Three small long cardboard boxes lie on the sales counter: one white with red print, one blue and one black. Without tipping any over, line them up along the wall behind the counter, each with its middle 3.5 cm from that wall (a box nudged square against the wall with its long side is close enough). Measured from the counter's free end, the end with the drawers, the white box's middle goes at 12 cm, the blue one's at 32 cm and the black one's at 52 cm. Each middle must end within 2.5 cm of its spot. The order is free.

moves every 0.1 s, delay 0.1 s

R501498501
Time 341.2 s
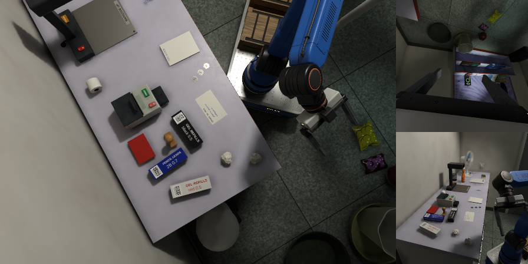C585 R619714262565557450569483570128

R494501499500498503500
R484505496501496507495
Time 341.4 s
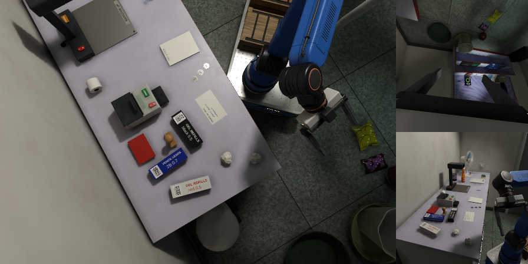C585 R618715261564558450569484571128

R475509492502494511500
R468511490503492515491
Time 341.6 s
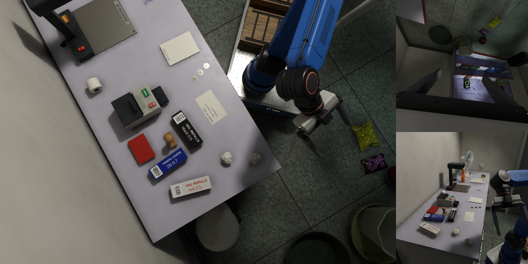C585 R612717260562564454567489574128

R464513488503491516500
R462512488503491516488
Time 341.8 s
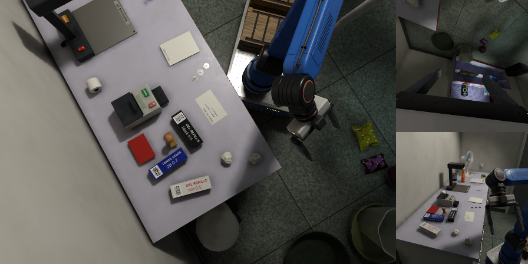C585 R604720257557572459563495578119

R462512489503491517500
R462512489503491517497
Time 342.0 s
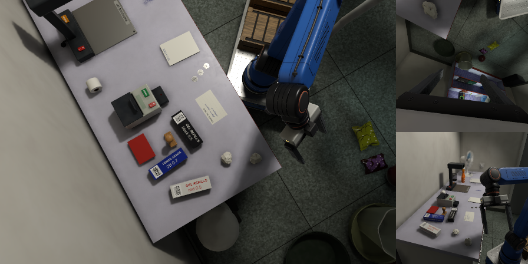C585 R596723254550579465557500582116

R462512488503491517500
R462512488504491517496
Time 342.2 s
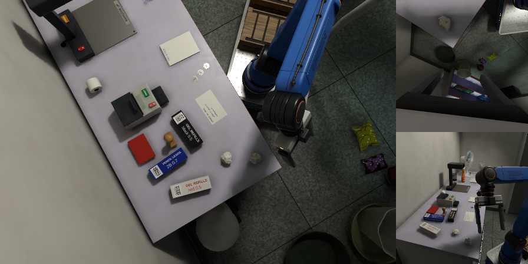C585 R587726252542585470551505586113

R461512488503491517500
R461511488503491517497
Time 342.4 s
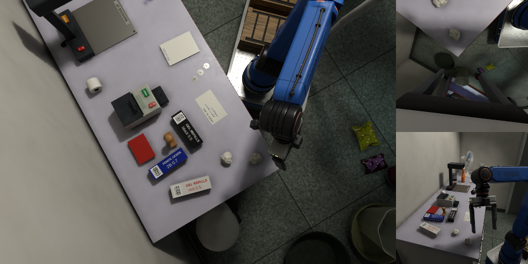C585 R578729249534591475544509589109

R461510488503491517500
R461511488503491517497
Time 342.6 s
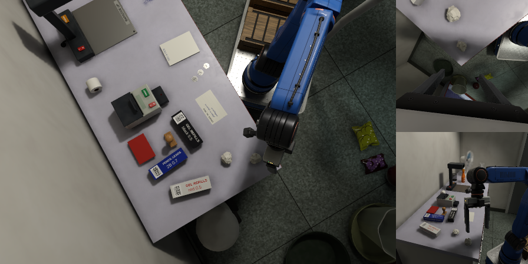C585 R570731246524595479536512592106

R461511487503491517500
R461510487503491518496
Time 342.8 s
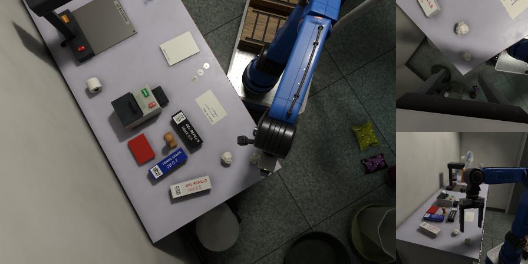C585 R561734243514597482528513595103

R461510488503490518500
R460509487502490517497
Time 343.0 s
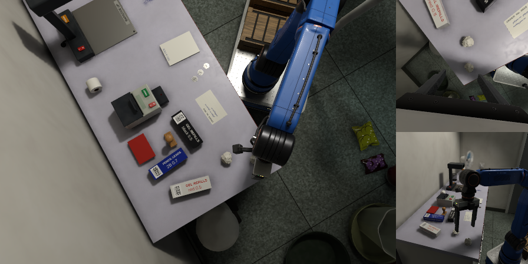C585 R552737240503599485519514597099

R460509487502491517500
R460509487503491517497
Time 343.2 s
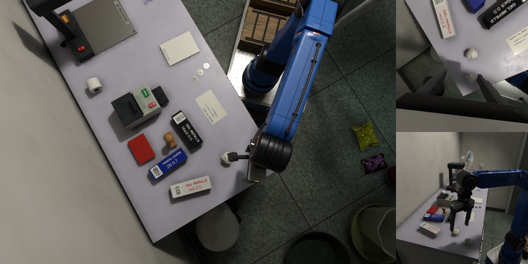C585 R543739237492599487510514598096

R461508487503491518500
R461508486502491518496
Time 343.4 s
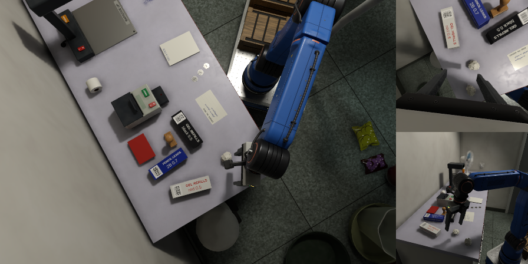C585 R534741234481597488502512599093

R461508486502491517500
R460508486502491517497
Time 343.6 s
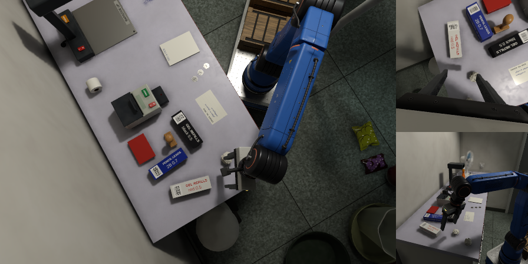C585 R526743231470595488493510599089

R461507486502491517500
R464505487502491517500
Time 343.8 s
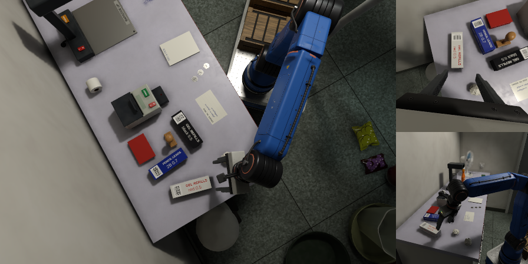C585 R517745228460591488486507599086

R469505489502492515500
R475504491501494512500
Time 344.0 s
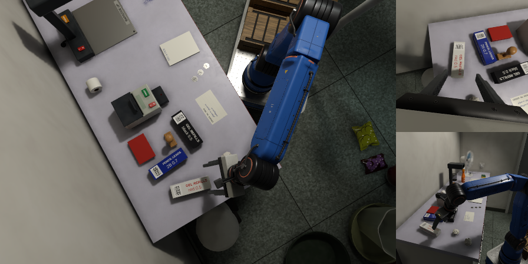C585 R510747225451586487479503598086

R483502493501496509500
R490500496500497506497
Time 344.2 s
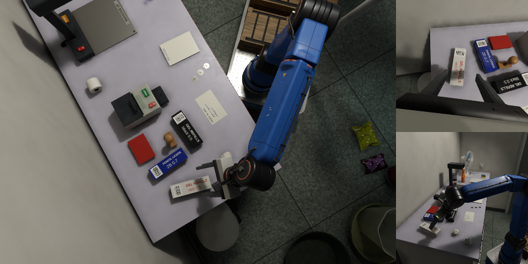C585 R505748223446583486475501597086

R495499498500498503497
R498498500500499501497
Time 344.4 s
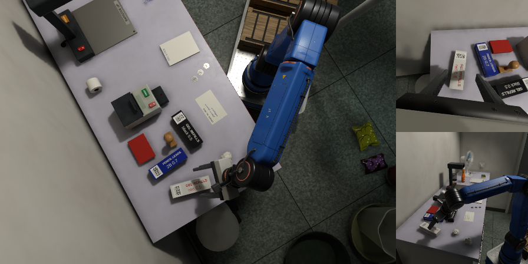C585 R504748223444582485474500597086

R501498500500500501497
R502497501499500501497
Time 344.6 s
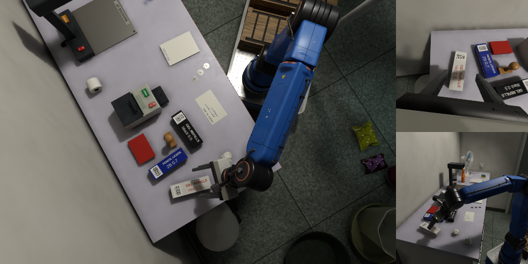C585 R504748223444581485474500596083

hold
R501498501500500500500
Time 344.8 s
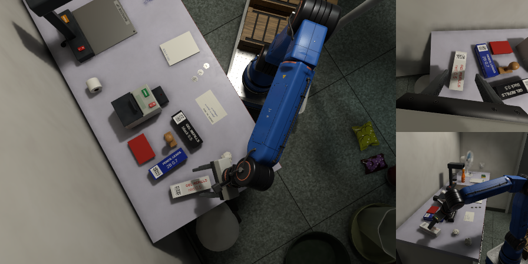C585 R504748223444581484474500596083

hold
hold
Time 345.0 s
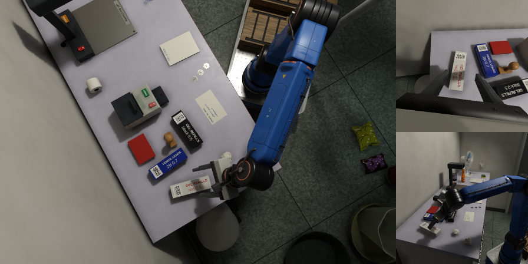C585 R504748223444581485474500596083

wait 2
R501497501
R501496501
R501496501
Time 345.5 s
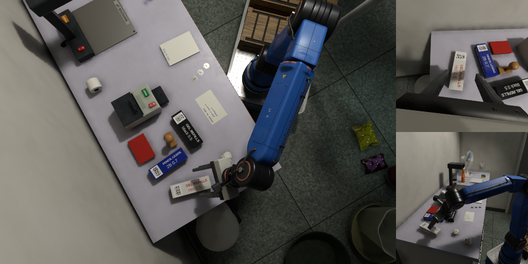C585 R504748223444581485474500596083

hold
hold
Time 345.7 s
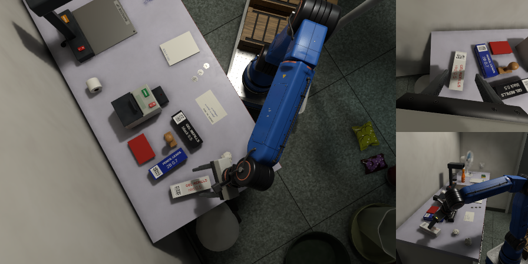C585 R504748223444581485474500596083

R497506493
R493515487500501500500
R488522488
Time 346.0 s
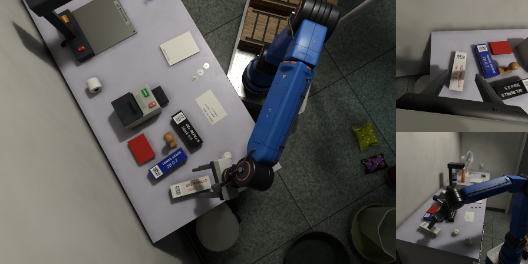C585 R503750221444581485474500597083

R485522493500500500483
R486519496
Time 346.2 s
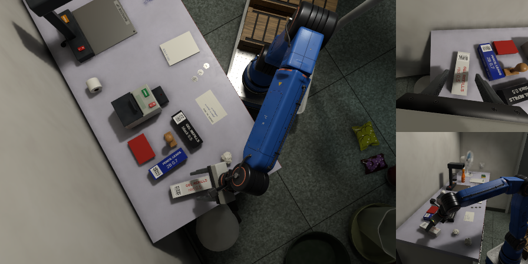C585 R500756219444581486475500597083

R490514497
R495506499
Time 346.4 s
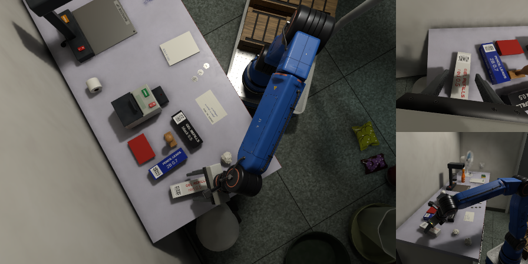C585 R496760217444582485474500597066

hold
hold
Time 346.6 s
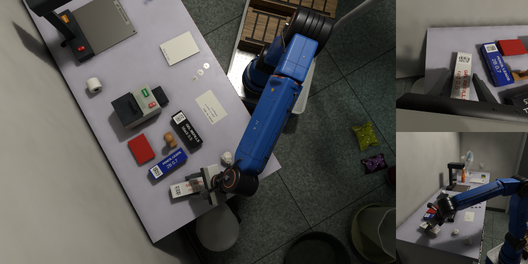C585 R495761217444581485474500597066

R502498500500500500474
hold
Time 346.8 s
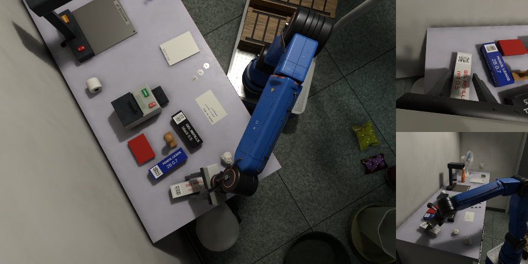C585 R496761217444581485474500597051

hold
R501498501
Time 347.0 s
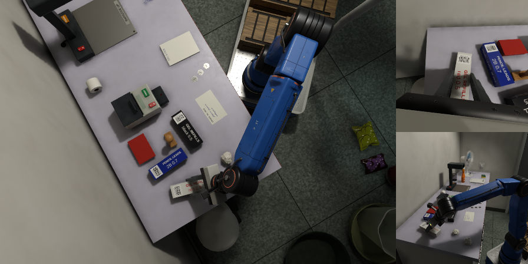C585 R496761217444582485474500597046

R501496501500500501492
R501484501
R501472501
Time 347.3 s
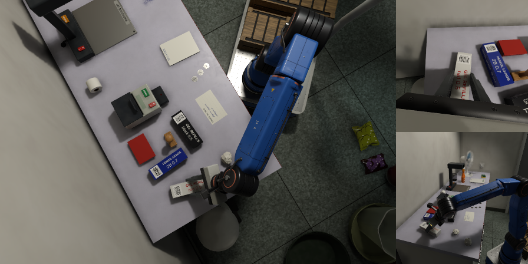C585 R496759217443581485474499597046

R501468501
R501473501
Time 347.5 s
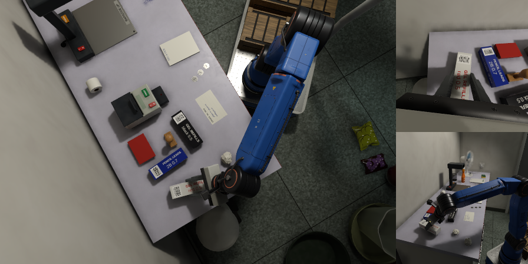C585 R496753217444581485474500597046

R501483500499500500500
hold
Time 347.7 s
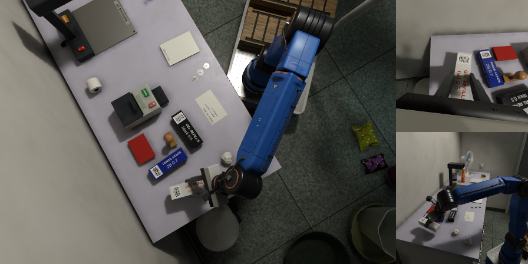C585 R496749217444581485474500597046

hold
hold
R498495499500495500500
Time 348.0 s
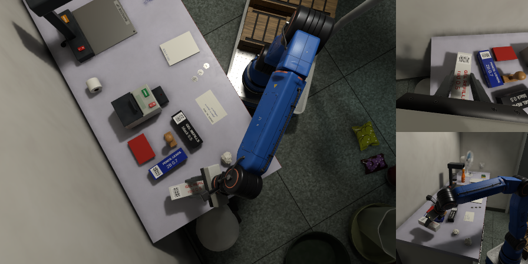C585 R496749217444581485474500597046

R493493496500490500500
R490492494500486500500
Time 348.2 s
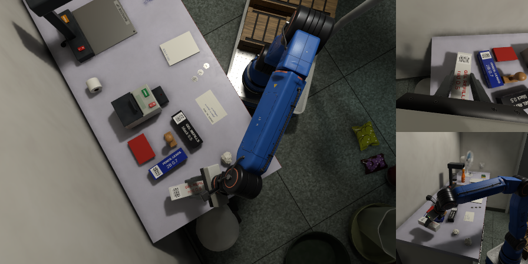C585 R495748217445581482469500595046

R488492493500483501500
R488491492499482501500
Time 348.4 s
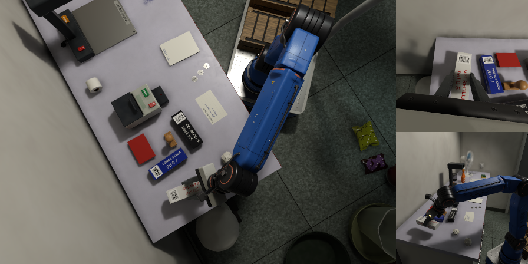C585 R492747215447582476459500591046

R488492492499482500500
R488494492500482500500
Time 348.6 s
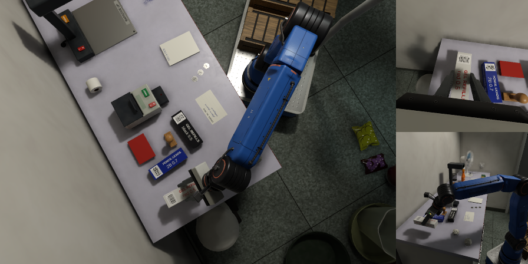C585 R489746213451581469447500585046

R488494493500482500500
R488494493499482501500
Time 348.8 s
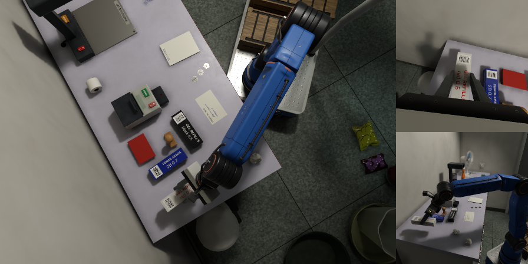C585 R486745211456582463436500577046

R489495493499482501500
R489496493500482500500
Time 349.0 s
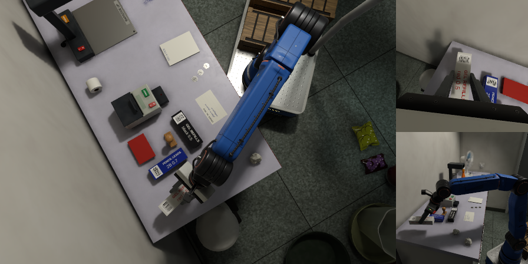C585 R483745210461581457426500567046

R488495493500482500500
R488496493499481501500
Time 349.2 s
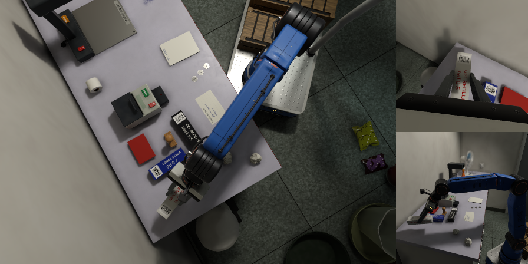C585 R481744208468582452417500556046

R489497493499481501500
R489497494499482500500
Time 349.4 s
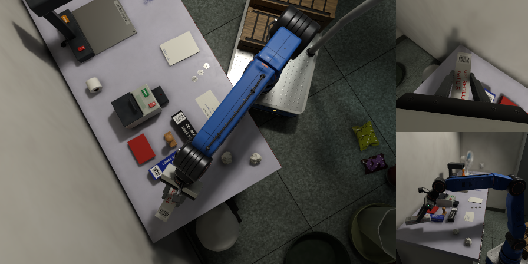C585 R478744206474581448410500544046

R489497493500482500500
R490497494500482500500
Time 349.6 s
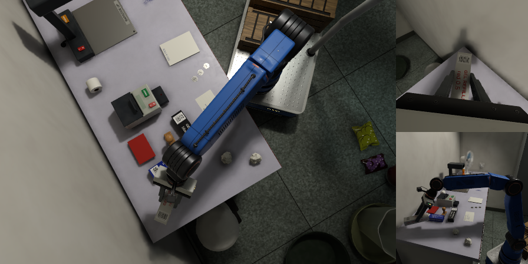C585 R475744205482581444405500531046

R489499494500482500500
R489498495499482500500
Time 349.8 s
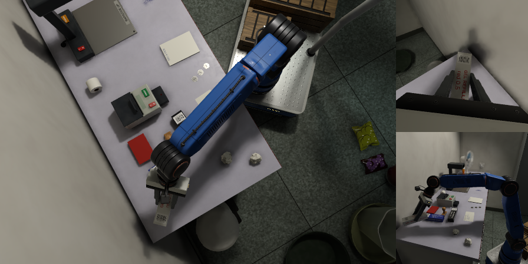C585 R473744203490581443402500518046

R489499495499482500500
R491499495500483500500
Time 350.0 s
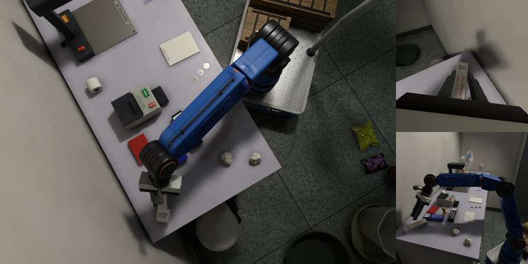C585 R470744202498581442400500504038

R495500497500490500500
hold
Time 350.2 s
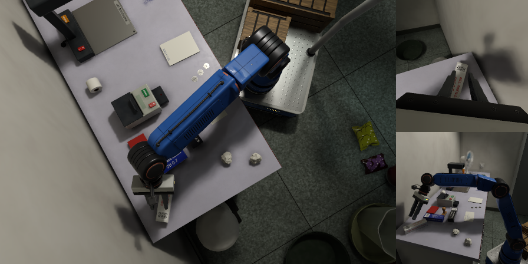C585 R468745201505581442400500493038

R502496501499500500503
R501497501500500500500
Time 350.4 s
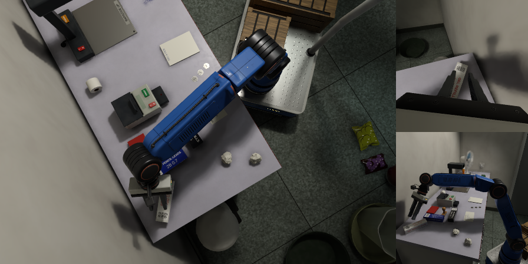C585 R468744201505581442400500492038

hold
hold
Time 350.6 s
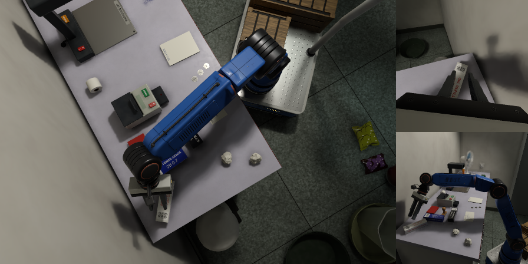C585 R468744201505581442400500492038

R504499508499504500513
R507501515499507500529
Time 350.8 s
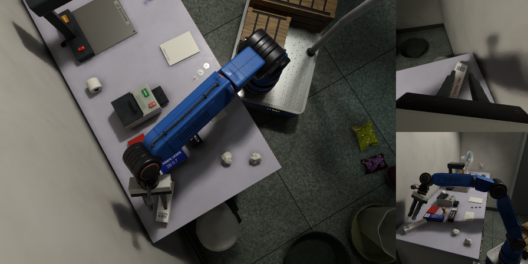C585 R468745201505581442400501492053

R509501520499510501500
R508504521499511501510
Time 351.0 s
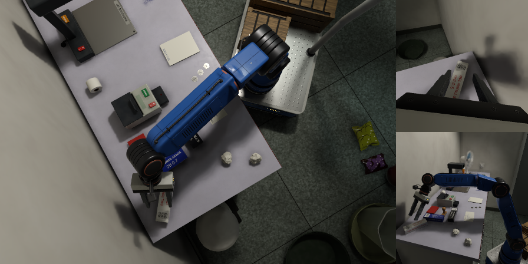C585 R469745205501581441400500499070

R508502520499509500500
R506502516499507500504
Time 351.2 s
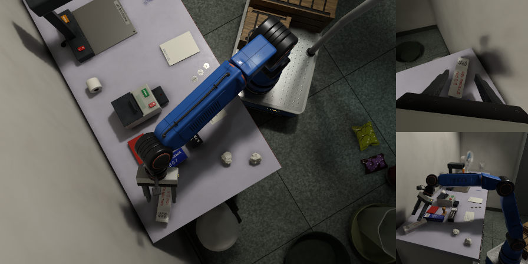C585 R471746209496580440400500507080

R504501510500505500500
R504498507500503500500
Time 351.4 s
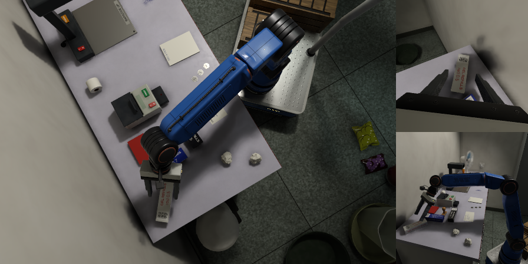C585 R472747212493579440401500511084

hold
R501498502
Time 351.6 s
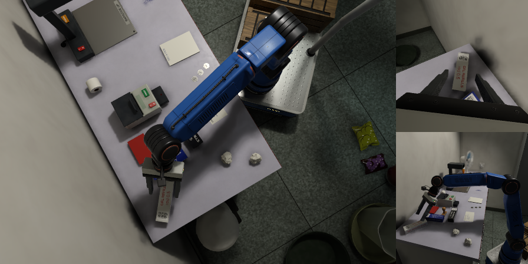C585 R472747213492579440401500513084

hold
hold
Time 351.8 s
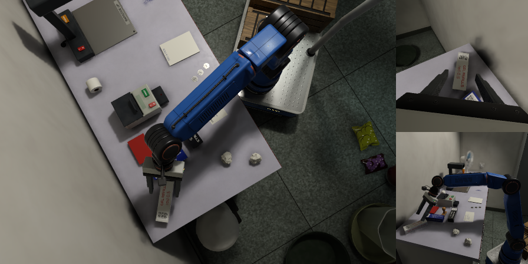C585 R472748213492579440401500513084

R501507491
R500517482
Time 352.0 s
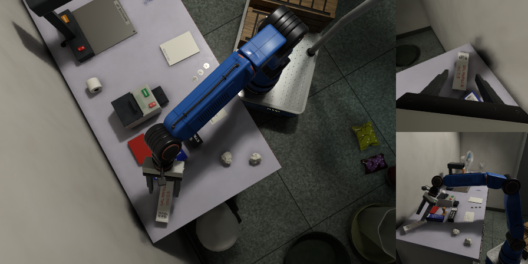C585 R472749212492579440401500513084

R499524479500499500500
R498522481500499501482
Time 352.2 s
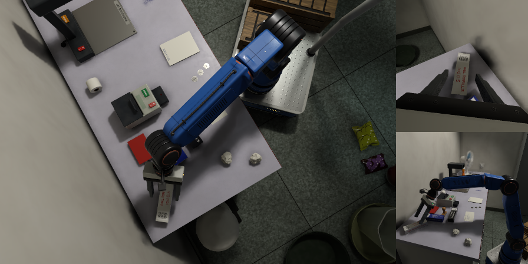C585 R472755207493580440401500513084

R498519484
R499514488
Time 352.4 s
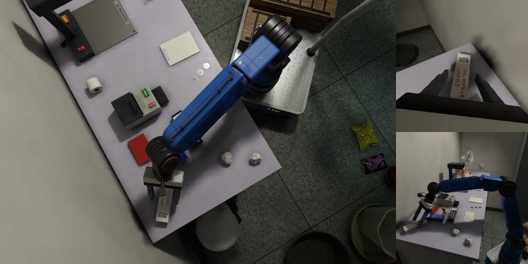C585 R471760203492580440401500512084

R501506494
hold
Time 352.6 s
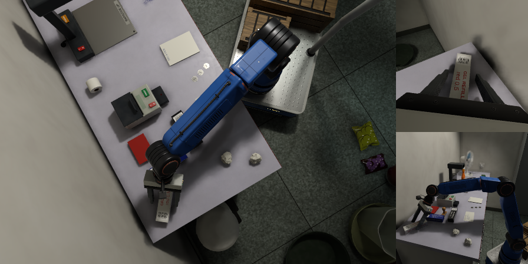C585 R471762202492580440401500512066

hold
R501498500500500500474
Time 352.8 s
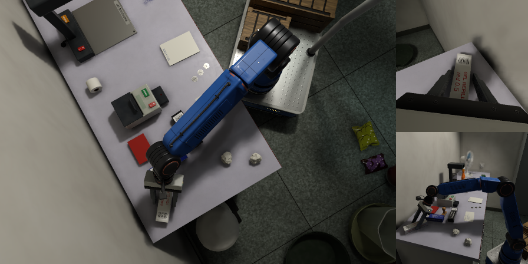C585 R471762202492580440401500512066

hold
hold
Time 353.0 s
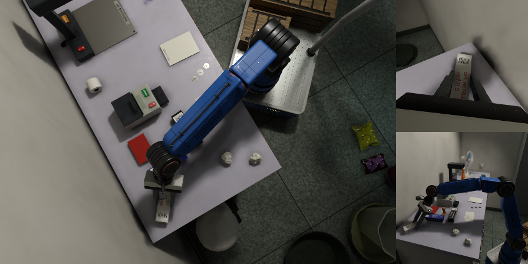C585 R471762202492580440401500512046

hold
R501495501500500500492
R501484501
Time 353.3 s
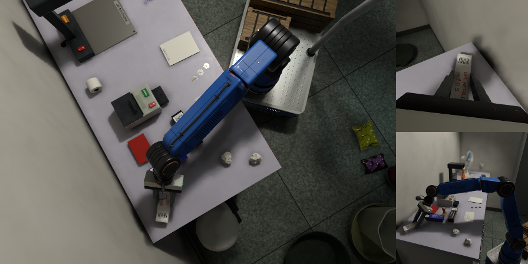C585 R471762202492580440401500512046

R501472501
R501468501
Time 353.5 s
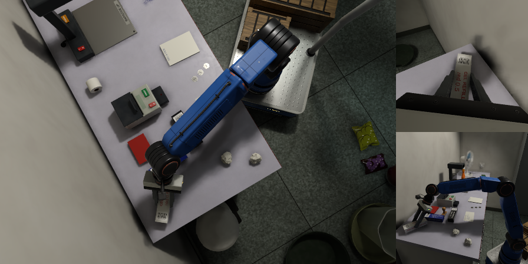C585 R471756202492580440401500512046

R501472500
R501483500
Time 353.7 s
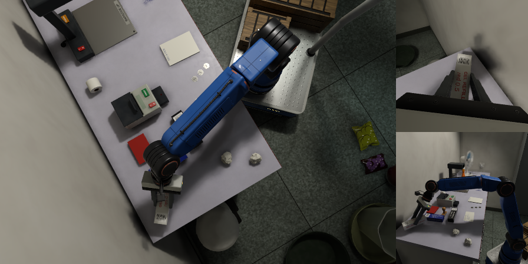C585 R471750202492580440401500512046

hold
hold
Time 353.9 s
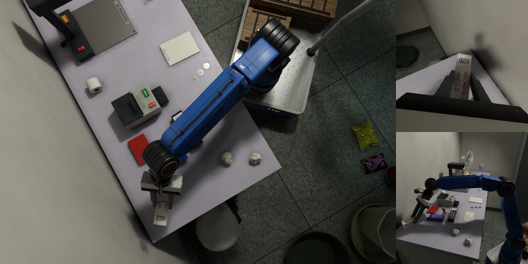C585 R471749202492580440401500512046

R498492499500495500500
R495486497500489500500
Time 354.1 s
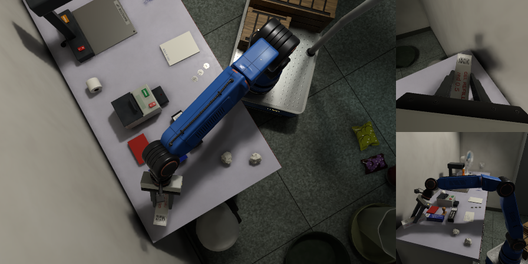C585 R471748201494580440400500510046

R491486496500484500500
R490488496499482500500
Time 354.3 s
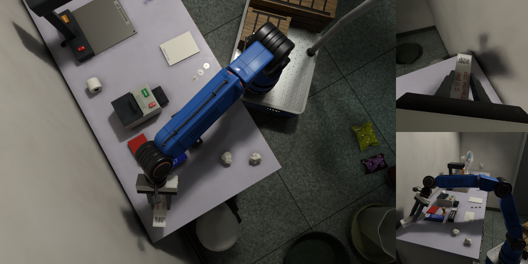C585 R469746200501580440400500498046

R490493495499481500500
R490497495499480500500
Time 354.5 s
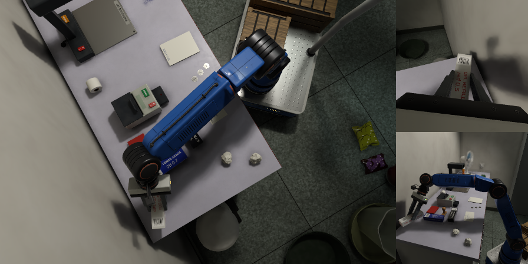C585 R466744199510580440401500484046

R489504495500480500500
R489512496500481500500
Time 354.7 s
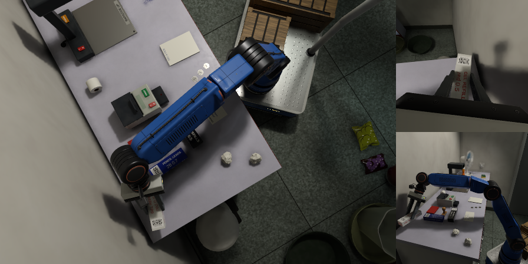C585 R464746198518580443405500469046

R490524496499483500500
R492533497499486500500
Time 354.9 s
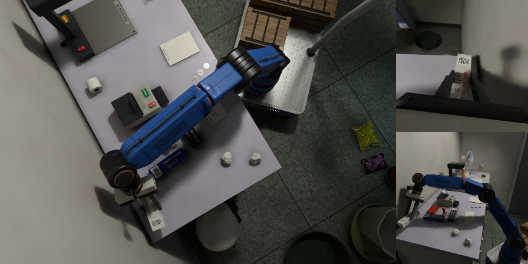C585 R461751197526580446410500457046

R496531498500492499500
R500522500500497500510
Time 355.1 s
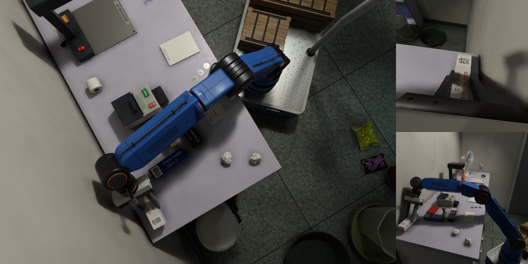C585 R460759197530579447413500450046

R501510501
hold
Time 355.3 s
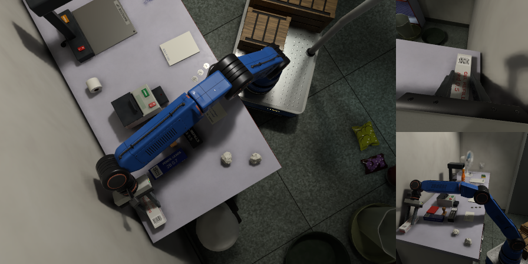C585 R460762197530579447414500450046

R501498501
R501498501
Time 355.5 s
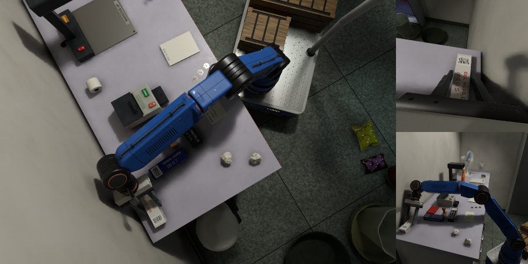C585 R460762197530579447413500450056

R498497500499500504500
R495496498498500509500
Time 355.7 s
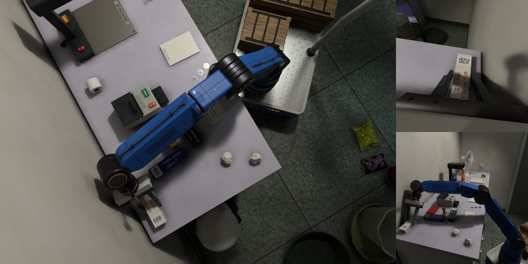C585 R459762197529580447413498450056

R494493497498501514500
R494493497497501517500
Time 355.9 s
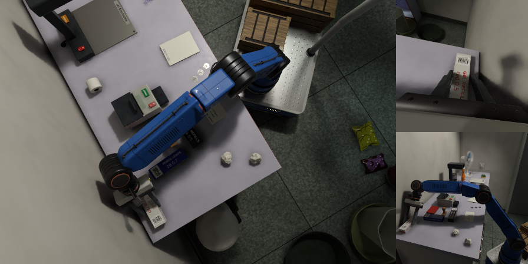C585 R458761196521581446414489450056

R494493496496501518500
R493494496496502518500
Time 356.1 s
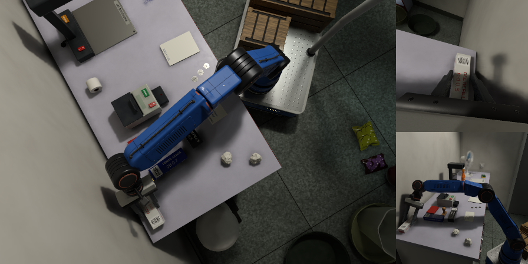C585 R456760195510582443416476451056

R493494496496503518500
R494493497496503517500
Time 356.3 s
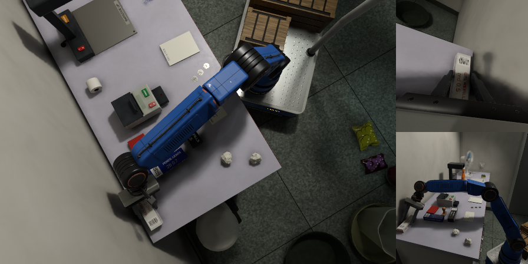C585 R454760194498580440419464453056

R496494498497502514500
R497495499498502510500
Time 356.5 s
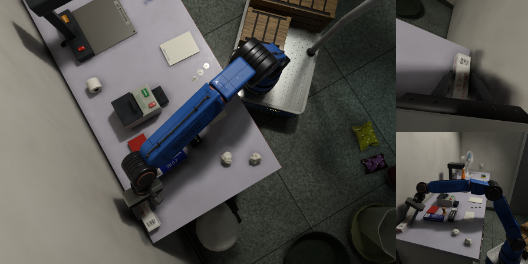C585 R453759193489578439423454455056

R499497500499501506500
hold
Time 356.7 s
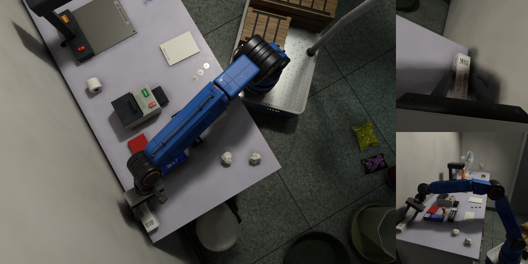C585 R453758193485577438425450456056

hold
hold
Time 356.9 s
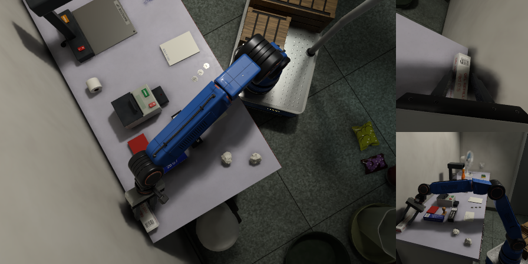C585 R453759193485577438425450456056

R504482502500501500500
R507469505500503499500
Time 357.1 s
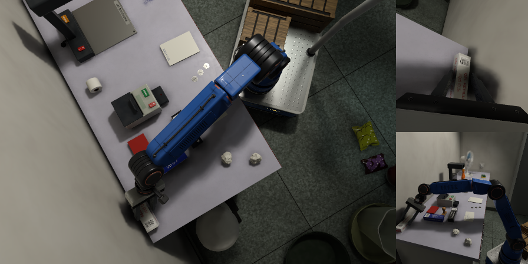C585 R453756193484577438425450457056

R510471514501508497500
R512482520501514494500
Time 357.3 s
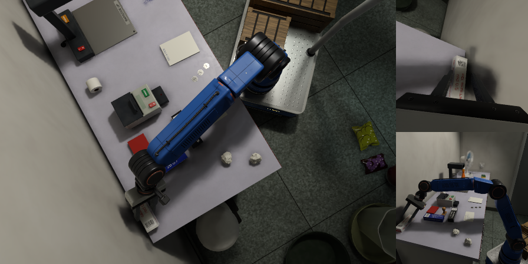C585 R455750195483578439422452461056

R514488523501517493500
R514492524501518493503
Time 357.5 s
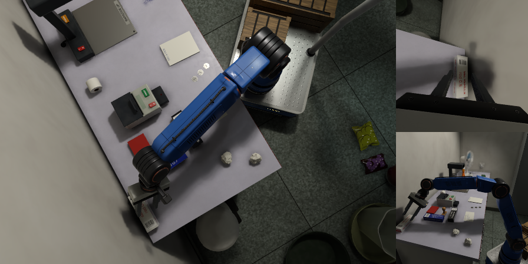C585 R458748200479579442415456471056

R514496523500518493500
R514497523500518494500
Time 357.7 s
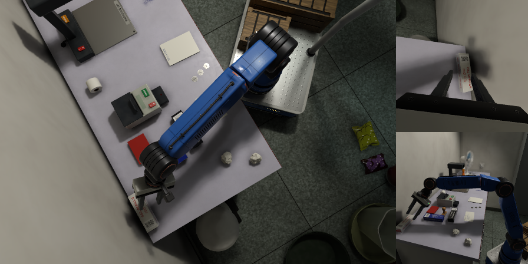C585 R460747205476580445410461483056

R513497523500518494500
R513497523499518493504
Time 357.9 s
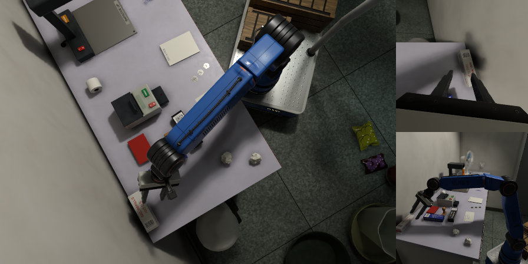C585 R463747210472581448406465496059

R513498523499517493500
R513498523498517494500
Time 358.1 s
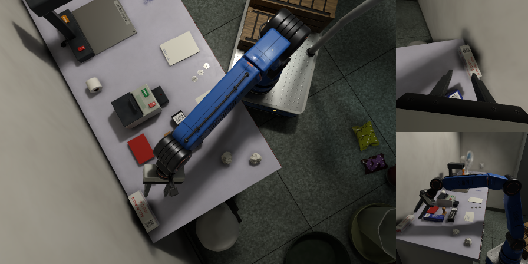C585 R466747215469582451405470509060

R513498522498518494500
R513498522497518494500
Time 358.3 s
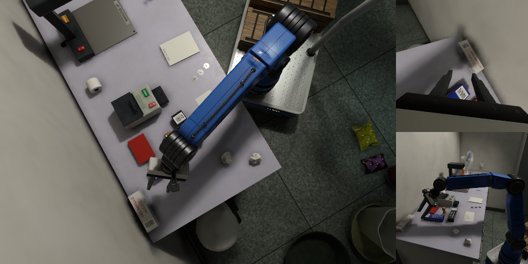C585 R468747220467582454406474523060

R513499522497517494500
R513499522497517494503
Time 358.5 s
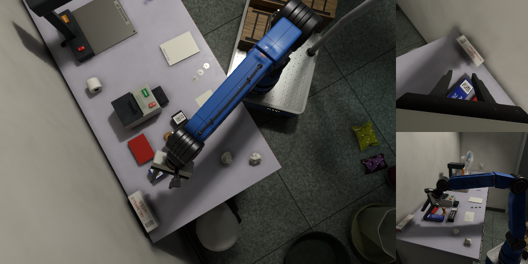C585 R471747225464582456409479535060

R513499522496518495500
R513498522496518496500
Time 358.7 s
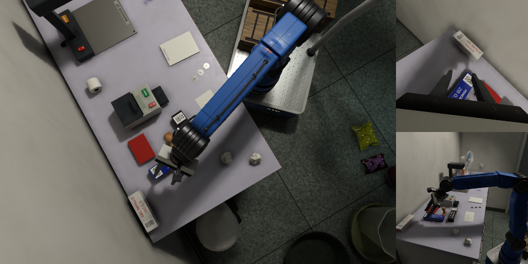C585 R473747229462582458414484548060

R513498522496518496500
R513498522495518496500
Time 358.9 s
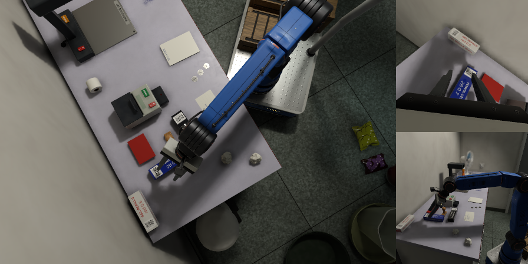C585 R476747234459582461421488560063

R512498521495517496500
R511498519495515497500
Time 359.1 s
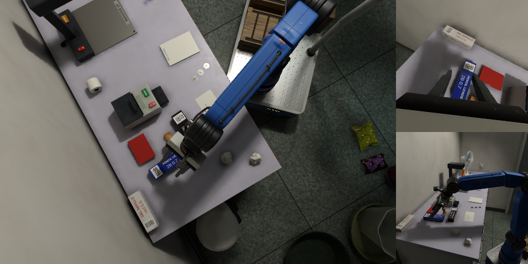C585 R478747238456582463429493570063

R510499516496513497500
R508498514497511498500
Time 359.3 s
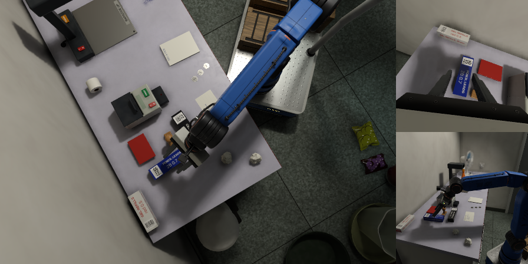C585 R480748242454582465436498577063

R505498509498507499500
R504497506499504499500
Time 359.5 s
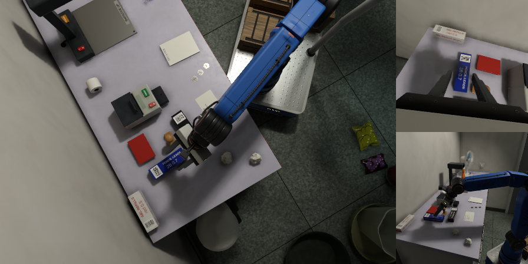C585 R481747244453581466441499581063

R503498503
R502498501500501500500
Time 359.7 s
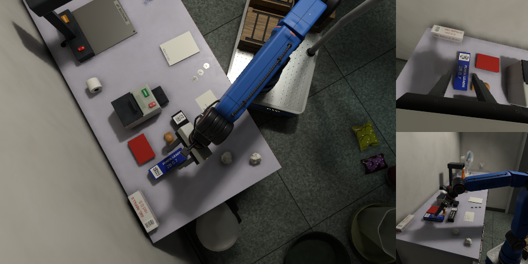C585 R482747245453582467442500582063

hold
hold
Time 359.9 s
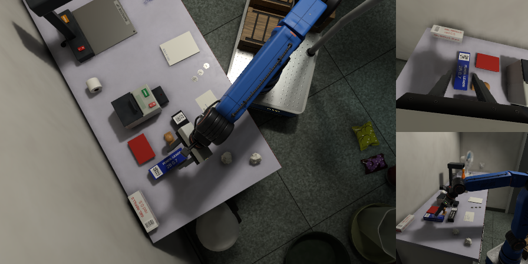C585 R482748245452581467443500582063

R493507496500499500500
R485517491
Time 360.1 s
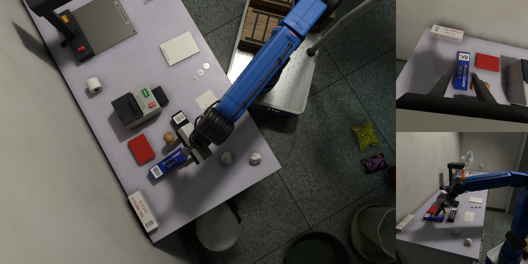C585 R481749244453581467442500582063

R482525489500499500500
R484524489
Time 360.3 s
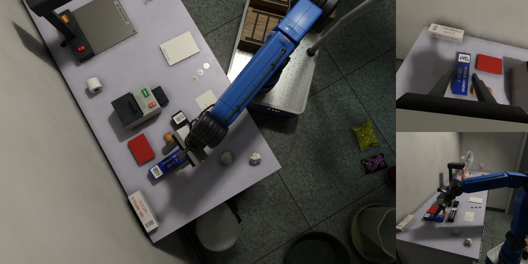C585 R476755241453582466442500581063

R488520491
R491514493
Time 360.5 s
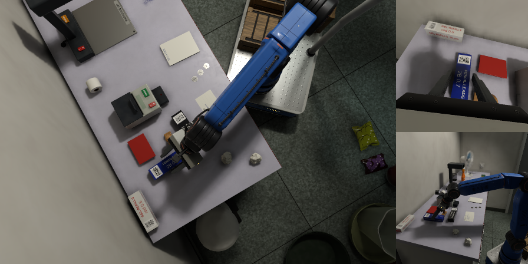C585 R473760239453582466442500581063

R496506497
hold
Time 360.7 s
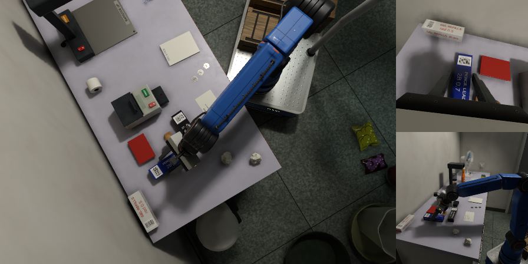C585 R472762238453582466442500581063

hold
R501498500500500500477
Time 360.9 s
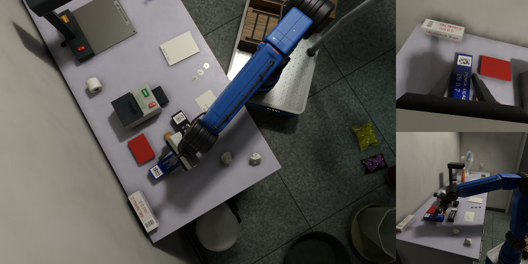C585 R472762238453582466442500581063

hold
R501498501
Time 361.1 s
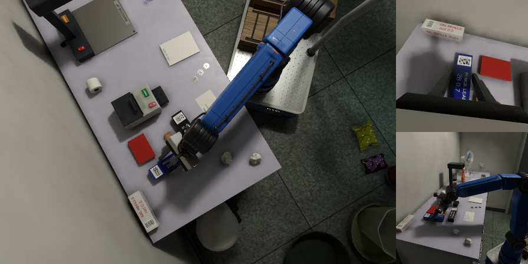C585 R472762238453582466442500581063

hold
hold
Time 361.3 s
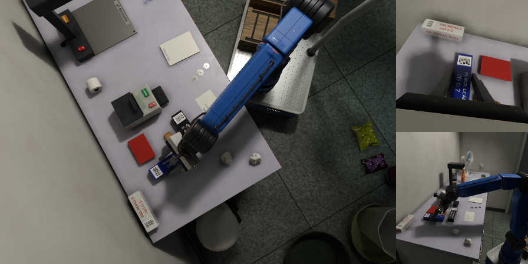C585 R472762238453582466442500581047

hold
R501495500
R501484500500500501492
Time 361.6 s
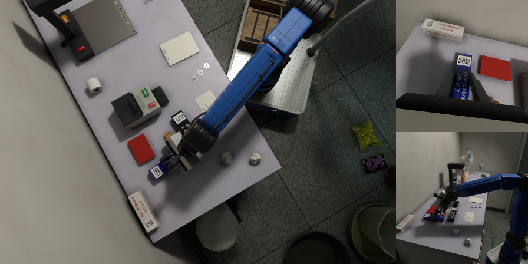C585 R472762238453582466442500581046

R501472501
R501468501
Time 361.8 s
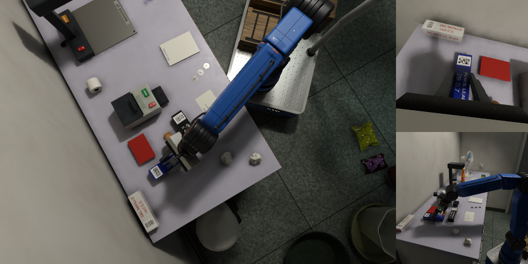C585 R472758238453581466442500581046

R501473501
R501483501
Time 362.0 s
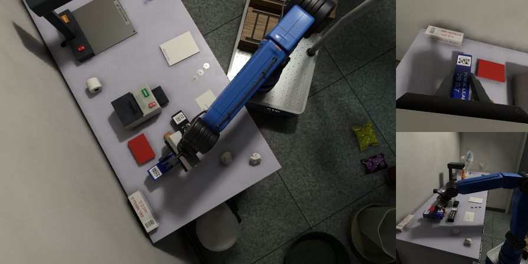C585 R472752238453581466442500581046

R501492500
hold
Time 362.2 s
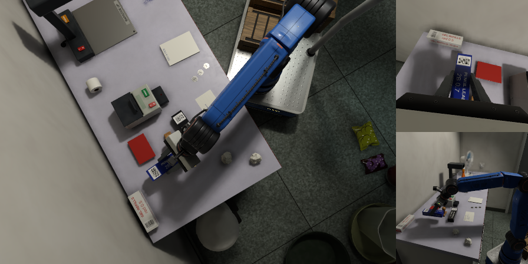C585 R472750238453581466442500581046

hold
R502483501
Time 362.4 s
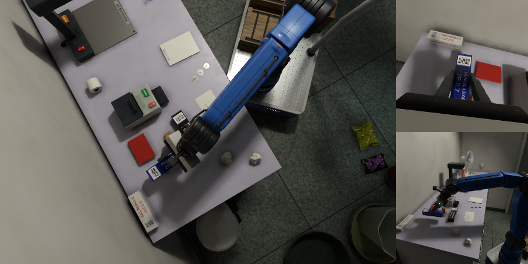C585 R472750238452581466442500581046

R500470501500499500500
R494466500500493500500
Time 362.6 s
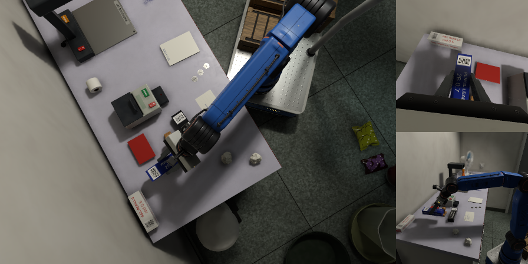C585 R472744238453581466441500581046

R488472499501486501500
R484480500501483502500
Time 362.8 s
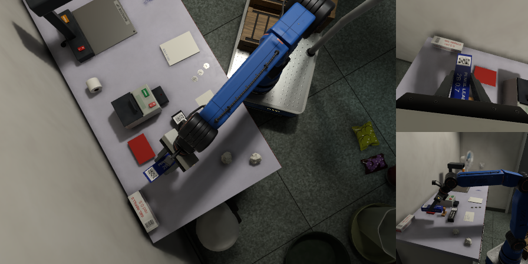C585 R469738238456582462433499575046

R483488499501482502500
R483493499501482502500
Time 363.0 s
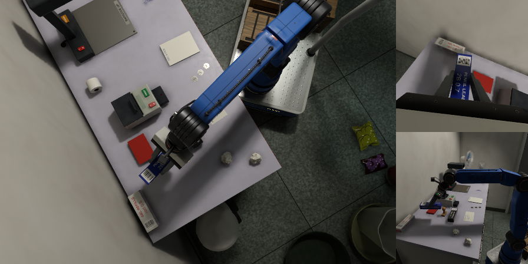C585 R465736237461582458424497565046

R483494500500482502500
R483495500500482502500
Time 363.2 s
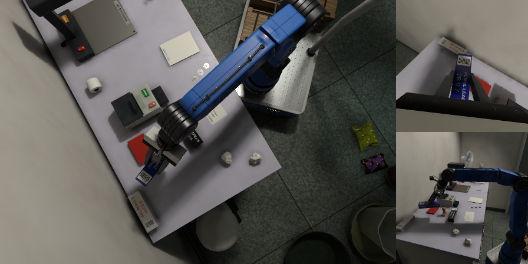C585 R461735237466581453416496554046

R484497500501482502500
R484497500501482502500
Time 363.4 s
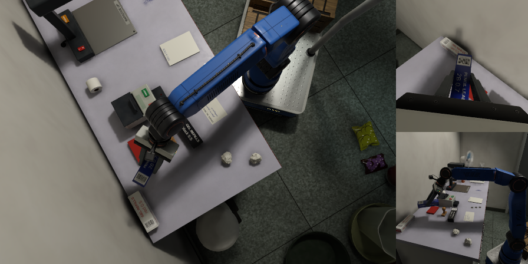C585 R457735237472581449409494542046

R484498501500482502500
R483498501500482502500
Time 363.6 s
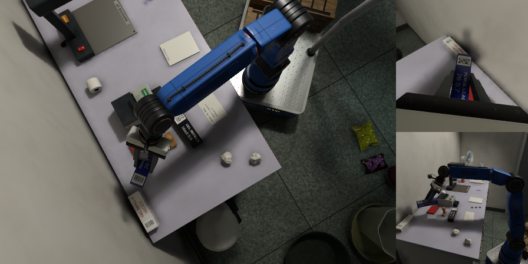C585 R454735237478581446404493529046

R484498500500482503500
R484500500500482503500
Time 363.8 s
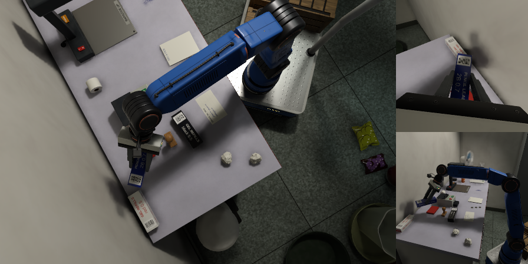C585 R450735237484581444402491515046

R484501501500482502500
R484503501500482502500
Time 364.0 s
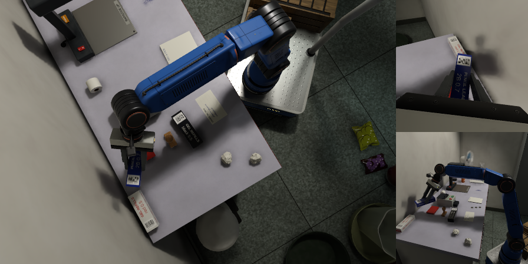C585 R446736237491581442401490502046

R484505502499482502500
R484507501499482502500
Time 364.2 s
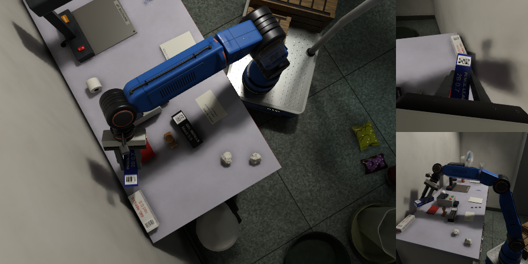C585 R442737237498581441401488488046

R484511501499482502500
R484520501499481502500
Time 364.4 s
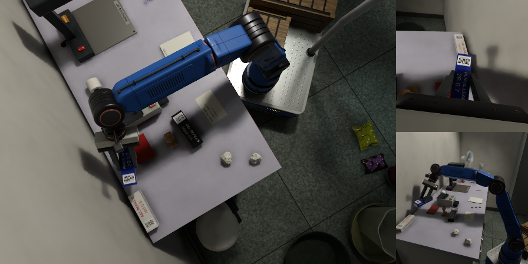C585 R439740237505581441404487474046

R484528502499482502500
R486534502500484501500
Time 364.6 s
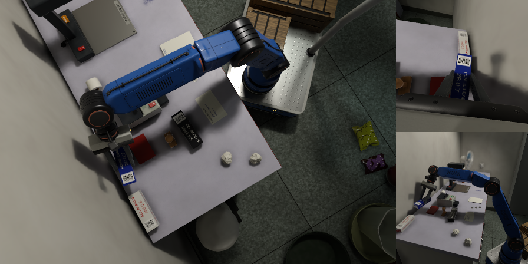C585 R435747238512580442409485461046

R490536502500488501500
R494530501499493501500
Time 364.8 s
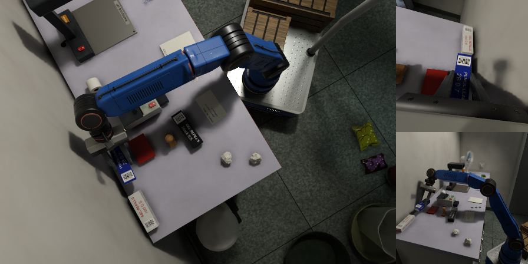C585 R432755238517580443413485452046

R498521501499498501510
R501509501500500501500
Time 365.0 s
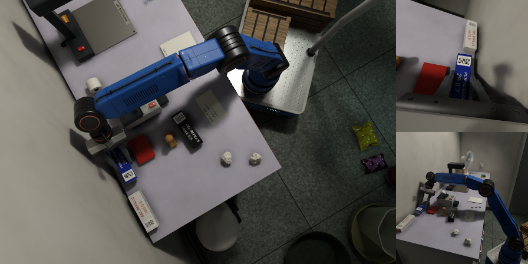C585 R431761238518580443414484451046

hold
hold
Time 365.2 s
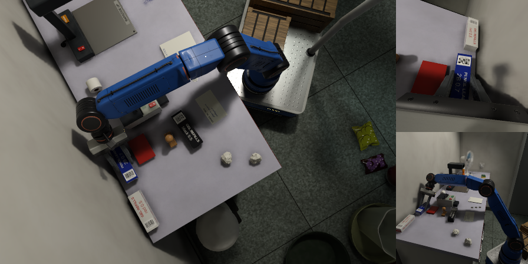C585 R432761238518580443415484451051

hold
hold
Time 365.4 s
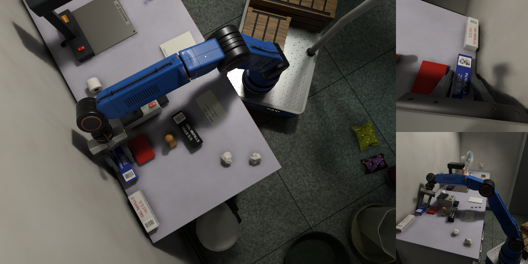C585 R432761238518580443414484451056

hold
R499497500500500504500
R497496499500501509500
R496493498499502514500
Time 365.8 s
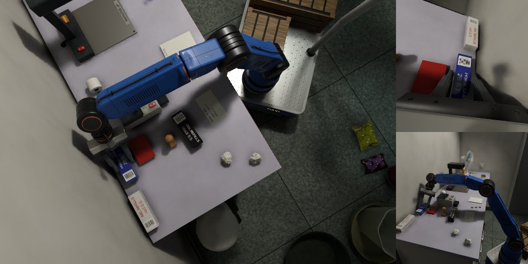C585 R431761238515581443415481451056

R496494497498502516500
R497494497498502517500
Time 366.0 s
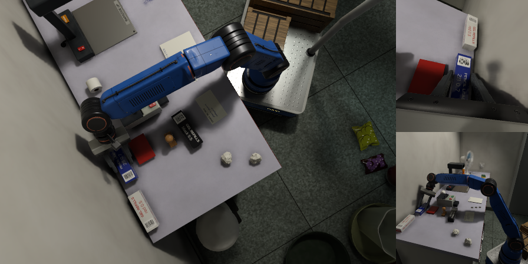C585 R430760237505581442417471452056

R497494497499503517500
R497494499499503514500
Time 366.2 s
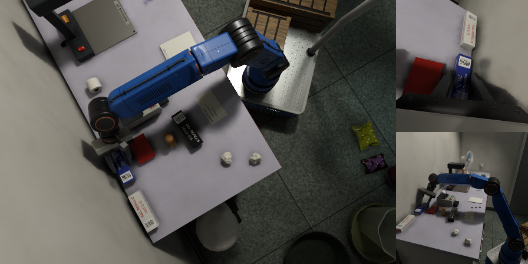C585 R429760236494580441421460454056

R498495500499503510500
hold
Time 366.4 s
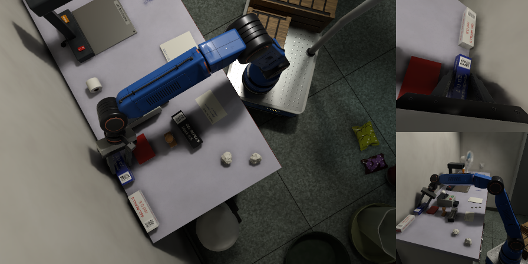C585 R428759236486579440424453456056

R501497500500500502500
hold
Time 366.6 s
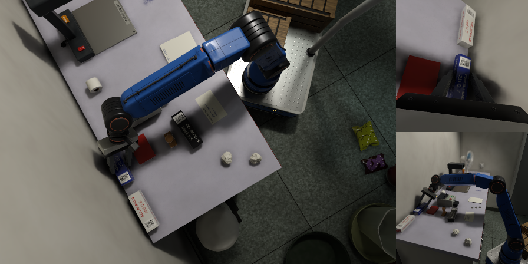C585 R428759236483578440425451457056

hold
R504483502
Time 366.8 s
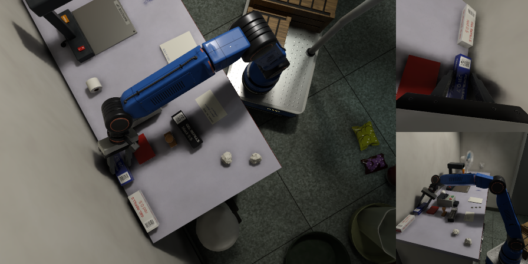C585 R428759236483578440425450456056

R507468505
R517459512500499498500
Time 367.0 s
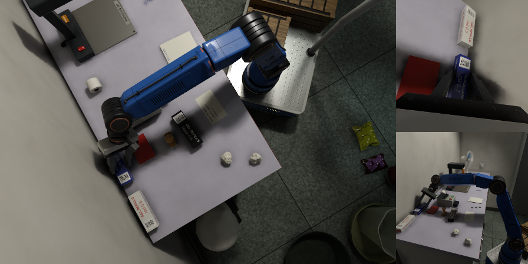C585 R429755236483578440425450456056

R527460519501499494503
R537466526503498491500
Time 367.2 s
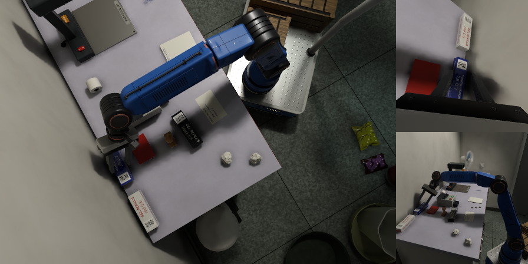C585 R433746239485579440424452456056

R543475530504497490504
R546484533504496489500
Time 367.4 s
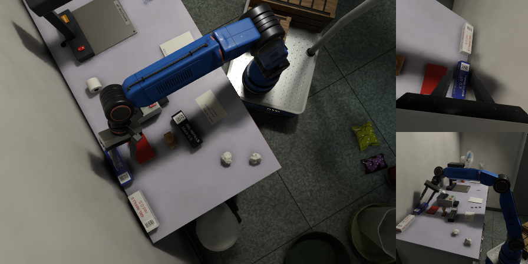C585 R441740245491581442422459454060

R548490534504496488500
R549495535504497487500
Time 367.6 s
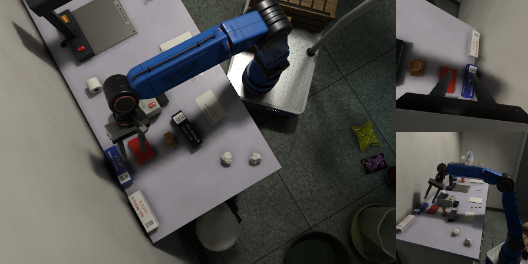C585 R451737252499583444420466451060

R549497535504497487503
R549500535504497487500
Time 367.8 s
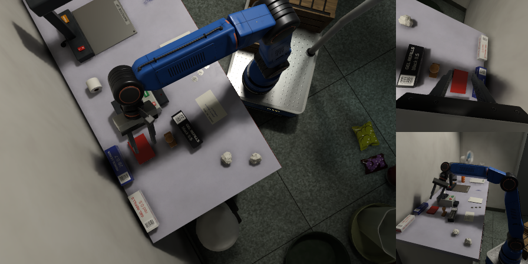C585 R461737260508584446418475449063

R548502535505497488500
R546506533505497488500
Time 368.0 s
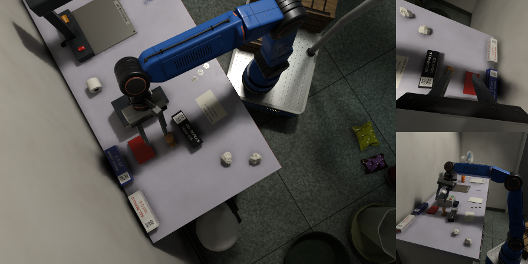C585 R471737267516584449417483447063

R542511530504497489500
R531517523503498492500
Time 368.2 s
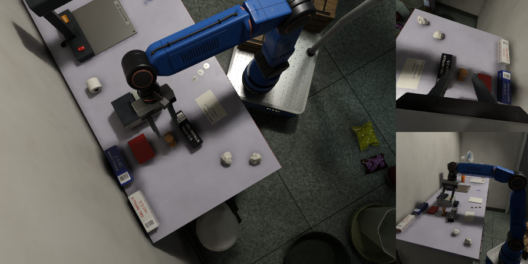C585 R480739274524584452417492445063

R521519516502498494500
R513516509502499496500
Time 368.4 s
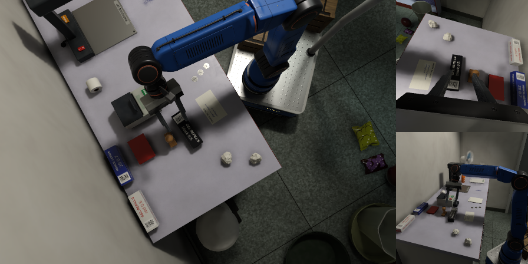C585 R486743278528584453417496444063

R508510506
R504504503
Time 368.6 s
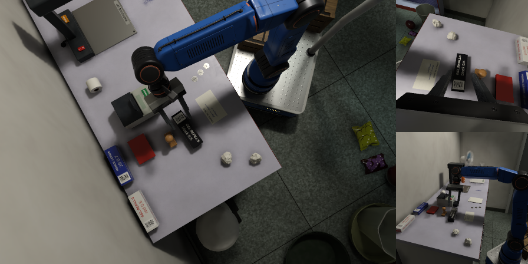C585 R488747280531583454418499443063

hold
hold
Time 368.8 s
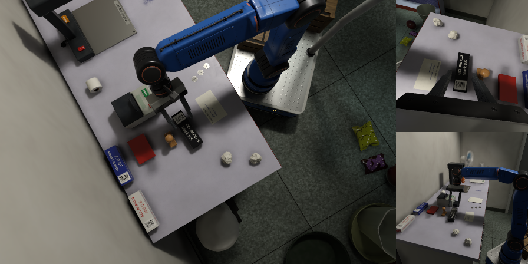C585 R489748280531583454418499443063

hold
R503508495500499500500
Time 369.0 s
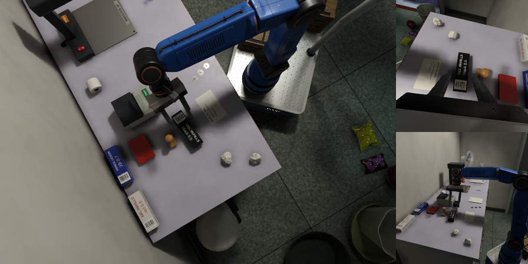C585 R489748280531584455418500443063

R506519488
R508524486500499500500
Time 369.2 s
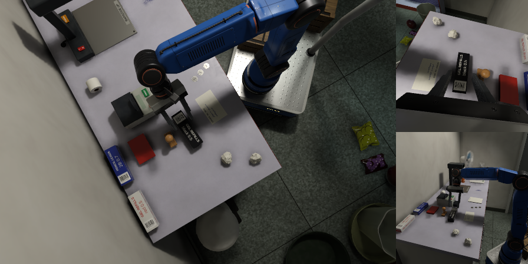C585 R490752277532584455418500442063

R509523487
R509520489500500500500
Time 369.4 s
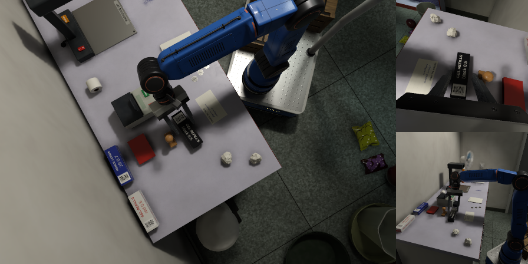C585 R491758274532584455419500442063

R508514492
R504506496
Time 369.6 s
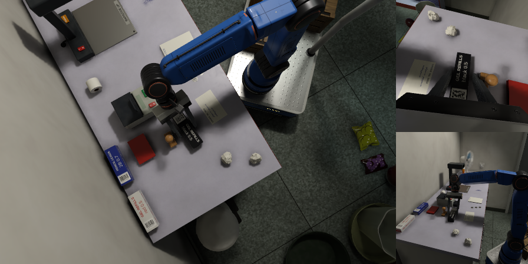C585 R493761272532584455419500442063

hold
hold
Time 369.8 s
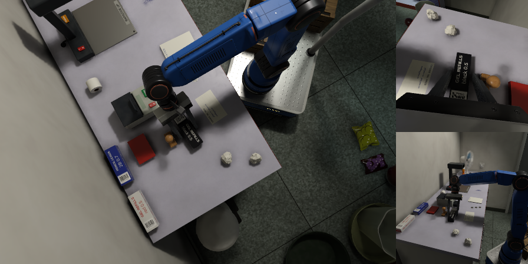C585 R493762272532584455419500442063

R501498501500500500477
hold
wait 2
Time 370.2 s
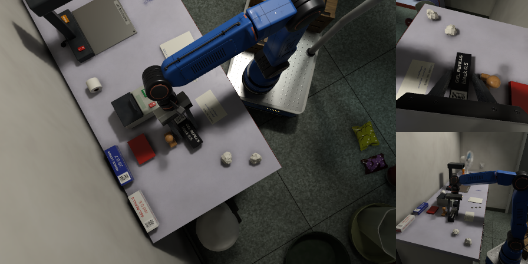C585 R493762272532584455419500442058

hold
hold
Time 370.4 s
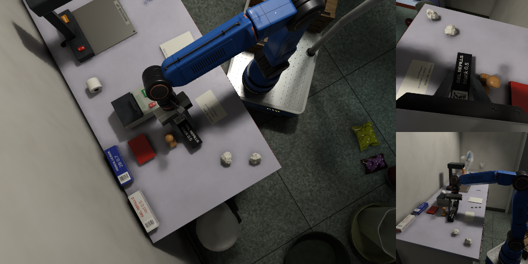C585 R493762272532584455419500442046

R501496500
R501484500500500500492
R501472501
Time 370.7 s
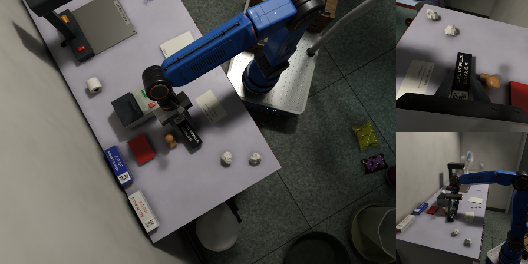C585 R493761272532584455419500442046

R501469501
R501473501
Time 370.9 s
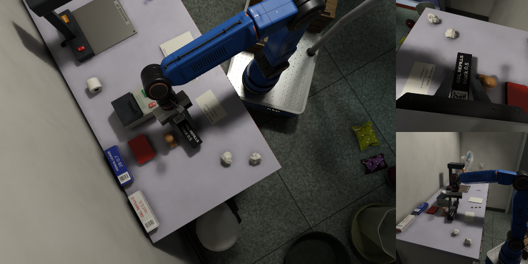C585 R493755272532584455418500442046

R501483500
hold
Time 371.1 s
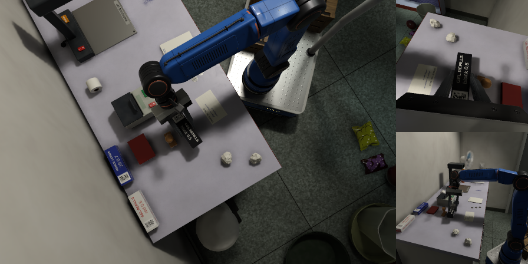C585 R493750272532584455418500442046

hold
R502498501
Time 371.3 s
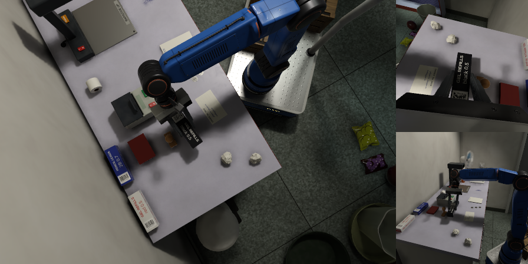C585 R493750272532584455419500442046

hold
hold
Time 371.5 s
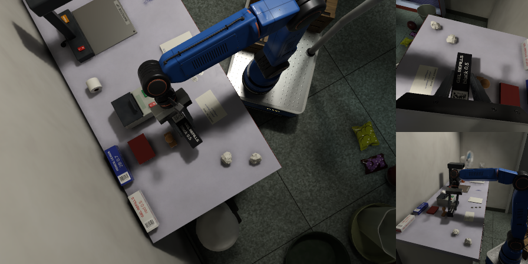C585 R493750272532584455419500442046

R495485502
R488471503
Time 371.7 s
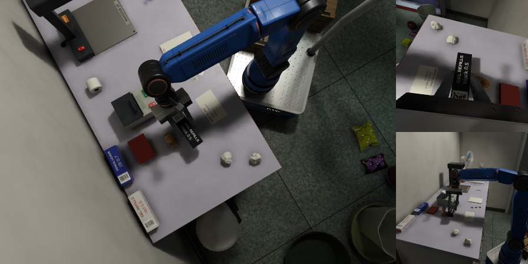C585 R493749272532584455419500442046

R480463504500501500500
R471462505
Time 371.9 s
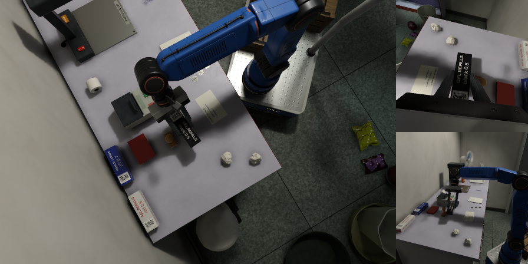C585 R489742273532584455418500442046

R461469506499501500500
R454479507499501500500
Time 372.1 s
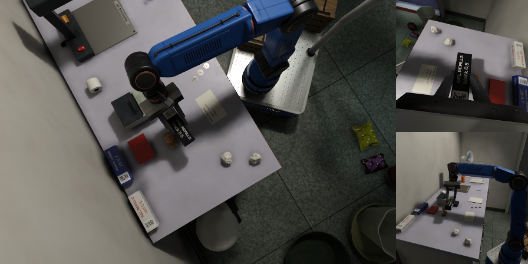C585 R482734274531584455418500443046

R450487508500502500500
R449491508500502500500
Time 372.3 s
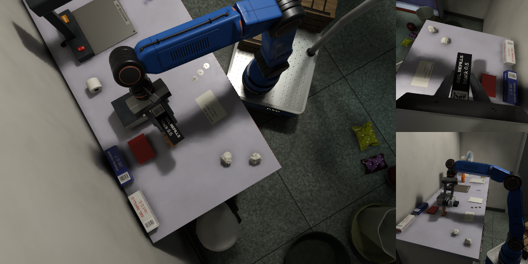C585 R471731275531584455417500444046

R448495508499502500500
R448497509499502500500
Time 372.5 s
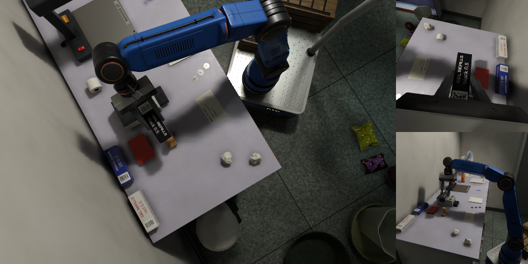C585 R460730277530584454417500445046

R448499509500502500500
R448500508
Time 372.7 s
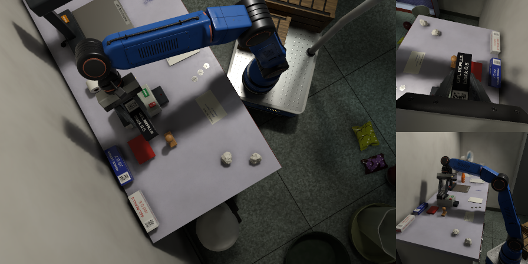C585 R448730279530584454416500446046

R449504508499502500500
R449508508499502500500
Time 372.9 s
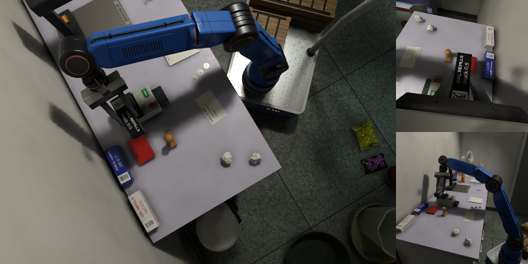C585 R437730280529584454415501447046

R452513508
R455521507500502501500
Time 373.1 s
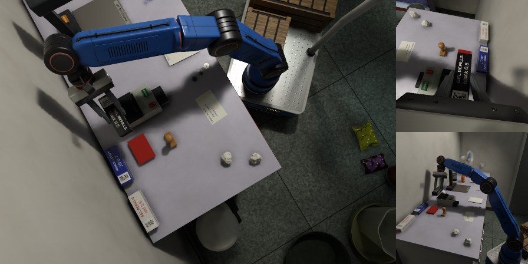C585 R426733282529584453415500448046

R465532506
R475541504
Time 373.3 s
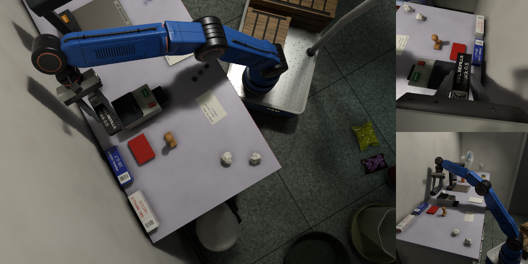C585 R416739283528584453414500449046

R484543503500501500500
R489541503
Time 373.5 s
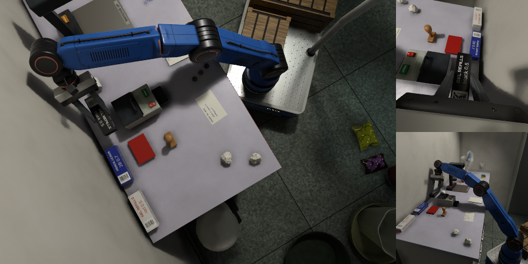C585 R411749284528583452414500449046

R495532502
R499522501500500501510
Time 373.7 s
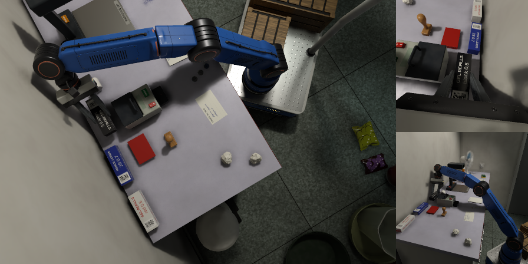C585 R409758284528583452413501450046

R501509501
hold
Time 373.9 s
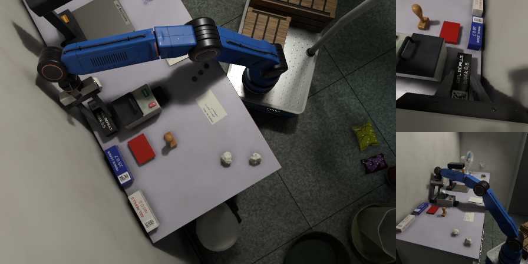C585 R409762284528583452414500450046

hold
hold
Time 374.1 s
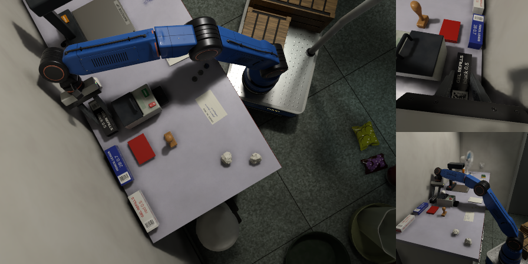C585 R409762285528583452414500450056

hold
R500498500500500501500
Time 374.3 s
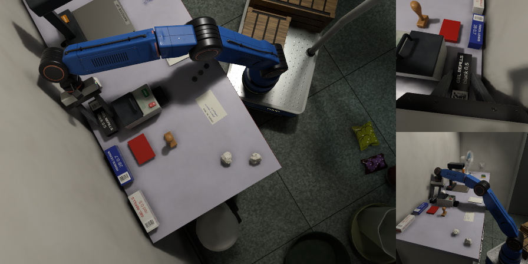C585 R409762285528583452414500450056

R498497498499500504500
R497495497498500509500
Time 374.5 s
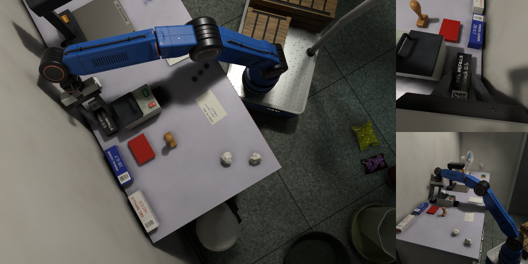C585 R408763284526584452414498450056

R495493497497501514500
R494493496497501517500
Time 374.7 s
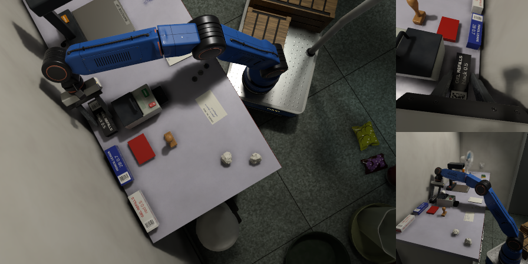C585 R407762283517585450414488450056

R493493496497502518500
R493493496496502518500
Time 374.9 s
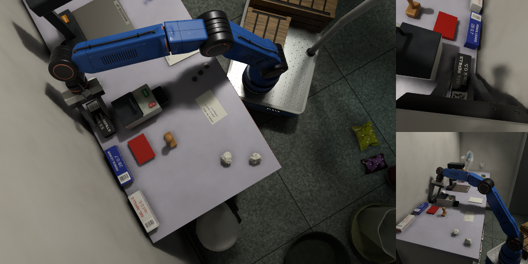C585 R406761282506585448416476451056

R493494497496502518500
R494494497496503517500
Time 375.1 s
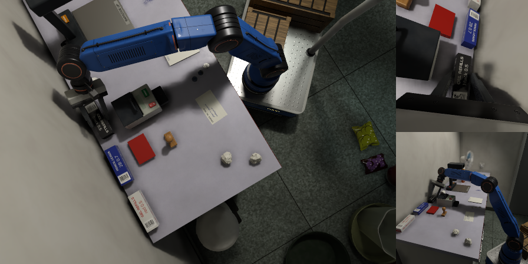C585 R404760281494583445420464453056

R496494497497503514500
R497495498498502510500
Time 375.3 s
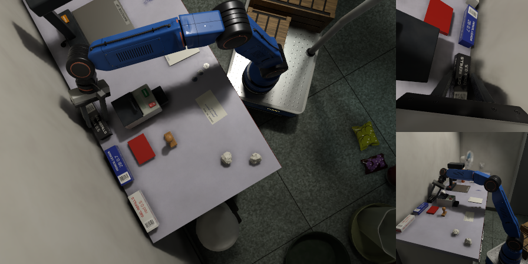C585 R403759280485581443423454456056

R499497500499501506500
hold
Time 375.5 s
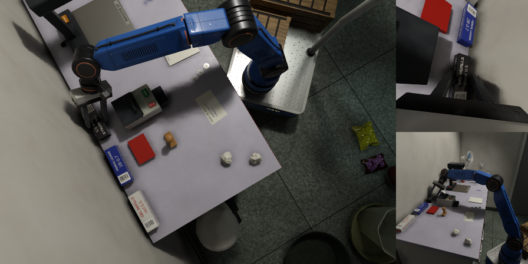C585 R402759280481579443425450457056

hold
hold
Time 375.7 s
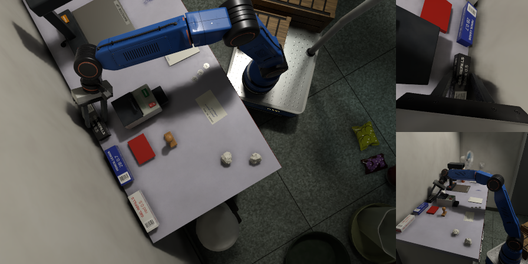C585 R402759280480579443425450457056

R503483501
R505467503500500500506
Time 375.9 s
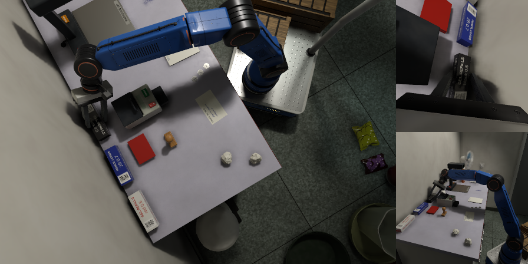C585 R402757280480579443425450457056

R509455505
R511450506500500500518
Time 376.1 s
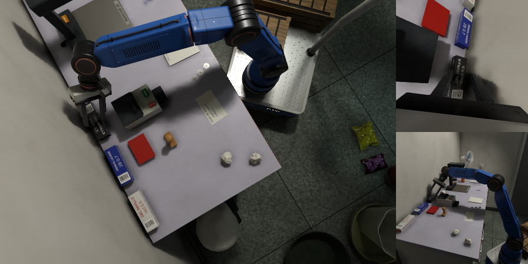C585 R404748281480580443425450457056

R514445508
R517447510500500500539
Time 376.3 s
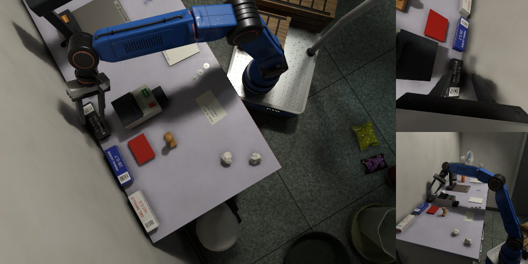C585 R407736283480580443425450457074

R525454514
R532464518500500500526
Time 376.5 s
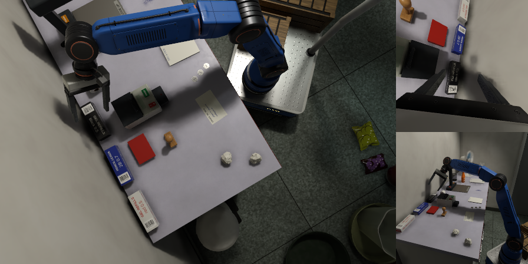C585 R411727285480580443425450457100

R540481523
R542499524
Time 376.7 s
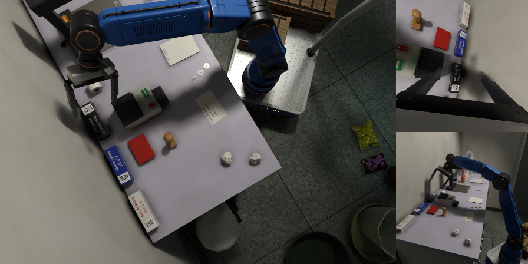C585 R419722290480579443425450457126

R535508520
R524510514
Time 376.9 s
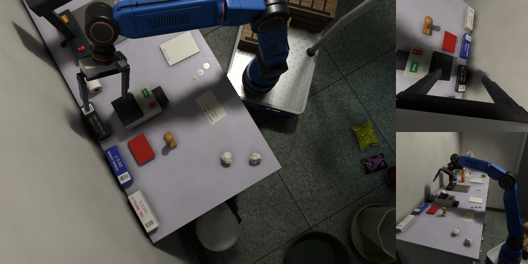C585 R427724295479579443425449457126

R513507507
R505501503
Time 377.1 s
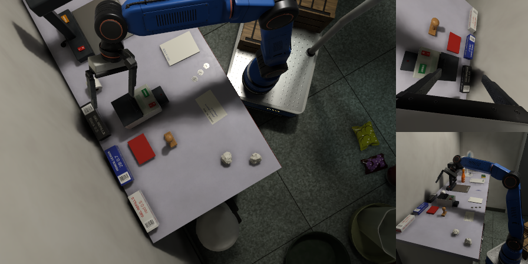C585 R430726296480579443425450457126

hold
hold
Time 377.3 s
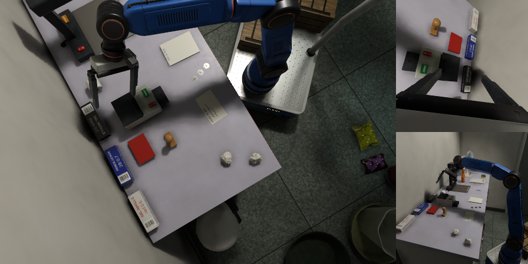C585 R430726296480580443425450457126

hold
hold
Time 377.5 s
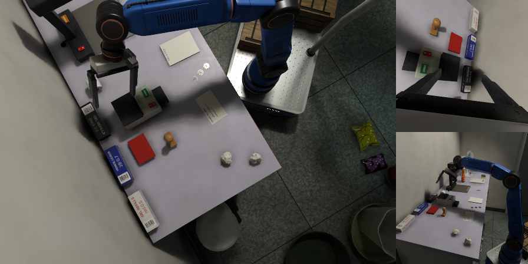C585 R430726296480580443425450457126

hold
hold
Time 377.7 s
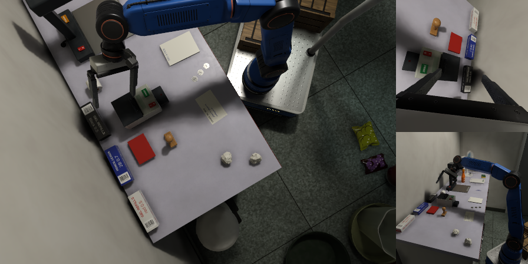C585 R430726296480580443425450457126

hold
hold
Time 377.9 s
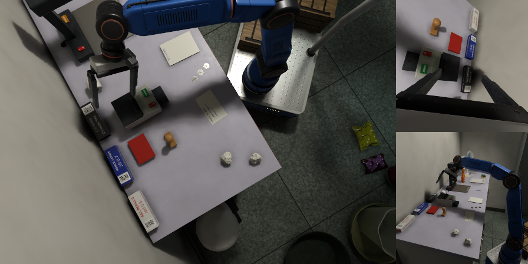C585 R430726296480580443425450457126

hold
hold
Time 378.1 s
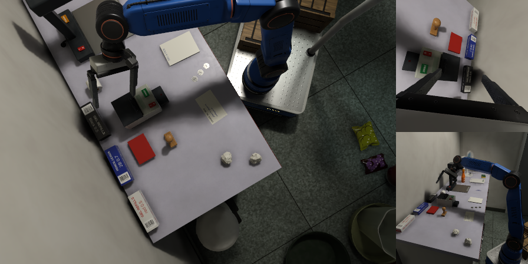C585 R430726296480580443425450457126

done
